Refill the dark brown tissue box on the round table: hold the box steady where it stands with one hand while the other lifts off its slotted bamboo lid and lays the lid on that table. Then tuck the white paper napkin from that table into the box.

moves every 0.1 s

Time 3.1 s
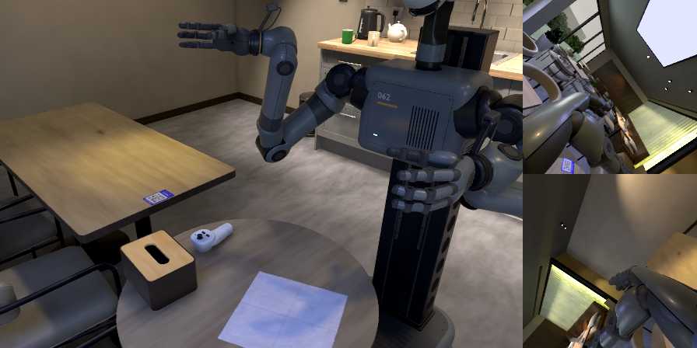C528 R459538502425491435434501575096t517487622i529606624m506607625r482607621e508628540 L553572388402491517517501599096t517513622i529394623m506393625r482393621e685611415

hold
R500502500 L500502500
R500508500e500508500 L500508500e500508500
R500515500e499515499 L500515500e500515499
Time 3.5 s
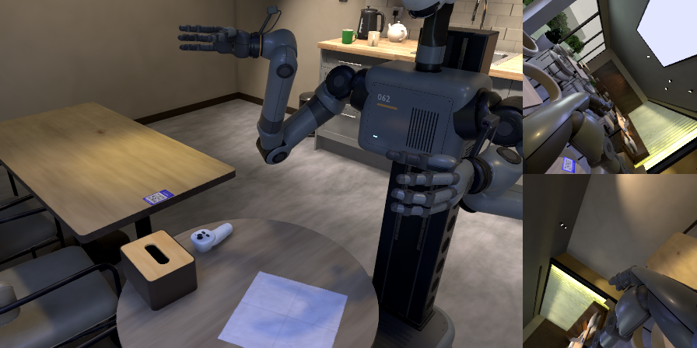C528 R459540502425491435434501575096t517487622i529606624m506607625r482607621e508629540 L553575389402492517517501599096t517513622i529394623m506393625r482393621e685613415

R500521500e500521500 L500521500e500521500
R500525500e504525502 L500525500e500526503
R500525500e504525502 L500525500e500526503
R500522500e501522501 L500521500e500522501
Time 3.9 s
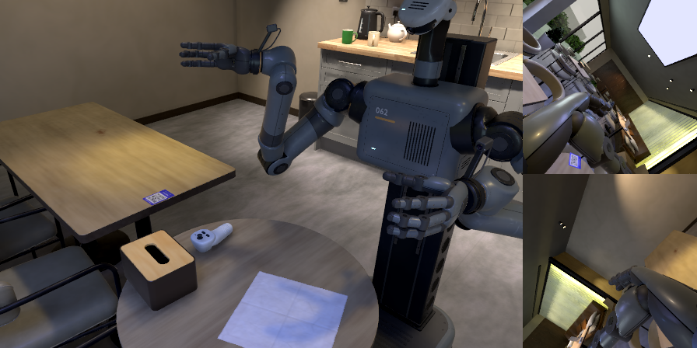C528 R459551502425491434434501575096t517487622i529606624m506607625r482607621e509640541 L553585388402491517517501599096t517513622i529394623m506393625r482393621e685624416

R500521500e500521500 L500521500e500520500
R500520500e499520499 L500520500e501519499
R500520500e499520499 L500520500e500520499
R500520500e499520500 L500520500e500521500
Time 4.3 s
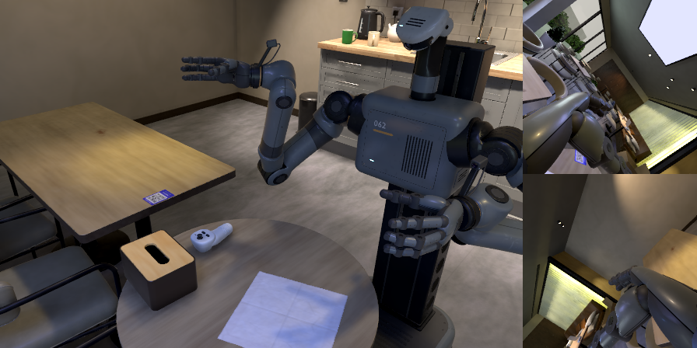C528 R459560502425491435434501575096t517487622i529606624m506607625r482607621e509649541 L553594388402491517517501599096t517513622i529394623m506393625r482393621e685633416

R500519500e499519500 L500519500e500519499
R500514500e495515497 L500515500e501515497
R500507500e495508497 L500508500e501508496
hold
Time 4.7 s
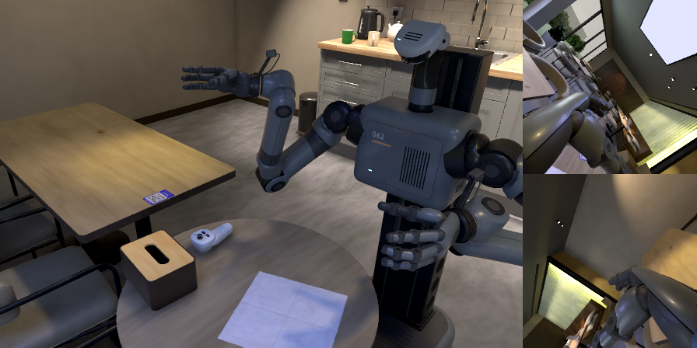C528 R459565501425491435434501575096t517487622i529606624m506607625r482607621e507655540 L553599388402491517517501599096t517513622i529394623m506393625r482393621e685639415

hold
hold
hold
R500501500
Lt500502499i500497499m500499500
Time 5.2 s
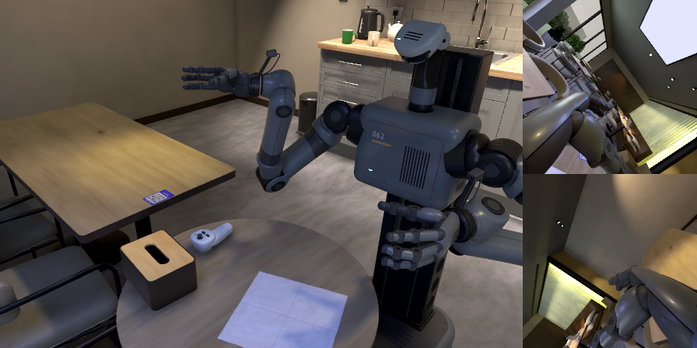C528 R459565502425491435434501575096t517487622i529606624m506607625r482607621e508655540 L553599388402491517517501599096t517513622i529394623m506393625r482393621e685639415

Lt500508496i501490495m500494497r500497499
Lt500517491i502483490m500487492r499492495
Lt500520488i502479485m500480486r498483488
Lt500516489i502484487m500486489r498481486
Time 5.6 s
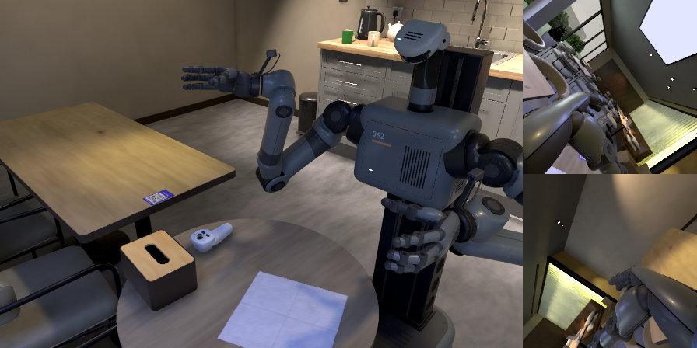C528 R459565502425491435434501575096t517487622i529606624m506607625r482607621e508655540 L553599388402491517517501599096t517531612i531376614m506377614r481381613e685639415

Li501491491m500491492
Lt500504496i500496495m500494495r499492493
hold
Lt500501498
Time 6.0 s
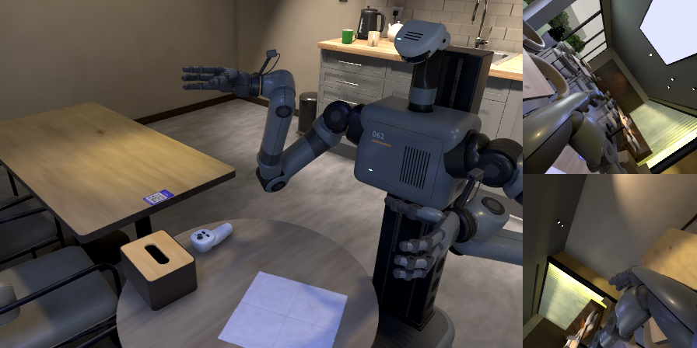C528 R459565502425491435434501575096t517487622i529606624m506607625r482607621e508655540 L553599388402491517517501599096t517537607i532370606m506369608r480370604e685639415

hold
Rt504502501i500502499
Rt530521502i501506497m500507499r500502499
Rt555551492i502522487m500517496r499512495
Rt555578472i504531480m500533487r498520491
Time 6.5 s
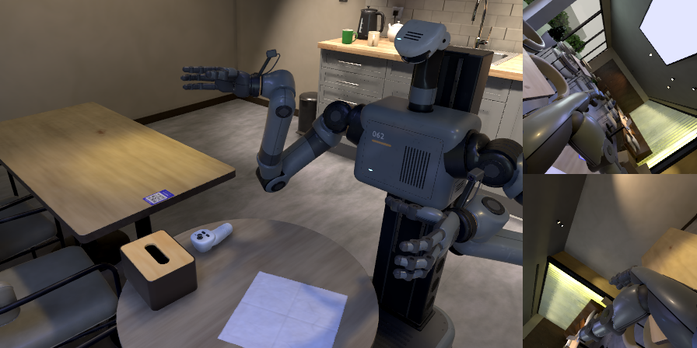C528 R459565502425491435434501575090t548507624i530611621m506615624r482610620e508655540 L553599388402491517517501599096t517537606i532370606m506369608r480370604e685639415

Rt522588455i504530477m500532484r497532480
Rt488570459i502518484m500522486r498521485
Ri501507493m500512490r499512490
Rt488512495m500507494r499506494
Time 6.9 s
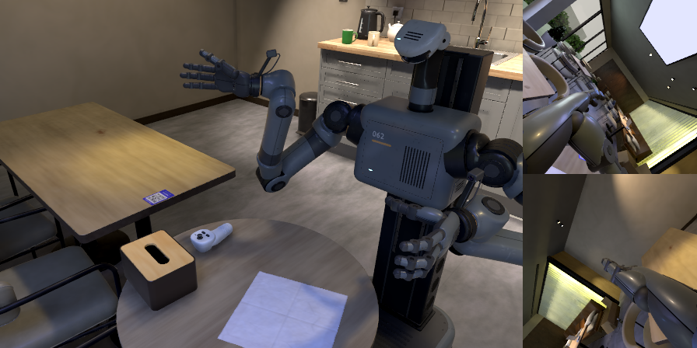C528 R459565502425491435434501575028t566598576i533638602m506647607r479639602e508655540 L553599388402491517517501599096t517537606i532370606m506369608r480370604e685639415

Rt496495506i498484513m500487510r500498502
Rt494480513i494450527m500438520r504463519
Rt482468512i492426524m500402493r508415508
Rt470458503i493428509m500415457r508408466
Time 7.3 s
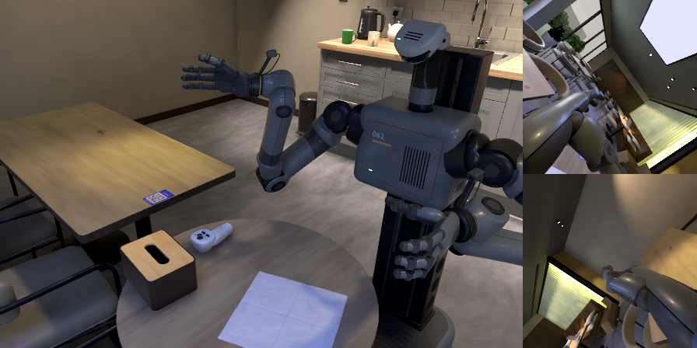C528 R459565502425491434434501575000t556584587i528595627m506587623r483600620e508655540 L553599388402491517517501599096t517537606i532370606m506369608r480370604e685639415

Rt470463495m500457452r504440447
Rt478475493m500490473
Rt488490494i500496499
Rt490496495i500503501
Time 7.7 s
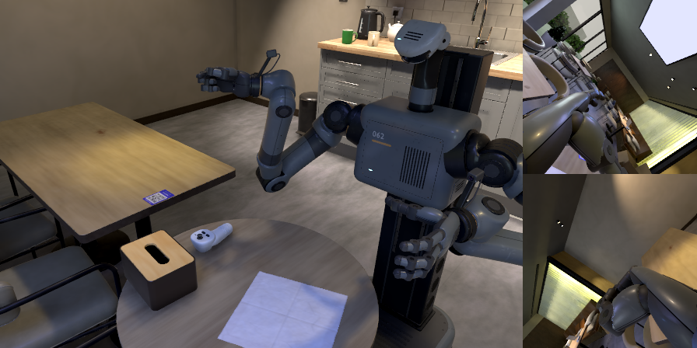C528 R459565502425491435434501575000t535548586i523540621m506544576r487540567e508655540 L553599388402491517517501599096t517537606i532370606m506369608r480370604e685639415

Rt504510506m500500499
hold
Rt505503509
Rt506481516i500499500
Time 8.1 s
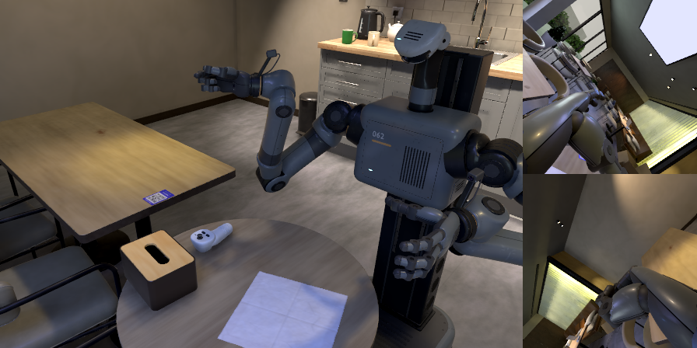C528 R459565502425491435434501575000t539556592i524548624m506544575r487540567e508655540 L553599388402491517517501599096t517537606i532370606m506369608r480370604e685639415

Rt506476516
Rt506480514
Rt505485510
Rt504487508
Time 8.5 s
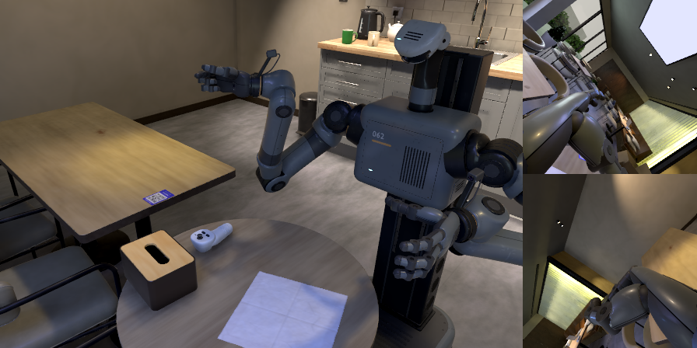C528 R459565502425491435434501575000t546531610i523546623m506544575r487540567e508655540 L553599388402491517517501599096t517537606i532370606m506369608r480370604e685639415

Rt503486507
Rt502486506
Rt501486505
Rt501487504
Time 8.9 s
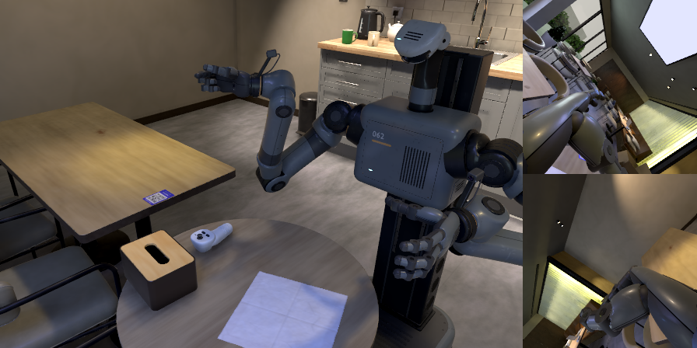C528 R459565502425491435434501575014t549514619i523546623m506544575r487540567e508655540 L553599388402491517517501599096t517537606i532370606m506369608r480370604e685639415

Rt501488503
R500501499501500500500t501488501 L498501501
R499503497502500499500t500489500 L494503501499501499500e494504497
R497507493504499497500t500489498 L486506502499503498500e488507494
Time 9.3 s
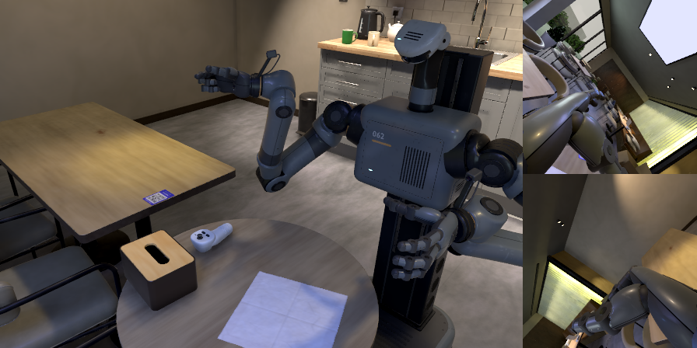C528 R459566501425492434434500575030t550499622i523546623m506544575r487540567e508655540 L551600389402492517517502598096t517537606i532370606m506369608r480370604e684640414

R494513488508499494500 L476510504499505496500e479511490
R492517484511499493500 L468514506498506495500e472511487
R491520481512498492500 L461518507497507495500e469504482
R491522479514498491500t500499500 L457519508497508494500e468496479
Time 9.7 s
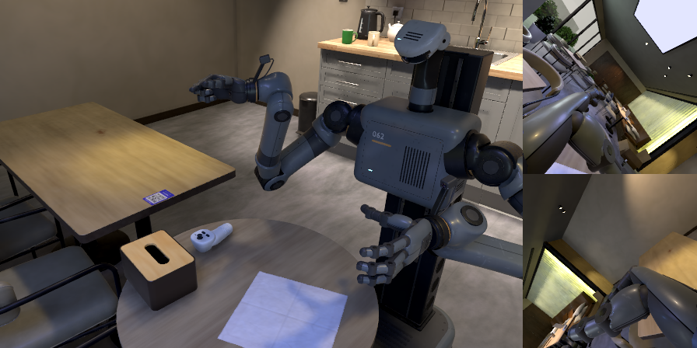C528 R456574494426509433432496574037t550492620i523546623m506544575r487540567e506654540 L538606392404499526526503596096t517537606i532370606m506369608r480370604e672644409

R491523477515498490500 L455519508497508493500e466493478
R490523477515498490500 L455520508497508493500
R490523477514498490500 L456520507497508493500
R490523477514498490500 L456519507496508493500
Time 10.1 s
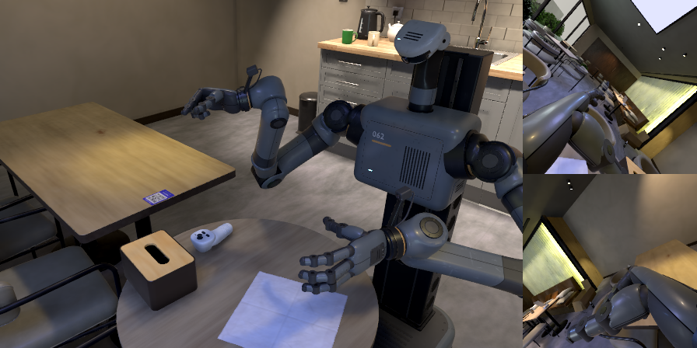C528 R452585484431535436430490570038t550491620i523546623m506544575r487540567e504651538 L518615397408510539539505592096t517537606i532370606m506369608r480370604e656641400

R490523477514498490500 L456519507497508493500
R490523477515498490500 L455520508497509493500e462485487
R490524477515497490500 L455520508497509493500e461482488
R490523477514497490500 L455519508497508493500e459482491
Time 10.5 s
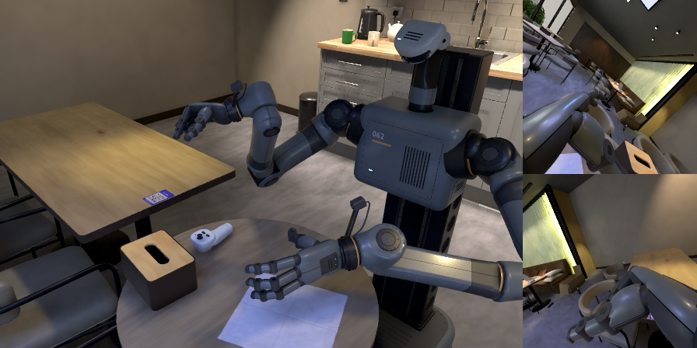C528 R448596474440558445426486565038t550491620i523546623m506544575r487540567e501647534 L498624401416521550552505585096t517537606i532370606m506369608r480369604e639636395

R490522478514498490500 L455519508497507494500e458481494
R490523477514498490500 L454519508497508494500e456478497
R490524476514498490500 L455519507497508493500
R489524476514498491500 L454519508497508493500
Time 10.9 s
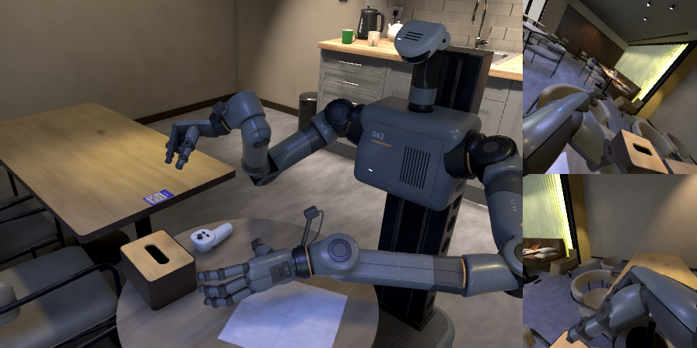C528 R443607465452577458422484560038t550491620i523546623m506544575r487540567e499642527 L478633406426531559563503578096t517537606i532370606m506369608r480369604e619626394

R489524476514498491500 L454520508497508493500
R490524476514497490500e496486483 L456519508497508493500
R490524476514497490500e497485482 L462516507497506494500
R490524476514498490500e499485479 L471512505497504496500
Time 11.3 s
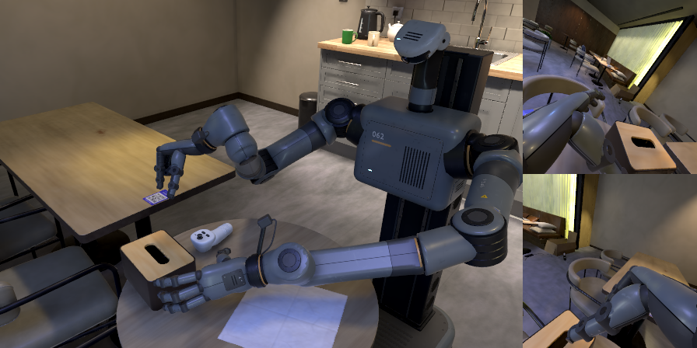C528 R439619455466591476417483554038t550491620i523546623m506544575r487540567e497636519 L460642410437541566572501569096t517537606i532370606m506369608r480369604e598612400

R490525475514498490500 L480507503498503497500
R490525475514498491500 L489503500
R491524476514498491500 L495500499
R491522477513497491500
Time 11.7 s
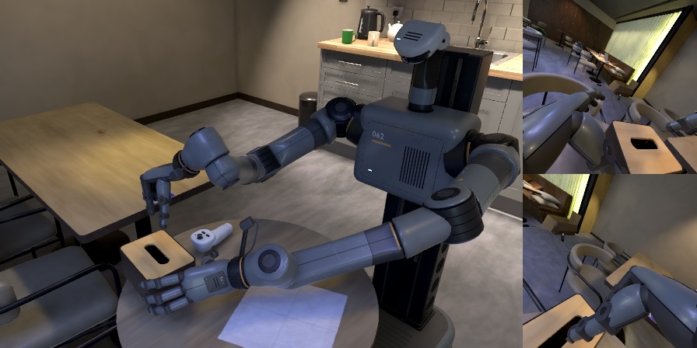C528 R435630445481598497414485548038t550491620i523546623m506544575r487540567e498629508 L454644411440544567574500567096t517537606i532370606m506369608r480369604e589606406

R492520479511498493500
R494517484508499494500
R496511490505499496500
R498506494503499498500
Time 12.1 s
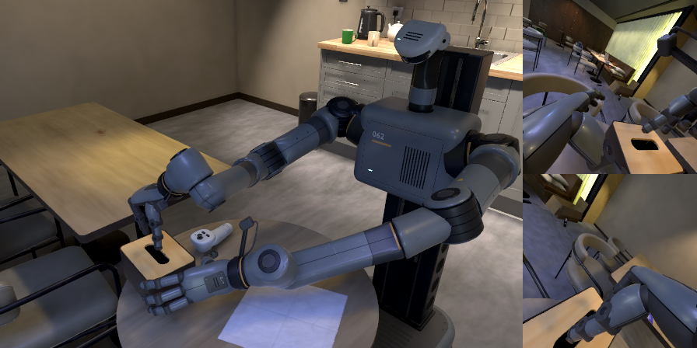C528 R432637438490599510411487544038t550491620i523546623m506544575r487540567e502621497 L454644411439544567574500567096t517537606i532370606m506369608r480369604e589606406

L501500501
hold
hold
hold
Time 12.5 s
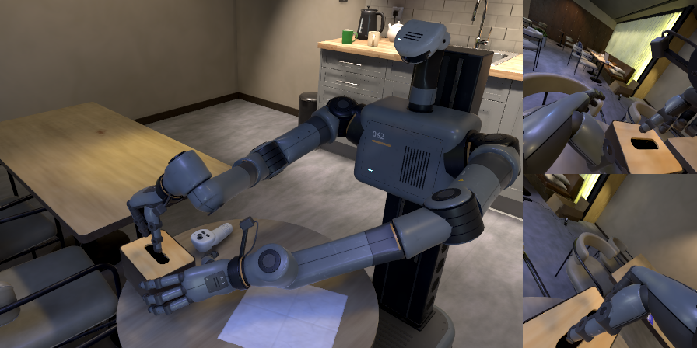C528 R432638438491599511411487544038t550491620i523546623m506544575r487540567e502621496 L454644411440544567574500567096t517537606i532370606m506369608r480369604e589606406

R500501501 L497503504
R500502501 L494508509
R500504502 L489514516
R500506503 L486518520500500500500
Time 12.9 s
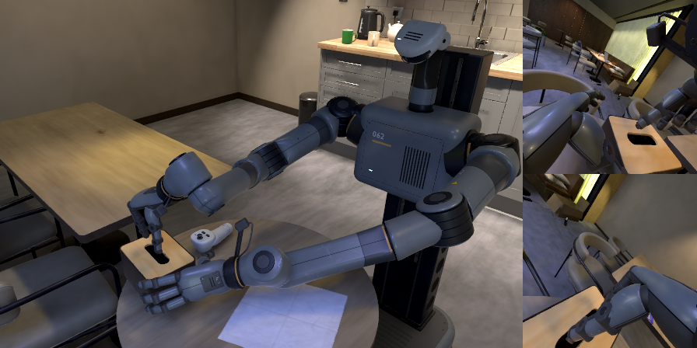C528 R432639438491599511411487544038t550491620i523546623m506544575r487540567e502622497 L450648416440544567574500567096t517537606i532370606m506369608r480369604e587610408

R500508503 L486517519
R500508504501499501500 L488511515
R500508504 L493506509500500500500
R501507503500500500500 L496503505
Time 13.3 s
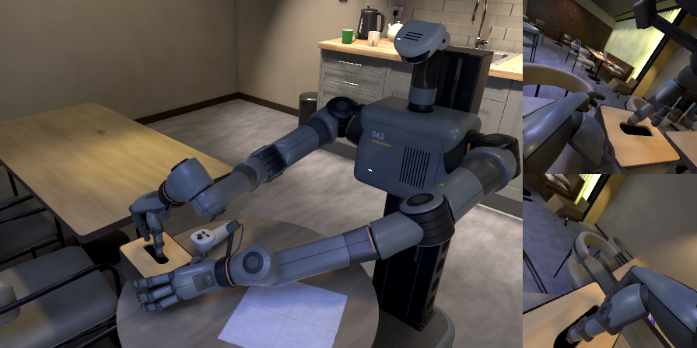C528 R432643440490599512411486543038t550491620i523546623m506544575r487540567e502625499 L446653422440544567575500567096t517537606i532370606m506369608r480369604e581614415

R501505502 L498501502
R500503501
hold
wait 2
Lt500494504i499506505m500506505r501505505
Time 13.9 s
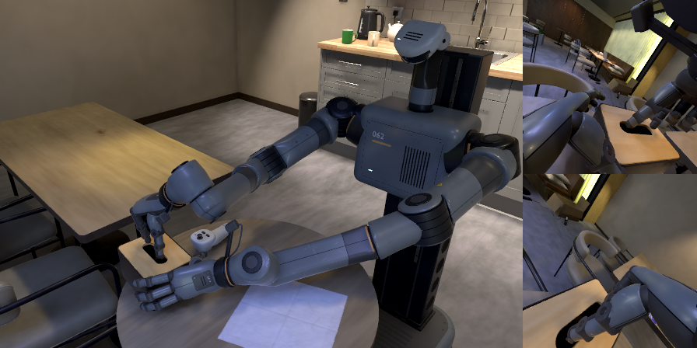C528 R432644440490599512411486543038t550491620i523546623m506544575r487540567e502626500 L446653422440544567574500567096t517537606i532370606m506369608r480369604e581615416

Lt500492508i499512509m500511509r501511509
Lt500489509i499512510m500512510r501511510
Lt500500502i499512509m500512509r501512509
Lt500500499i500501500m500499499r500504503
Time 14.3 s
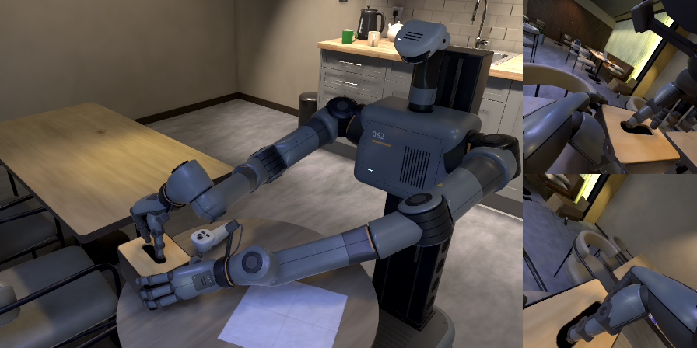C528 R432644440490599512411486543038t550491620i523546623m506544575r487540567e502626500 L446653422440544567574500567096t517528614i531380616m506381618r481381614e581615416

Lt500498501i500499498m500497497
Lt500492504i500499498m500497497
Lt500493504i500502501m500502500r500501501
Lt500494503i500504502m500503501r500502501
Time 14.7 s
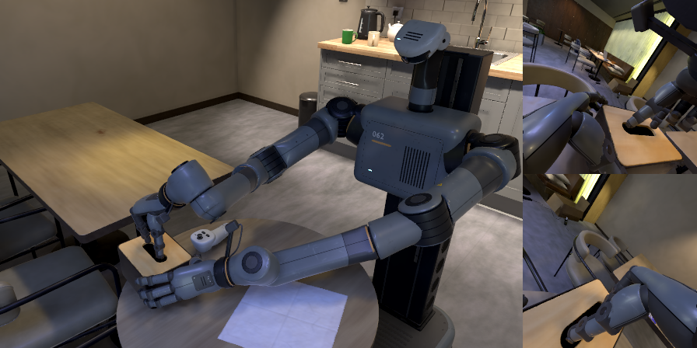C528 R432644440490599512411486543038t550491620i523546623m506544575r487540567e502626500 L446653422440544567574500567096t517523617i530382615m506380616r481383615e581615416

Lt500501499i500499500m500501501r500502501
Lt500498500i500502502m500503503r500504502
Lt500504498i500497499
Lm500504503
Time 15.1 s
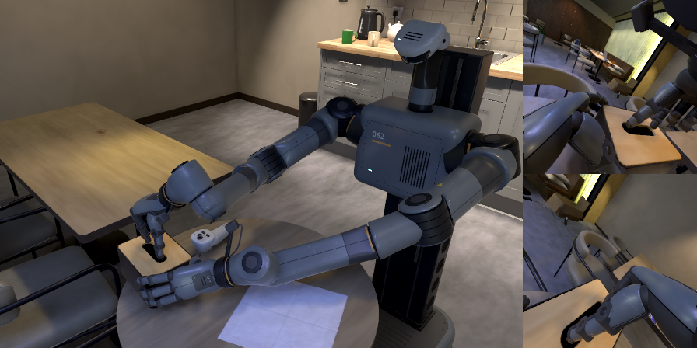C528 R432644440490599512411486543038t550491620i523546623m506544575r487540567e502626500 L446653422440544567574500567096t517522617i530382616m506383619r481387617e581615416

L500500500t500503499i500499500
Lt500495502i500503502m500500499
Lt500491504i500506503m500500499
Lt500489504i500506503m500501500
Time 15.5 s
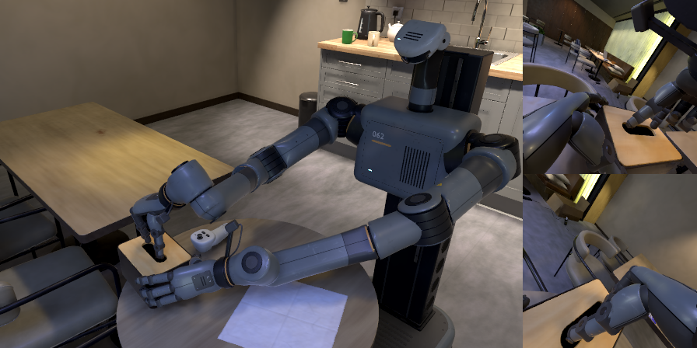C528 R432644440490599512411486543038t550491620i523546623m506544575r487540567e502626500 L446653422440544567574500567096t517521618i530383617m506385619r481388618e581615416

hold
Li500504502
Lt500493502i500507503m500503502r500502501
Lr500503502
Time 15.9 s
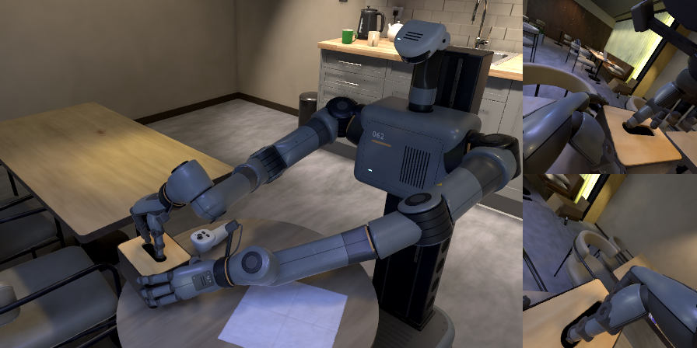C528 R432644440490599512411486543038t550491620i523546623m506544575r487540567e502626500 L446653422440544567574500567096t517518619i530384617m506385620r481388618e581615416

Li500507503
hold
hold
R499502501
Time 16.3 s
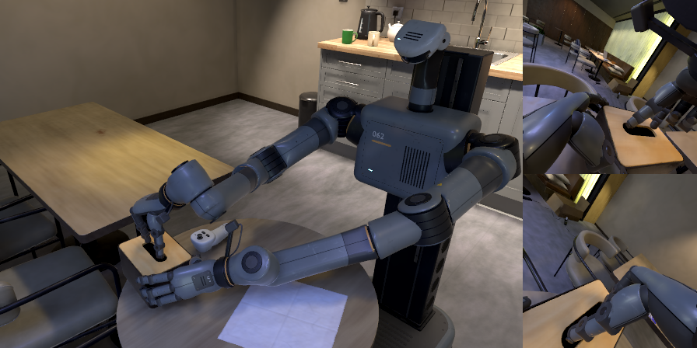C528 R432644440490599512411486543038t550491620i523546623m506544575r487540567e502626500 L446653422440544567574500567096t517518618i530385618m506386620r482390620e581615416

R498504501
R498506502
R498508502
R498509502
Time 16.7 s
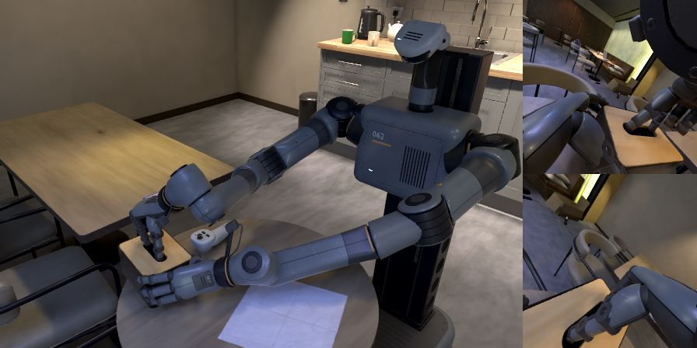C528 R431647441490599512411486543038t550491620i523546623m506544575r487540567e502627500 L446653423440544567574500567096t517518619i530385618m506386620r482390620e581615416

R499508501
R499506501
R499503502
R499501502
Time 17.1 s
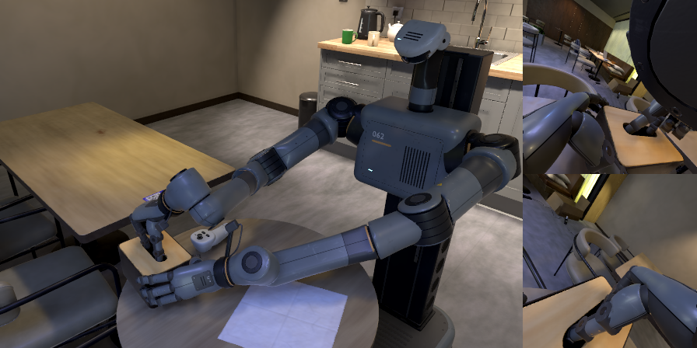C528 R430649442490599512411486543038t550491620i523546623m506544575r487540567e502628501 L446653422440544567574500567096t517518619i530385618m506386620r482390620e581615416

R499500502
R499500501
hold
hold
Rt506493496
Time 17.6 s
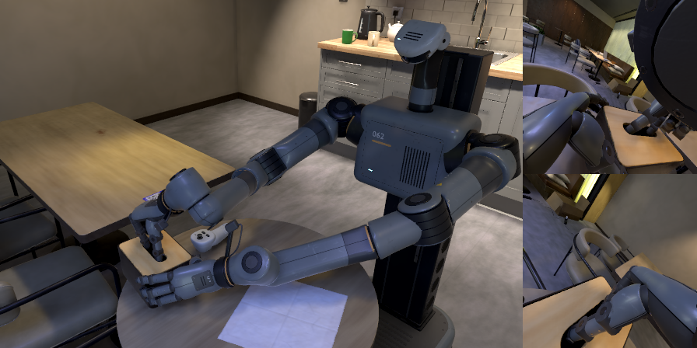C528 R430649442490599512411486543037t550491620i523545623m506544575r487540567e502628501 L446653422440544567574500567096t517518619i530385618m506386620r482390620e581615416

Rt507484491
Rt506480488
Rt503484490
Rt503488491
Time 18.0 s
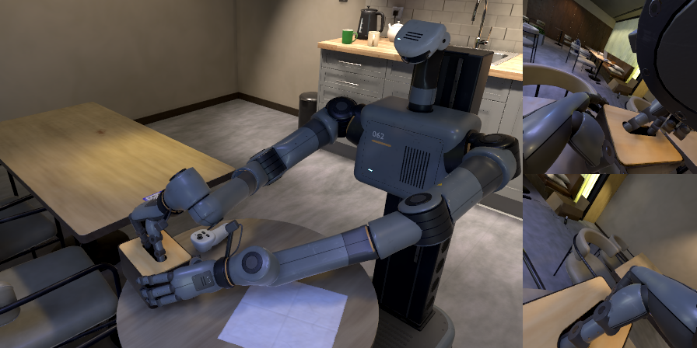C528 R430649442490599512411486543050t555477612i523542622m506544575r487540567e502628502 L446653422440544567574500567096t516518619i530385618m506386620r482390620e581615416

Rt506489490
Rt508490489
Rt510491489 Lt501492503i500507503m500502500
Rt511493490
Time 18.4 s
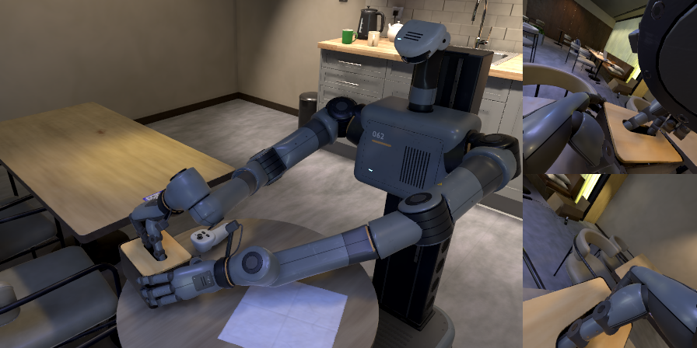C528 R430649442490599512411485542051t557474609i523539620m506544575r487540567e501628502 L446653422440544567575500567096t516518619i530384618m506386620r482390620e581615416

Rt512496492
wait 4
Lt502493502m499502500
hold
hold
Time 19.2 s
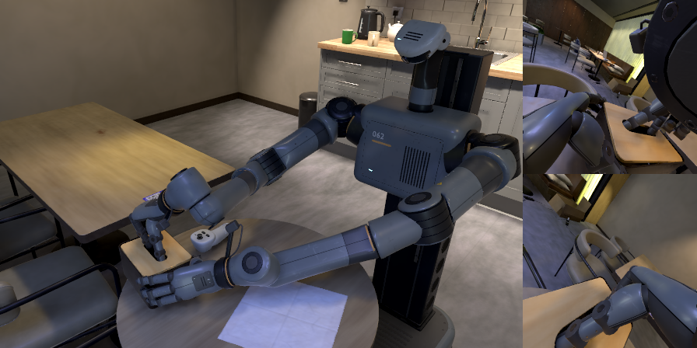C528 R430649442490599512410486541049t560475610i523539620m506544575r487540567e501629502 L446653422440544567575500566096t516517619i530384618m506385620r482390620e581614416

hold
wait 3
R500498499
R500496499
R500493500
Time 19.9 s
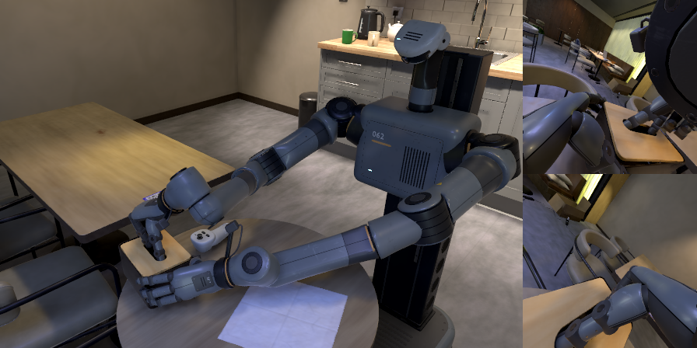C528 R430649442490599512410486541049t561476610i523539620m506544575r487540567e501628502 L446653422440544567575500567096t517517619i530384618m506386620r482390620e581614416

R500487500
R500482500
R501478500t501494495
R501474500
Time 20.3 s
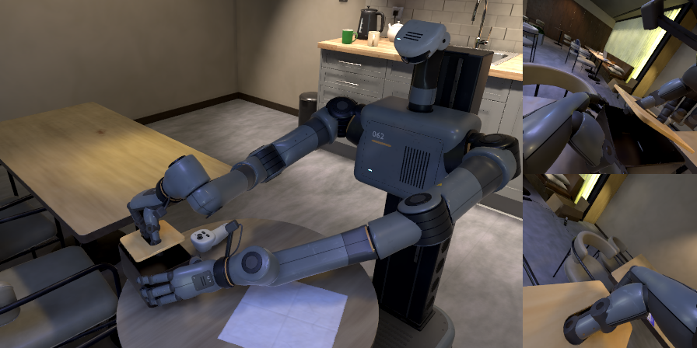C528 R430641442490599512411486543053t567473605i523540621m506544575r487540567e501625501 L446653423440544567575500567096t517517619i530384618m506386620r482390620e581615416

R500473500t499494496
R500476500
R500483500t500497499
R500489500t500499500
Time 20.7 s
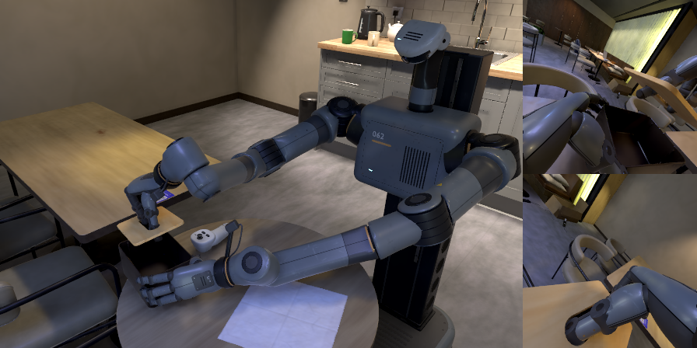C528 R430632442490599512411486543054t566472605i523541621m506544575r487540567e500620499 L446653422440544567575500567096t517517619i530384618m506386620r482390620e581615416

hold
R500498500
hold
hold
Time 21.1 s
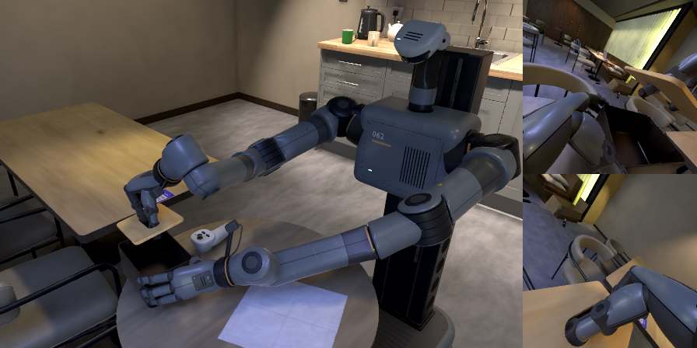C528 R430631442490599512411486543053t565473606i523541621m506544575r487540567e500619498 L446653422440544567574500567096t517517619i530384618m506386620r482390620e581615416

R504500504499498500500
R509499508499497501500
R513499514498495502500
R518498515498492503500e499529522
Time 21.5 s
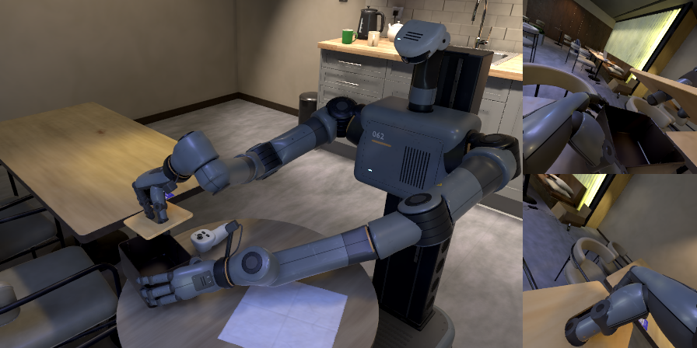C528 R434630446487599509409485537053t565473606i523541621m506544575r487540567e499625504 L446653422440544567574500567096t517517619i530384618m506386620r482390620e581615416

R523499519498491503500e515544509
R529500525497489502500e528553503
R534501530497488502500e531552507
R538501530498487503500e531545509
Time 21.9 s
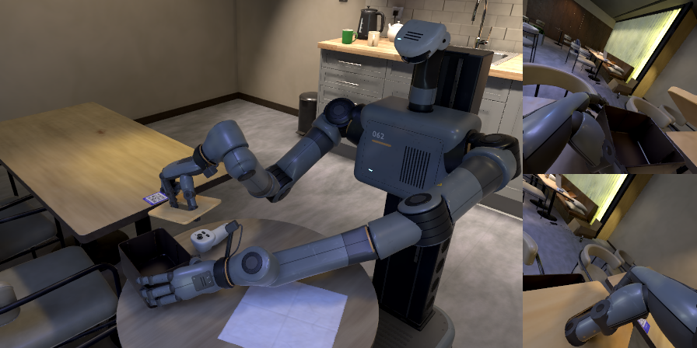C528 R448630456482598501404482522053t565473606i523541621m506544575r487540567e508646509 L446653422440544567575500567096t517517619i530384618m506386620r482390620e581615416

R542503528500486502500e533539507
R543505524501486500500e535533505
R544507519501486500500e535529505
R543512515501486500500e533526509 Lt499494502i500508503m499502501
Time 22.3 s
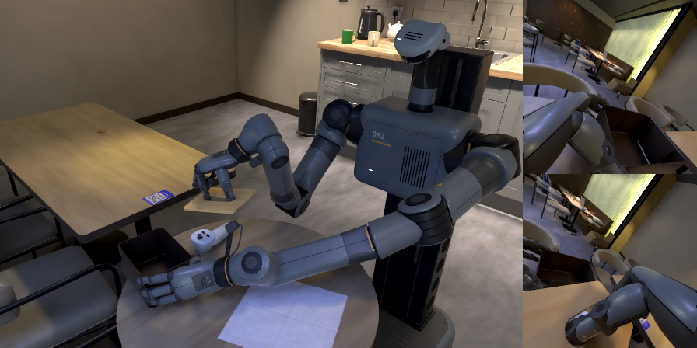C528 R467633466481598496402481500053t565473606i523541621m506544575r487540567e523661512 L446653422440544567575500567096t517517619i530384618m506386620r482390620e581615416

R543517511501486499500
R540521505501488499500
R539525501501488499500
R539528500500488499500
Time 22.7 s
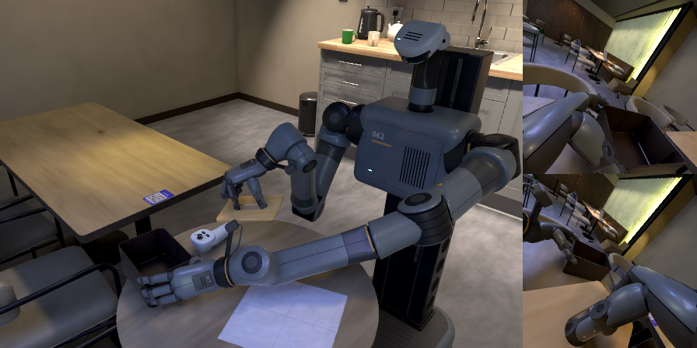C528 R484642468482598493404481482053t565473606i523541621m506544575r487540567e536671521 L446653422440544567574500567096t517518619i530385618m506386620r482390620e581615416

R537529500500489499500
R532530499500491500500
R524531499500493500500
R514531500500496499500e519506531
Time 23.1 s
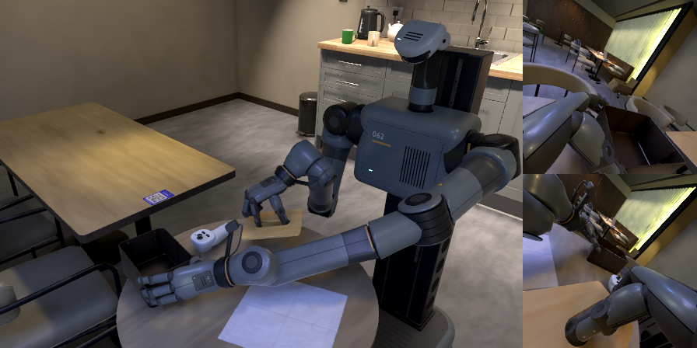C528 R497656468483598491407481470053t565473606i523541621m506544575r487540567e550678535 L446653422440544567574500567096t516518619i530385618m506386620r482390620e581615416

R507528500500498499500e510502528
R503525500e501500526
R501519500e496498522
R500513500e498499514
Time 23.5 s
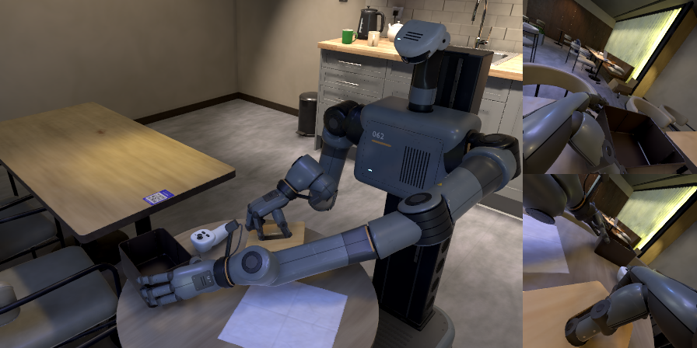C528 R498665468483598491407481469053t565473606i523541621m506544575r487540567e552678546 L446653422440544567574500567096t516518619i530385618m506386620r482390620e581615416

R500509500
R500506500
hold
hold
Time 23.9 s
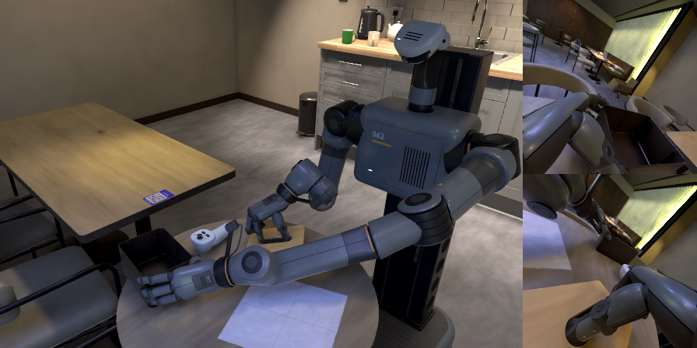C528 R498668468484598491407481469053t565473606i523541621m506544575r487540567e552678549 L446653422440544567574500567096t516518619i530385618m506386620r482390620e581615416

hold
R500500500t490504506 Lt501493502i500507503m499501500
Rt485507509
Rt489505507
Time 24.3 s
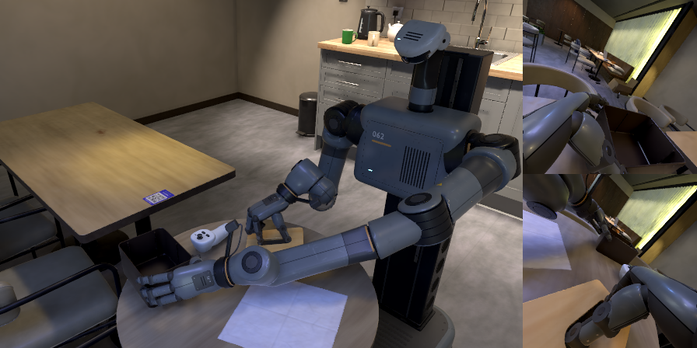C528 R498668468484598490407481469051t555477612i523545623m506544575r487540567e552678549 L446653422440544567574500567096t517517619i530384618m506386620r482390620e581615416

Rt493504505
Rt495503503
Rt494503503
hold
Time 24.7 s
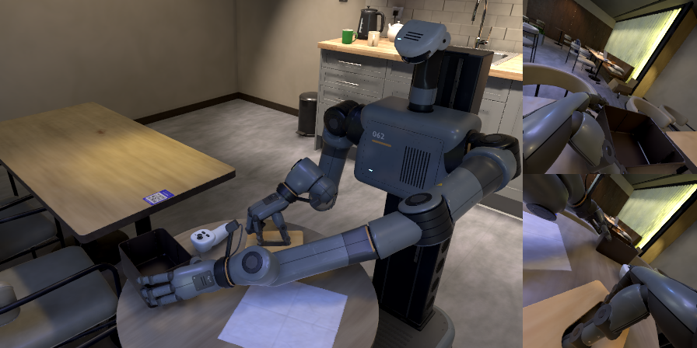C528 R498667468484598490407482469050t552478615i523546623m506544575r487540567e552678548 L446653422440544567574500567096t517517619i530384618m506386620r482390620e581615416

hold
hold
R499501501
R499500501
R499499501
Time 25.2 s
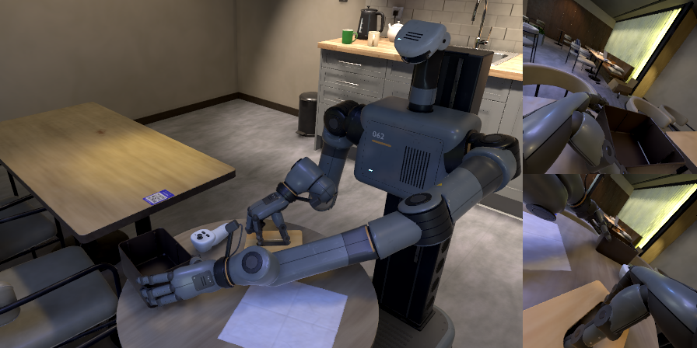C528 R498667468484598490407482469049t549479615i523546623m506544575r487540567e552678548 L446653422440544567574500567096t517517619i530384618m506386620r482390620e581615416

R499498500t496503502
Rt494504503
Rt493504503
Rt493503503
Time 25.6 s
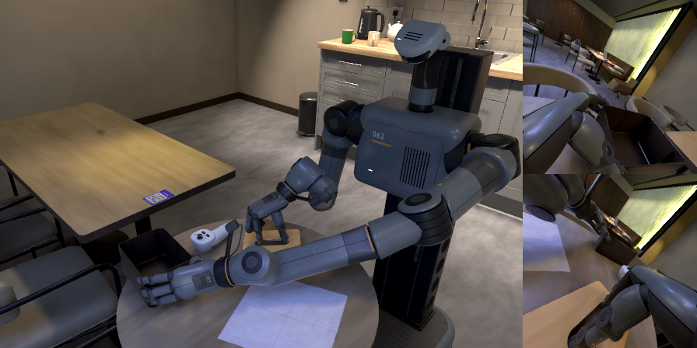C528 R498666468484598490407482469047t544481618i523546623m506544575r487540567e552678547 L446653422440544567574500567096t517517619i530384618m506386620r482390620e581615416

hold
R500501501
Rt498503501 Lt500495502i500508504m499502501
Rt498504502 Li500508504m499502501
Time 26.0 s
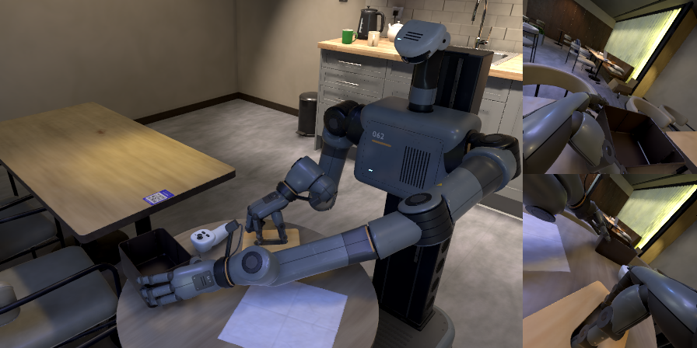C528 R498666468484598490407482469046t542482619i523546623m506544575r487540567e552678547 L446653422440544567574500567096t517518619i530385618m506386620r482390620e581615416

R500499500500500504500 Li500508503m499502500
R501496500500500509500 Lt501493502i500507502m499501500
R503493500500500514500 Li501506502m499500500
R504492500500500517500t499504501
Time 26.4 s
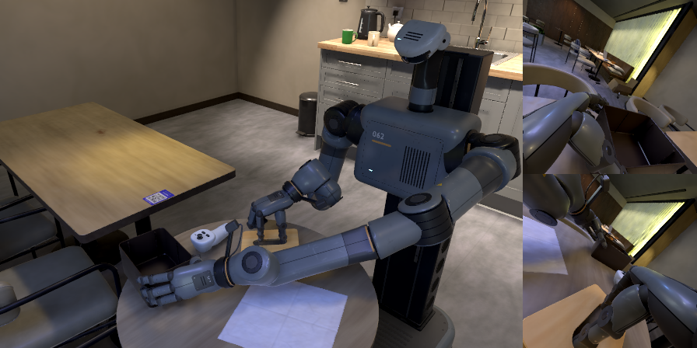C528 R498663468470595490410468470044t540484620i523546623m506544575r487540567e551677551 L446653423440544567575500567096t517517619i530385618m506386620r482390620e581615416

R505491500500500518500t499504502 Li501507503m499501500
R505492500500500518500t500504502
R506493500500499516500 Li500508503m499501500
R506494500500499513500t500503501 Li500508503m499501501
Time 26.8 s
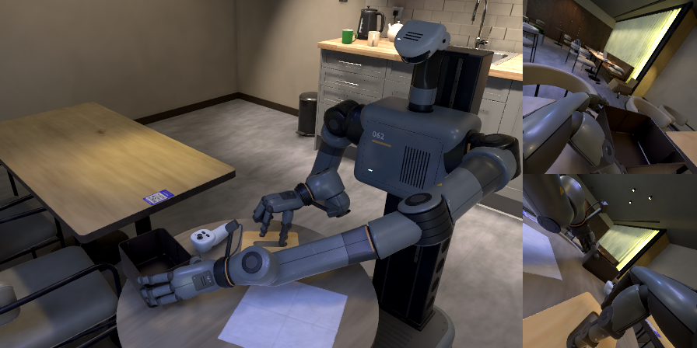C528 R500660468448585490421447469040t540489621i523546623m506544575r487540567e550676558 L446653422440544567574500567096t517517619i530385618m506386620r482390620e581615416

R503496500500500508500 Li501508503m499501501
Li501508503m499502501
Li501508503m499502500
Lt500494502i501507503m499501500
Lt500495502i501506503m499501500
Lt500498501i500503501
Lt500500499i500500499m500499500
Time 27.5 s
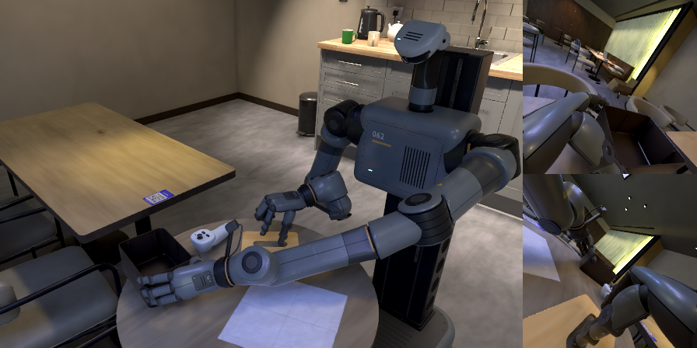C528 R500659468444582490423444469038t540490622i523546623m506544575r487540567e549675560 L446653422440544567574500567096t517518619i530385618m506386620r482390620e581615416

Lt500501499i500499499m500499499r500499499
Lt500501499i500498499m500498499r500497499
Lt500502499i500498498m500497498r500496498
Lt500506499i501496497m500495497r499494497
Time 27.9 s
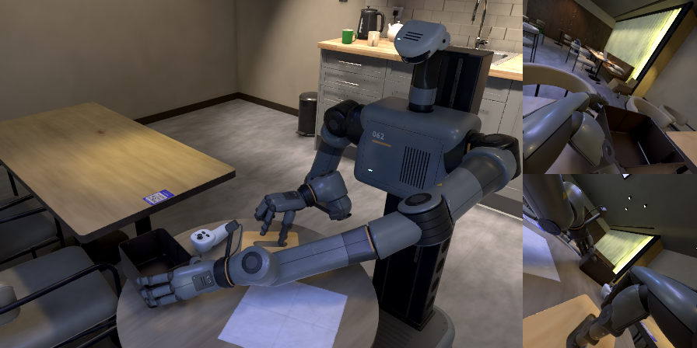C528 R500659468444582490423444469038t540490622i523546623m506544575r487540567e549675560 L446653422440544567574500567096t517520617i530382616m506383618r481387618e581615416

Lt500509497i501493495m500493495r499493495
Lt500508496i501496497m500494496r499493495
Lr499493494
Lt500502498
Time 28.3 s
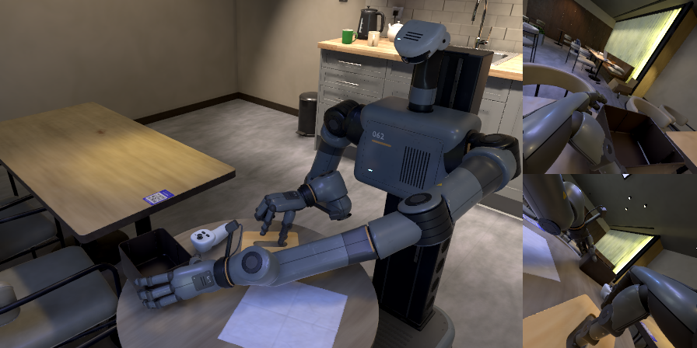C528 R500659468444582490423444469038t540490622i523546623m506544575r487540567e549675560 L446653422440544567574500567096t517525616i531378612m506377614r481379612e581615416

hold
L501499499t500505497
L504496496
L508493492
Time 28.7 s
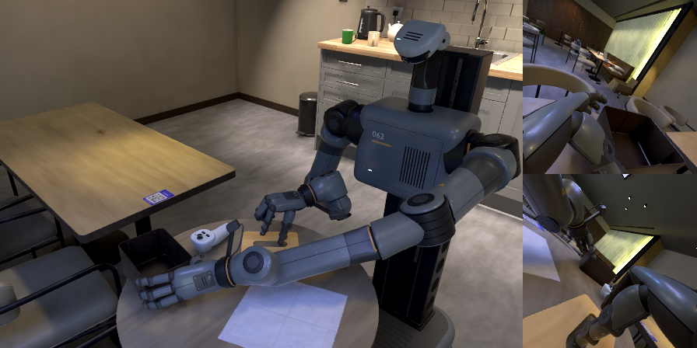C528 R500659468444582490423444469038t540490622i523546623m506544575r487540567e549675560 L447652421440544567574500567096t517530613i531378612m506377614r480377610e582614415

R500498500 L512486488
R500496500 L515478484
R501489499e494500493 L515469484
R501481498500499500500 L515463486500499499500
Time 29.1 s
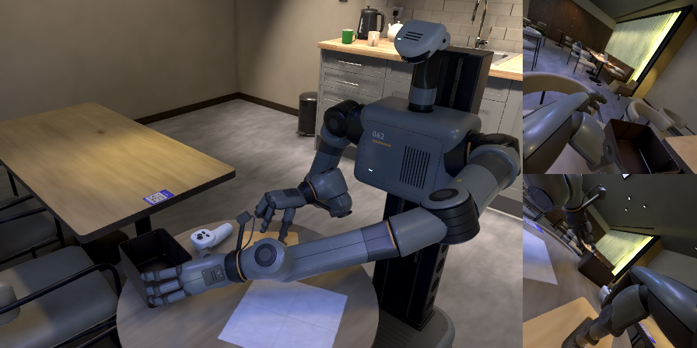C528 R500655468444582490423444469038t540490622i523546623m506544575r487540567e548675558 L453641414440544567574500567096t517531613i531378612m506377614r480377610e588607407

R502477493500497499500 L518464487499497499500
R503477485501494497500 L524470486498495498500
R505483474502490496500 L533480481498492497500
R506491465502487495500 L541488476497489497500
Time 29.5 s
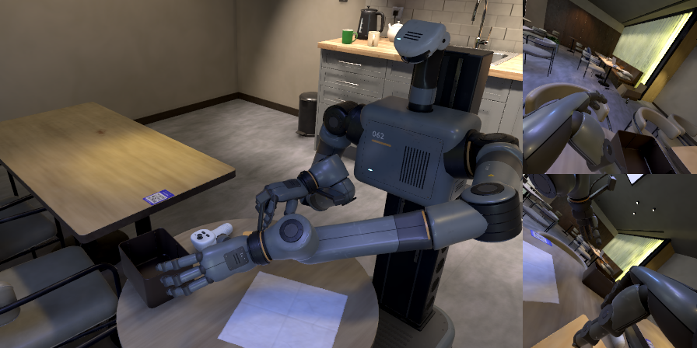C528 R502647459449585486425448459038t540490622i523546623m506544575r487540567e544676547 L465630406434548558566499575096t517531613i531378612m506377614r480377610e601599397

R508498460503485494500 L545494475497488497500e547500479
R508501457503483493500 L546495474497489496500e545493484
R508501456502483493500e484494473 L547495474497489496500e544491488
R508501456502483493500e475490477 L547496474497488496500e543490492
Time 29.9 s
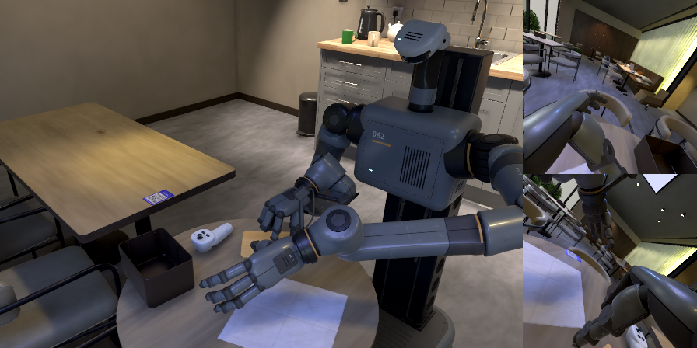C528 R506648440463590479433458439038t540490622i523546623m506544575r487540567e540675533 L485628394428554543551500586096t517531613i531378612m506377614r480377610e621598389

R508502456502483493500e479489476 L546496474497488496500e541488495
R508502456502482493500e482488476 L546496474497488495500
R508502455502482493500e477485477 L547496473497488495500
R507502456502483493500e481484476 L546496473497488496500
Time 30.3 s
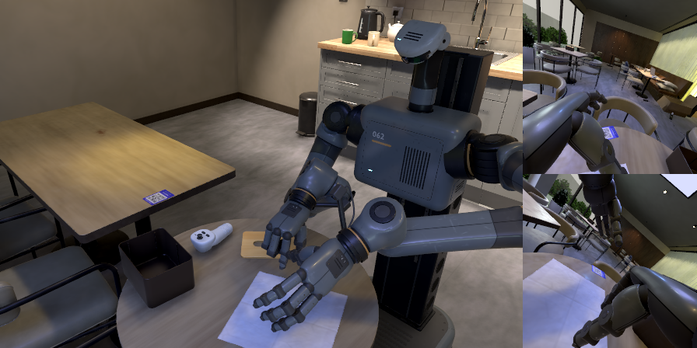C528 R510649420478594475448467421038t540490622i523546623m506544575r487540567e530669522 L506626381425560526534502594096t517531613i531378612m506377614r480377610e639592388

R506502459502485493500e486485477 L545496473497488496500
R506501464501486493500e482482482 L546496473497487495500
R504501473501489495500e483485488 L546496473497487495500
R502501484500494497500e491491492 L545496474497488495500
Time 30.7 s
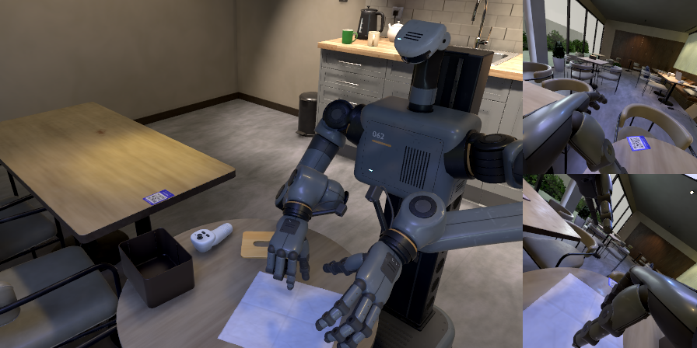C528 R513650406491596475461474412038t540490622i523546623m506544575r487540567e523662513 L526624369425566508515505599096t517531613i531378612m506377614r480377610e655588391

R501501492500497499500e497497497 L542497475497489496500
L537497478497490497500
L526498484498492497500
R499500501 L516498490499495498500
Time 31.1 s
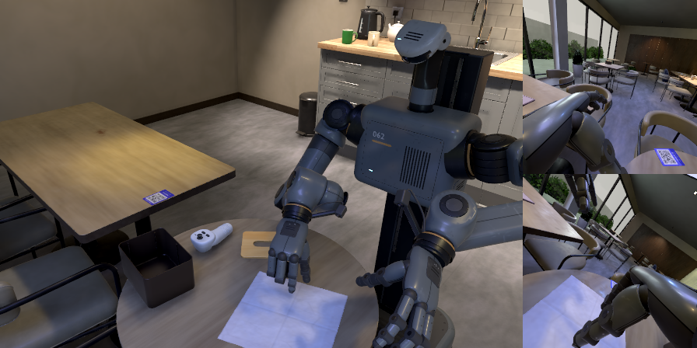C528 R513650405492597475462474411038t540490622i523546623m506544575r487540567e522661512 L540623360428569496502509600096t517531613i531378612m506377614r480377610e665585396

L508499495
L503500498
hold
hold
hold
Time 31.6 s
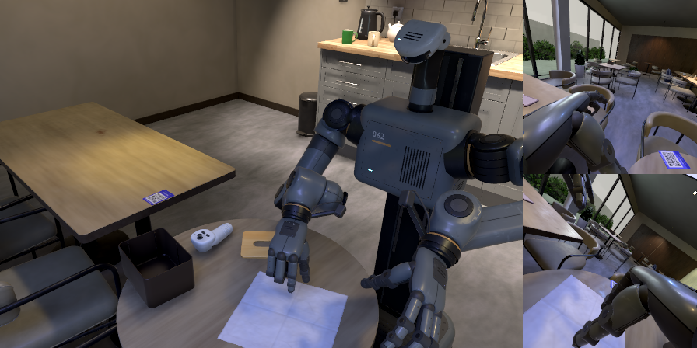C528 R513650405492596475462474411038t540490622i523546623m506544575r487540567e522661513 L541622359428569495501509600096t517531613i531378612m506377614r480377610e667585396

Rt498500500i501506502m500500502
R500500500t492499500i502524505m500503517r500499509
Rt486497500i504541504m500517537r500508534
Rt481497500i505548500m500548545r498533552
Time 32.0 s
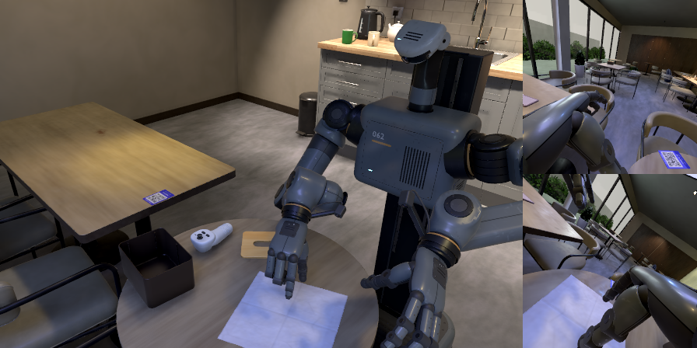C528 R513650405492596475462474411057t529489622i526573629m506552603r487541590e522661513 L541622359428569495501509600096t517531613i531378612m506377614r480377610e667585396

Ri504541495m500558531r496559543
Rt491499500m500545512r496554520
Rm500522501
Rr499515498
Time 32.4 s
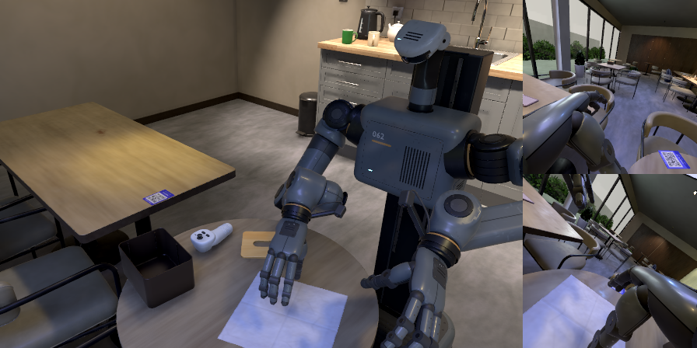C528 R513650405492596475462474411096t517487622i529601625m506606625r483600622e522661513 L541622359428569495501509600096t517531613i531378612m506377614r480377610e667585396

Rt499503501i500501500m500499500r500502499
R500503500501500499500t499504502i500497500m500496500r500498499
R500507499503500498500t500507502
R500514498507500497500t500503501m500496499
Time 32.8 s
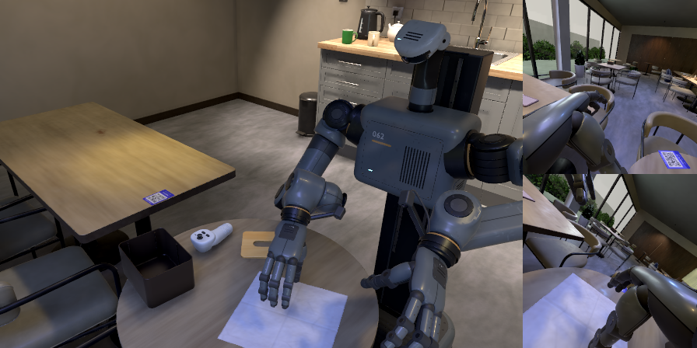C528 R513652405494597478462478410092t517492623i528598625m506602625r483599621e522661512 L541622359428569495501509600096t517531613i531378612m506377614r480377610e667585396

R500521498510500496500t500503500m500496499
R500524497511500495500t500505501i500499500m500501500
R500525497511499495500t500501500i500501500m500499500
R500521498509499497500i500501500
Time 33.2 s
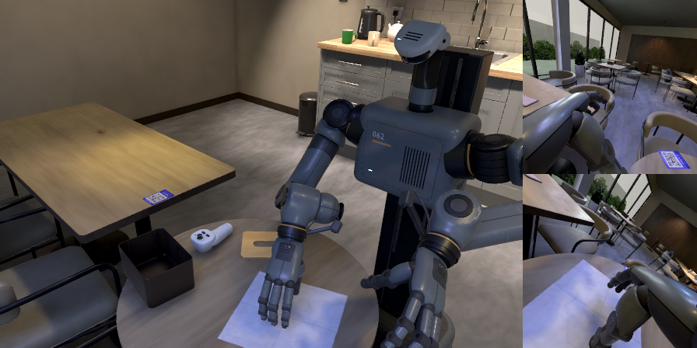C528 R513663404500600495461495408088t517495624i528599625m506600625r483599621e522659508 L541622359428569495501509600096t517531613i531378612m506377614r480377610e667585396

R500515499505500498500e495495499
R500511500502500499500e494497502
R500508500
R500506500
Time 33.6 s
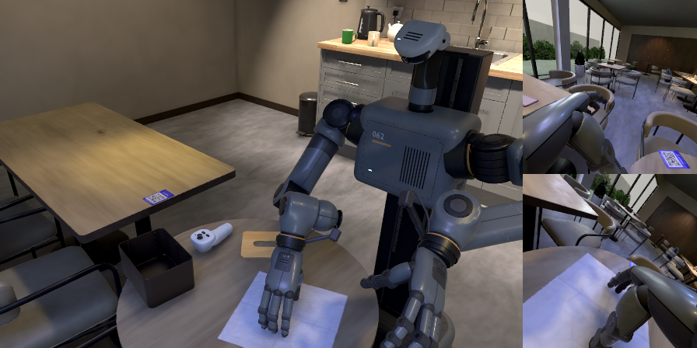C528 R513668404502600498461499408088t517494624i528599625m506599624r483599621e521658509 L541623359428569495502509600096t517531613i531378612m506377614r480377610e667585396

R500503500
hold
R500501500
Rt500501500
hold
Rt500502500i500499500m500498500r500498500
Rt500505500i500496500m500495500r501494500
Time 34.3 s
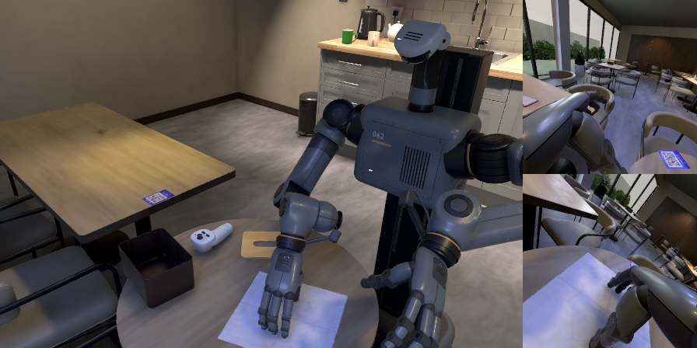C528 R513668404501600498461499408087t517495623i528598625m506599624r483598621e521658509 L541622359428569495501509600096t517531613i531378612m506377614r480377610e667585396

Rt500505500
Rt500505500i500496499m500494500r501494500
Rt500506500i500496499m500494500r501494500
Rt500506500i500496500m500495500r501495500
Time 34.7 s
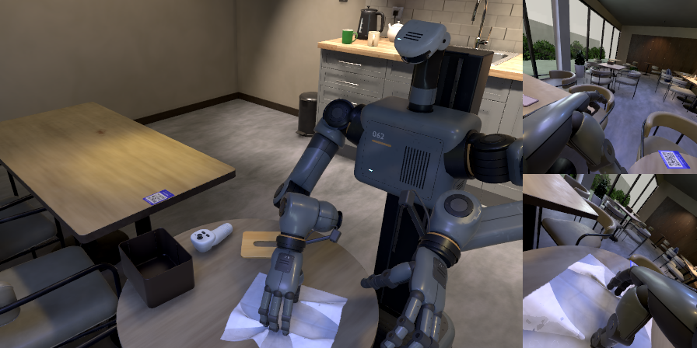C528 R513668404501600498461499408075t517500623i528592624m506592624r484590621e521658509 L541622359428569495501509600096t517531613i531378612m506377614r480377610e667585396

Rt500506500i499493500m500495500r500495500
Rt500506500i499493500m500495500r500495500
Rt500506500m500495500r500495500
Rt500506500i499494500m500495500r500495500
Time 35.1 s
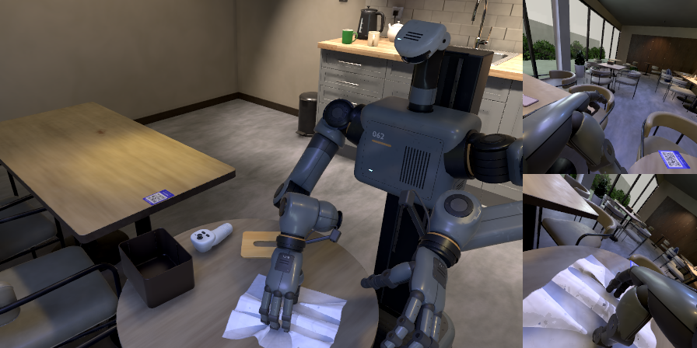C528 R513668404502600498461499408064t517505623i527585624m506586624r484584621e521658509 L541622359428569495501509600096t517531613i531378612m506377614r480377610e667585396

R500501500500500500500t500507500i499494500m500495500r500495500
Ri499494500m500495500r500495500
Rt500506500i500495500m500495500r500495500
Rt500506500i500495500m500495500r500495500
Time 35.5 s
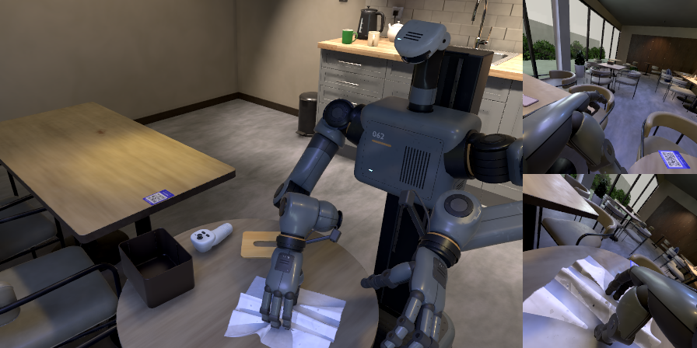C528 R513668404502600499461499408052t516510623i526578624m506580624r485578621e521658509 L541622359428569495501509600096t517531613i531378612m506377614r480377610e667585396

Rt500506500i500495500m500495500r500495500
Rt500505500i500496500m500496500r500495500
Rt500505500i500496500m500496500r500495500
Rt500505500i500496500m500496500r500495500
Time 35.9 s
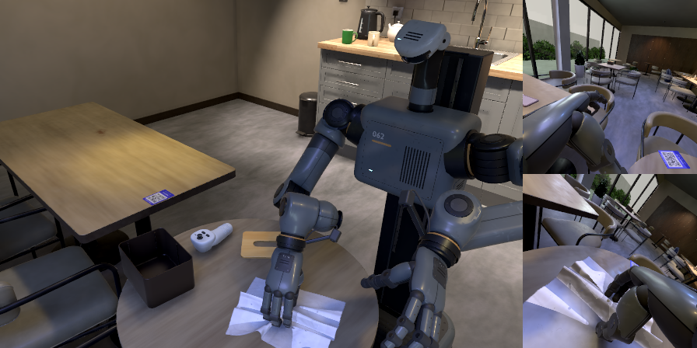C528 R513668404502600499461499408043t516514623i526573624m506575624r485572621e521658509 L541622359428569495501509600096t517531613i531378612m506377614r480377610e667585396

Rt501505500i500496500m500496500r500495500
Rt501505500i500496500m500496500r500495500
Rt500505500i500496500m500496500r500495500
Rt500505500i500496500m500496500r500495500
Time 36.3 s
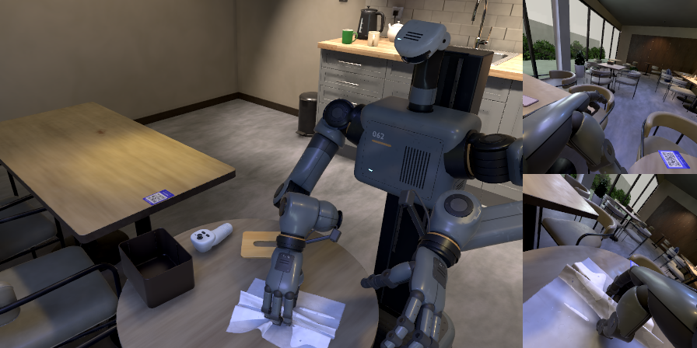C528 R513668404502600499461499408034t517518623i525568624m506570624r486565621e521658509 L541622359428569495501509600096t517531613i531378612m506377614r480377610e667585396

Rt500505500i500496500m500496500r500495500
Rt500505500i500496500m500496500r500495500
Rt500505500i500496500m500496500r500495500
Rt500505500i500496500m500496500r500495500
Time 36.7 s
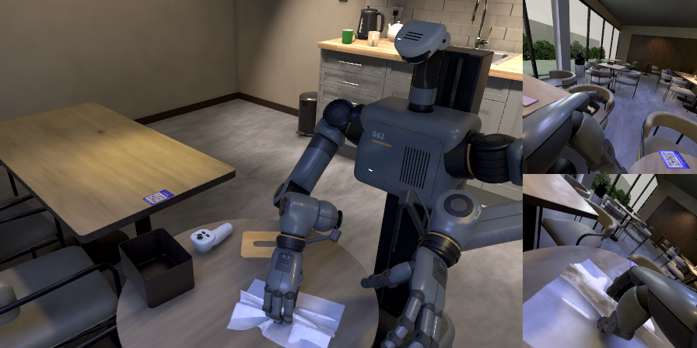C528 R513668404502600499461499408026t516521623i525563624m506565624r486559621e521658509 L541622359428569495501509600096t517531613i531378612m506377614r480377610e667585396

Rt500506500i500496500m500496500r500495500
Rt501506500i500496500m500496500r500495500
Rt501506500i500496500m500496500r500495500
Rt501507500i500495500m500496500r500495500
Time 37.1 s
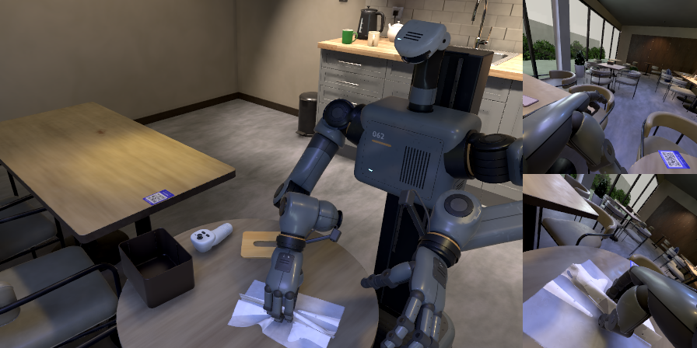C528 R513668404502600499461499408016t517526624i524558625m506560624r487553621e521658509 L541622359428569495501509600096t517531613i531378612m506377614r480377610e667585396

Rt500506500i500495500m500496500r500495500
Rt500507500i500495500m500496500r500495500
Rt500507500i500495500m500496500
Rt500507500i500495500m500496501
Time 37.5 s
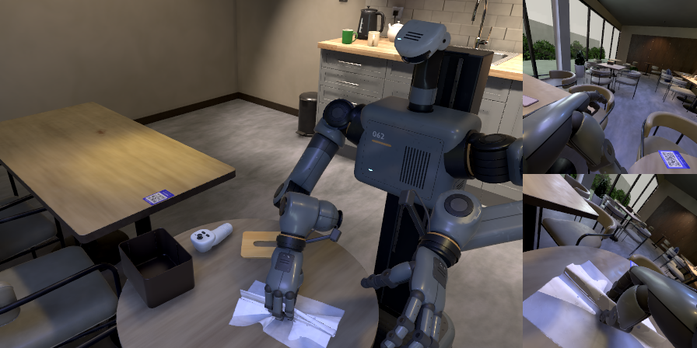C528 R513668404502600498461499408005t517532624i524552625m506555624r487548621e521658509 L541622359428569495501509600096t517531613i531378612m506377614r480377610e667585396

Rt500508499i500495499m500496500
Rt500508499i500496499m500495500
Rt500507499m500494499
Rt500507500m500495500
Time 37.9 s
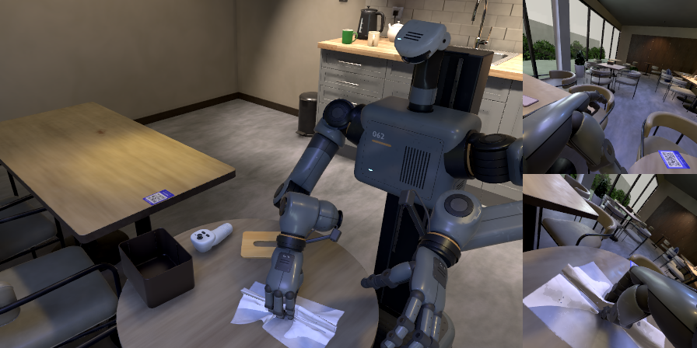C528 R513668404502600498461499408000t516536624i524551625m506549625r487548621e521658509 L541622359428569495501509600096t517531613i531378612m506377614r480377610e667585396

Rt501506499m500499500
Rt502520493i499488495m500495497
Rt505533485i498480491m500490495
Rt506538480i498477488m500488493
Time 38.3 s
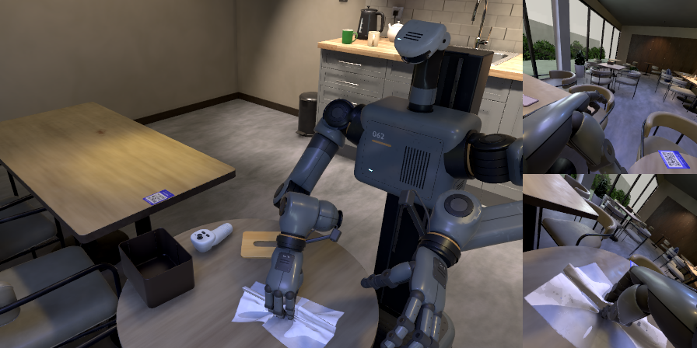C528 R513668404502600498461499408000t516538624i524551625m506549625r487548621e521658509 L541622359428569495501509600096t517531613i531378612m506377614r480377610e667585396

Rm500489494
Rt506537481
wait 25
R499500500
R499498500
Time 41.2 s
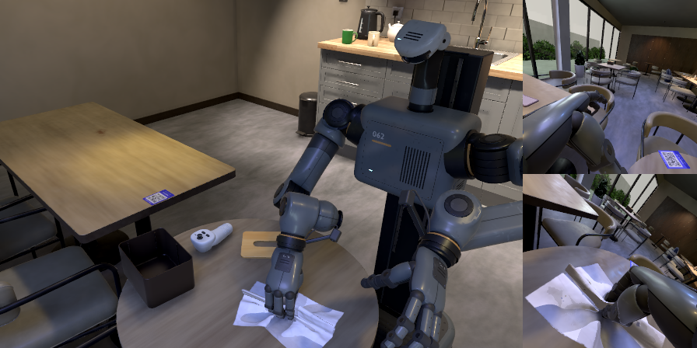C528 R513668404502600498461499408000t516539624i524551625m506549625r487548621e521658509 L541622359428569495501509600096t517531613i531378612m506377614r480377610e667585396

R499492500
R500485500499501500500
R498476501498502501500
R496468503496503502500
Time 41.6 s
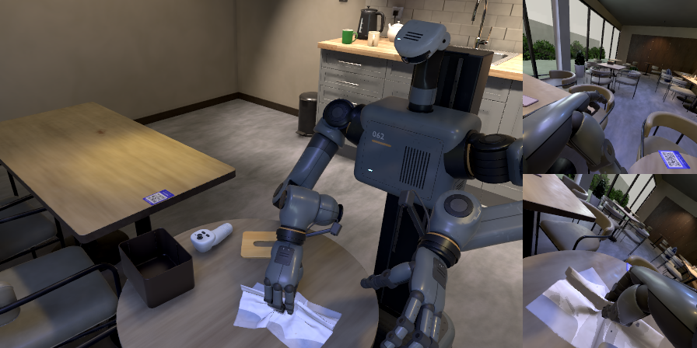C528 R513662404501600497460498408000t516539624i524551625m506549625r487548621e520657507 L541622359428569495501509600096t517531613i531378612m506377614r480377610e667585396

R494460504494504502500
R492453504493505502500
R491449505492506503500
R491447506491506504500
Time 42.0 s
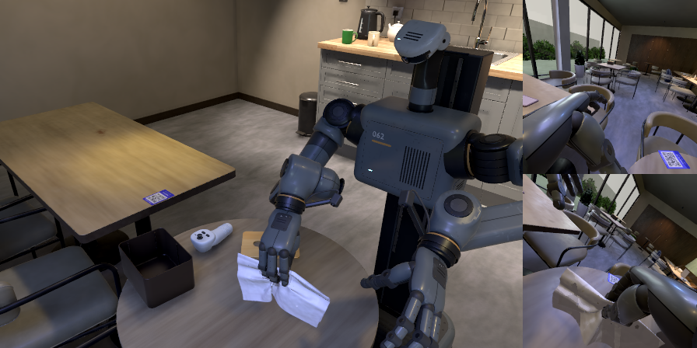C528 R509642406497599486454486412000t516539624i524551625m506549625r487548621e518653504 L541622359428569495501509600096t517531613i531378612m506377614r480377610e667585396

R492453505492505503500
R493460504494505502500
R495471503495504502500
R497481501497502502500
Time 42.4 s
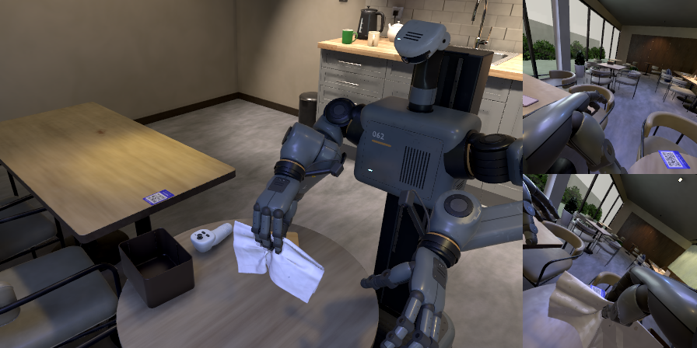C528 R506624407492597477448476418000t516539624i524551625m506548625r487548621e515648501 L541622359428569495501509600096t517531613i531378612m506377614r480377610e667585396

R498490501499501501500
hold
hold
hold
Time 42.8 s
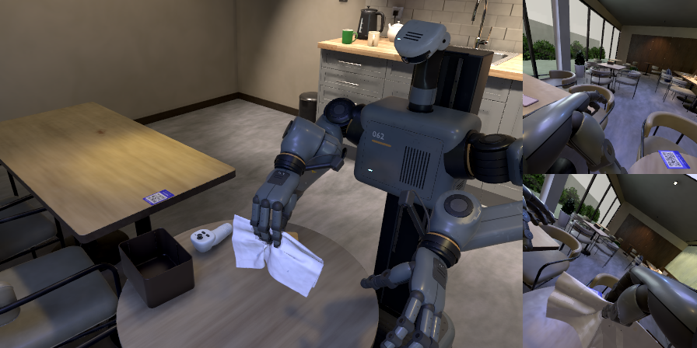C528 R505621407491597476448474419000t516539624i524551625m506548625r487548621e515647500 L541622359428569495501509600096t517531613i531378612m506377614r480377610e667585396

hold
hold
hold
hold
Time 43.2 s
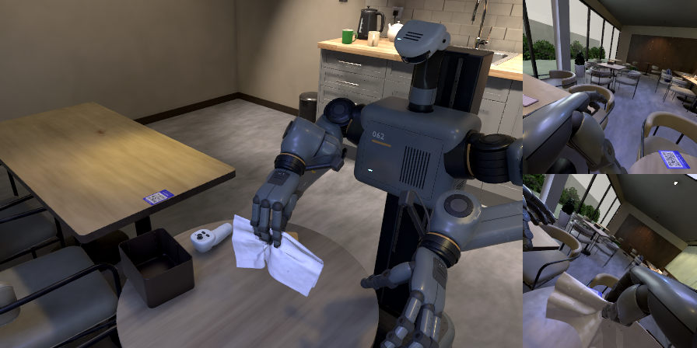C528 R505621407491597476448475419000t516539624i524551625m506548625r487548621e515647500 L541622359428569495501509600096t517531613i531378612m506377614r480377610e667585396

hold
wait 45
R495500502500501500500
R488500504501502499500
R477500508502503498500
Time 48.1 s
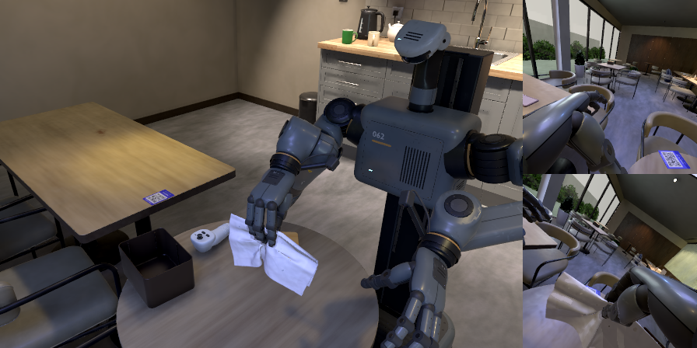C528 R502622409491597477446476419000t516539624i524551625m506548625r487548621e514646500 L541622359428569495501509600096t517531613i531378612m506377614r480377610e667585396

R467500512503504498500
R458501515504505498500
R453501516504506498500
R452500517504506497500
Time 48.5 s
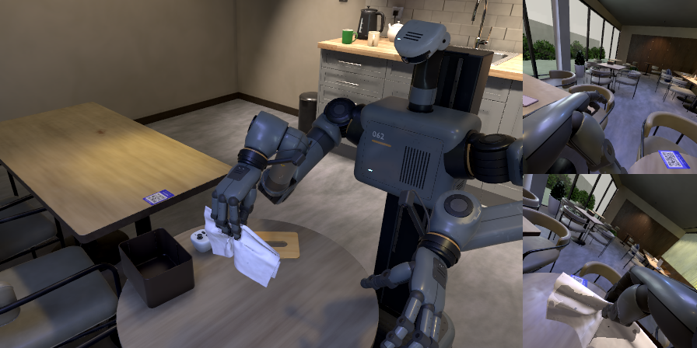C528 R483622415493598484439483423000t516539624i524551625m506548625r487548621e510644503 L541622359428569495501509600096t517531613i531378612m506377614r480377610e667585396

R452500517504506497500
R450501518505507498500
R449501518505507498500
R450500517505506497500
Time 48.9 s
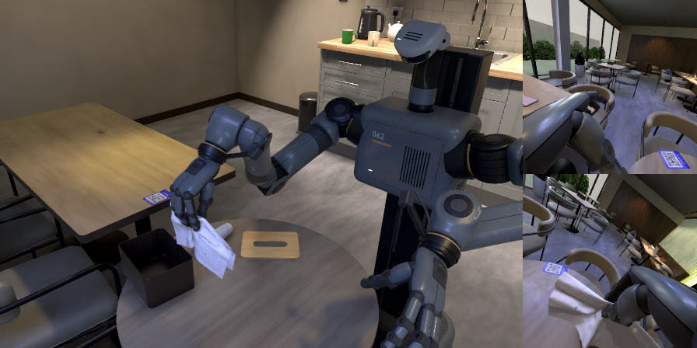C528 R461623423496600492431491428000t516539624i524551625m506548625r487548621e504638506 L541622359428569495501509600096t517531613i531378612m506377614r480377610e667585396

R452501517504506497500
R454502516504506498500
R458505514504506499500
R467513512503505499500
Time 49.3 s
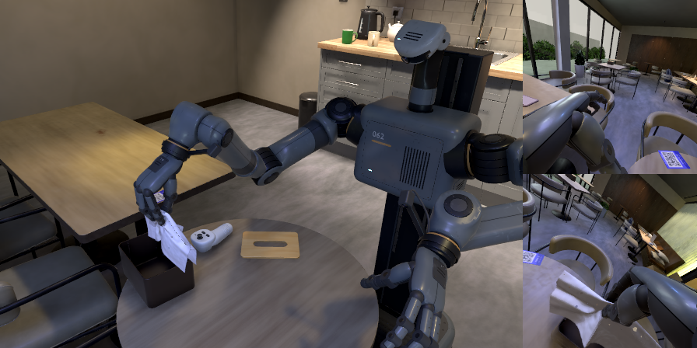C528 R442624430500600498425499434000t516539624i524551625m506548625r487548621e499630507 L541622359428569495501509600096t517531613i531378612m506377614r480377610e667585396

R477520509502503499500
R488528504
R495533501e502515511
R499533500500501501500
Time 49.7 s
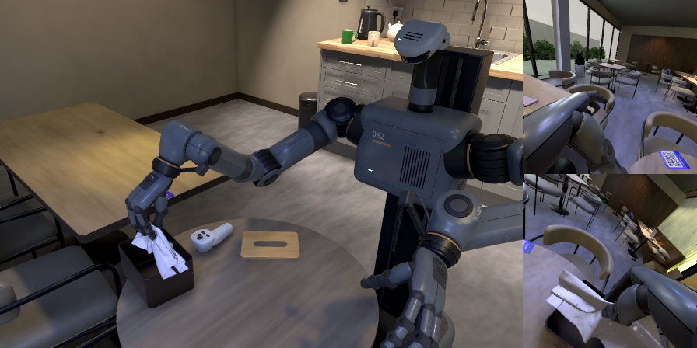C528 R437637432501600500424500435000t516539624i524551625m506548625r487548621e499633511 L541622359428569495501509600096t517531613i531378612m506377614r480377610e667585396

R500532500
R501531500
R501530500
R500529500
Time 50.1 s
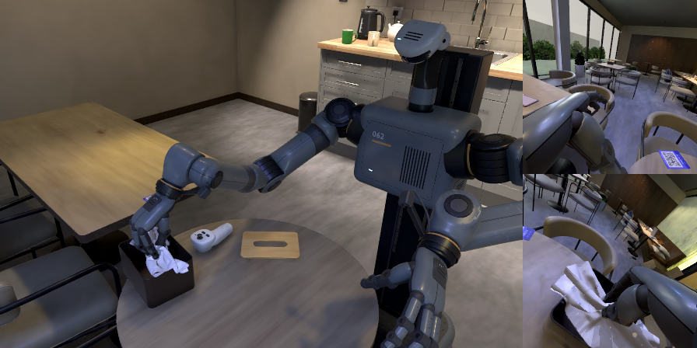C528 R437651432500600500423500436000t516539624i524551625m506548625r487548621e502640514 L541622359428569495501509600096t517531613i531378612m506377614r480377610e667585396

R500528500
R500526500
R500523500
R500518500
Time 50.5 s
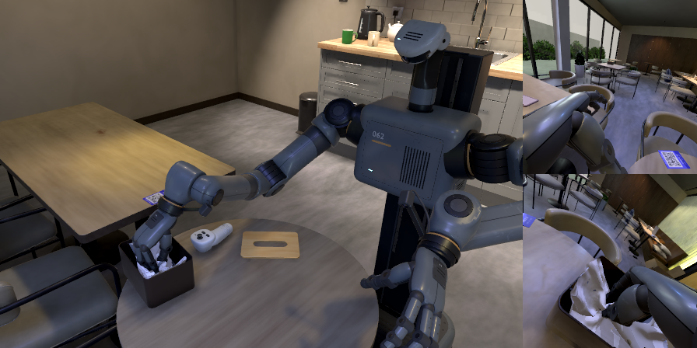C528 R437662432500600500423500436000t516539624i524551625m506548625r487548621e504645516 L541622359428569495501509600096t517531613i531378612m506377614r480377610e667585396

R500515500
R500509500
R500505500
hold
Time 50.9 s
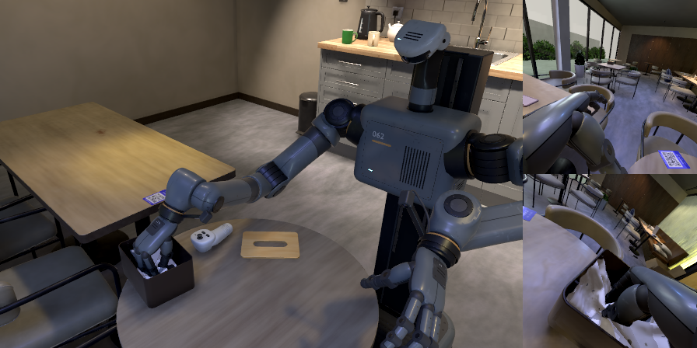C528 R437665432500600500423500436000t516539624i524551625m506548625r487548621e505647516 L541622359428569495501509600096t517531613i531378612m506377614r480377610e667585396

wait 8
Ri498477489
Rt504527487i499484493m500495496r500504500
Rt502507496i500503500m500507499r499511501
Rt501491499i501512500m500514500r499513500
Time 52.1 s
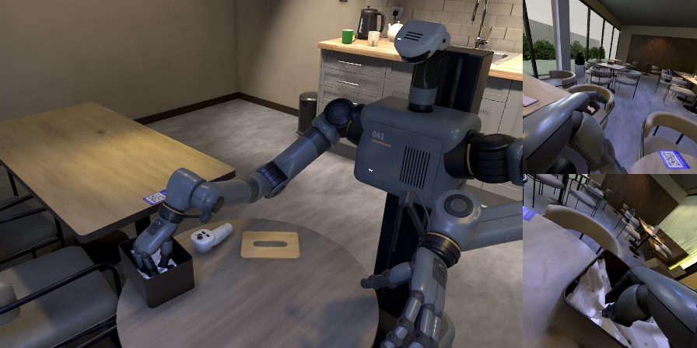C528 R437665432500600500423500436000t516540623i524552625m506550624r487552621e505647516 L541622359428569495501509600096t517531613i531378612m506377614r480377610e667585396

Rt501486500i501515500m500513500r499515501
Rt500484501i501515499m500513500r499508499
Rt500493500i501506499m500507500r500505500
Rt500499501
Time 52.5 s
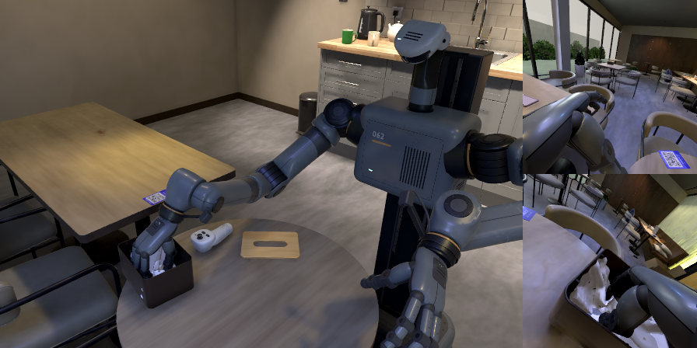C528 R437665432500600500423500436024t517526623i525568624m506566624r486565621e505647516 L541622359428569495501509600096t517531613i531378612m506377614r480377610e667585396

Rt500501500
Rr500501500
Rm500499501
hold
R501499500m500499500
R501496500
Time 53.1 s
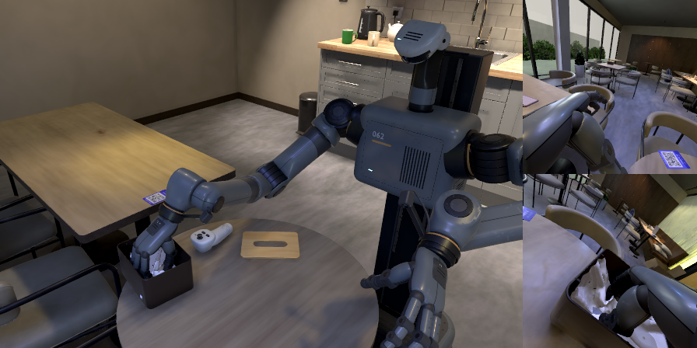C528 R437665432500600500423500436022t517527623i525567624m506566625r486566621e505647516 L541622359428569495501509600096t517531613i531378612m506377614r480377610e667585396

R500492501
R500486501
R500480500
R500472500
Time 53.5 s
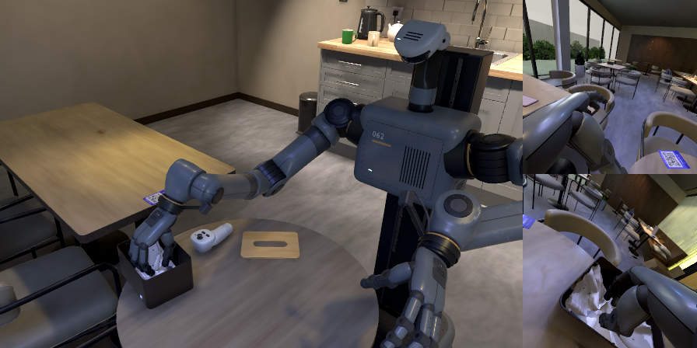C528 R437658432500600500423500436022t517527623i525567624m506566624r486566621e504645516 L541622359428569495501509600096t517531613i531378612m506377614r480377610e667585396

R500467500
R501462501
R502459504499500501500
R505456508497500503500
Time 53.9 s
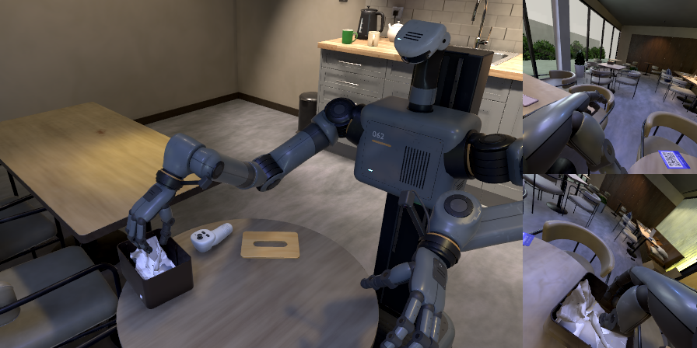C528 R438641433499600498423498436022t517527623i525567624m506566624r486566621e501639513 L541623359428569495501509600096t517531613i531378612m506377614r480377610e667585396

R508456512496500505500
R511455518494500507500
R513455521493500509500
R512459521493500509500
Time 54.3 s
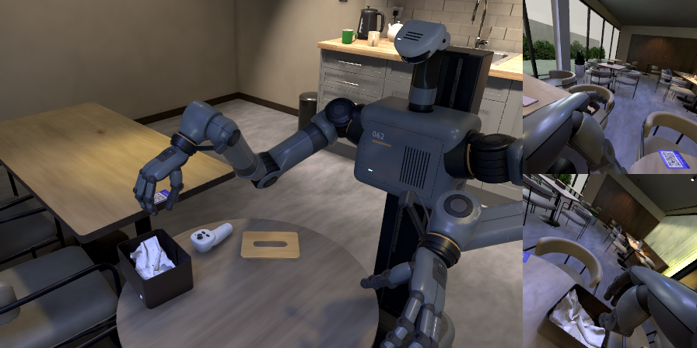C528 R442621440487598489424482437022t517527623i525567624m506566624r486566621e499639517 L541622359428569495502509600096t517531613i531378612m506377614r480377610e667585396

R510467518494500507500
R507476512496500504500
R505485507498500503500
R503493503
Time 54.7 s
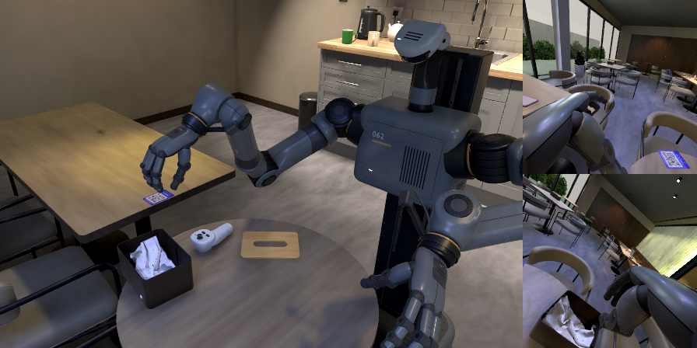C528 R445612445480597483426474438022t517527623i525567624m506566624r486566621e499639520 L541622359428569495502509600096t517531613i531378612m506377614r480377610e667585396

L500500500
hold
hold
hold
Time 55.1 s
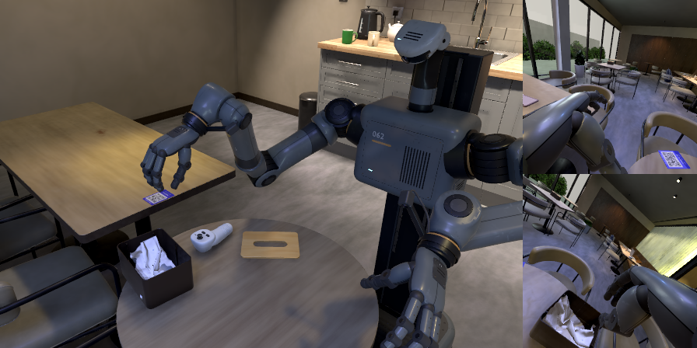C528 R445612445480597483426474438022t517527623i525567624m506566624r486566621e499639520 L541622359428569495501509600096t517531613i531378612m506377614r480377610e667585396

hold
hold
hold
hold
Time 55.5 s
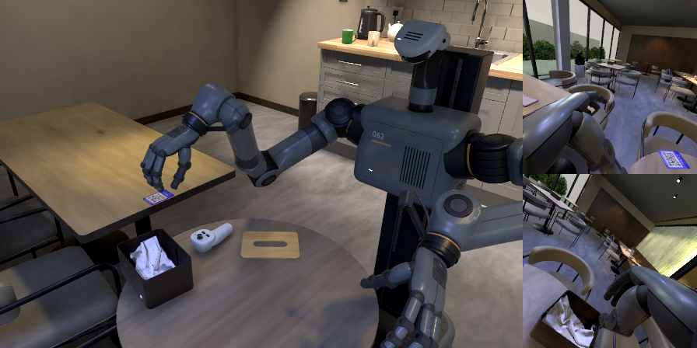C528 R445612445480597483426474438022t517527623i525567624m506566624r486566621e499639520 L541623359428569495501509600096t517531613i531378612m506377614r480377610e667585396

done
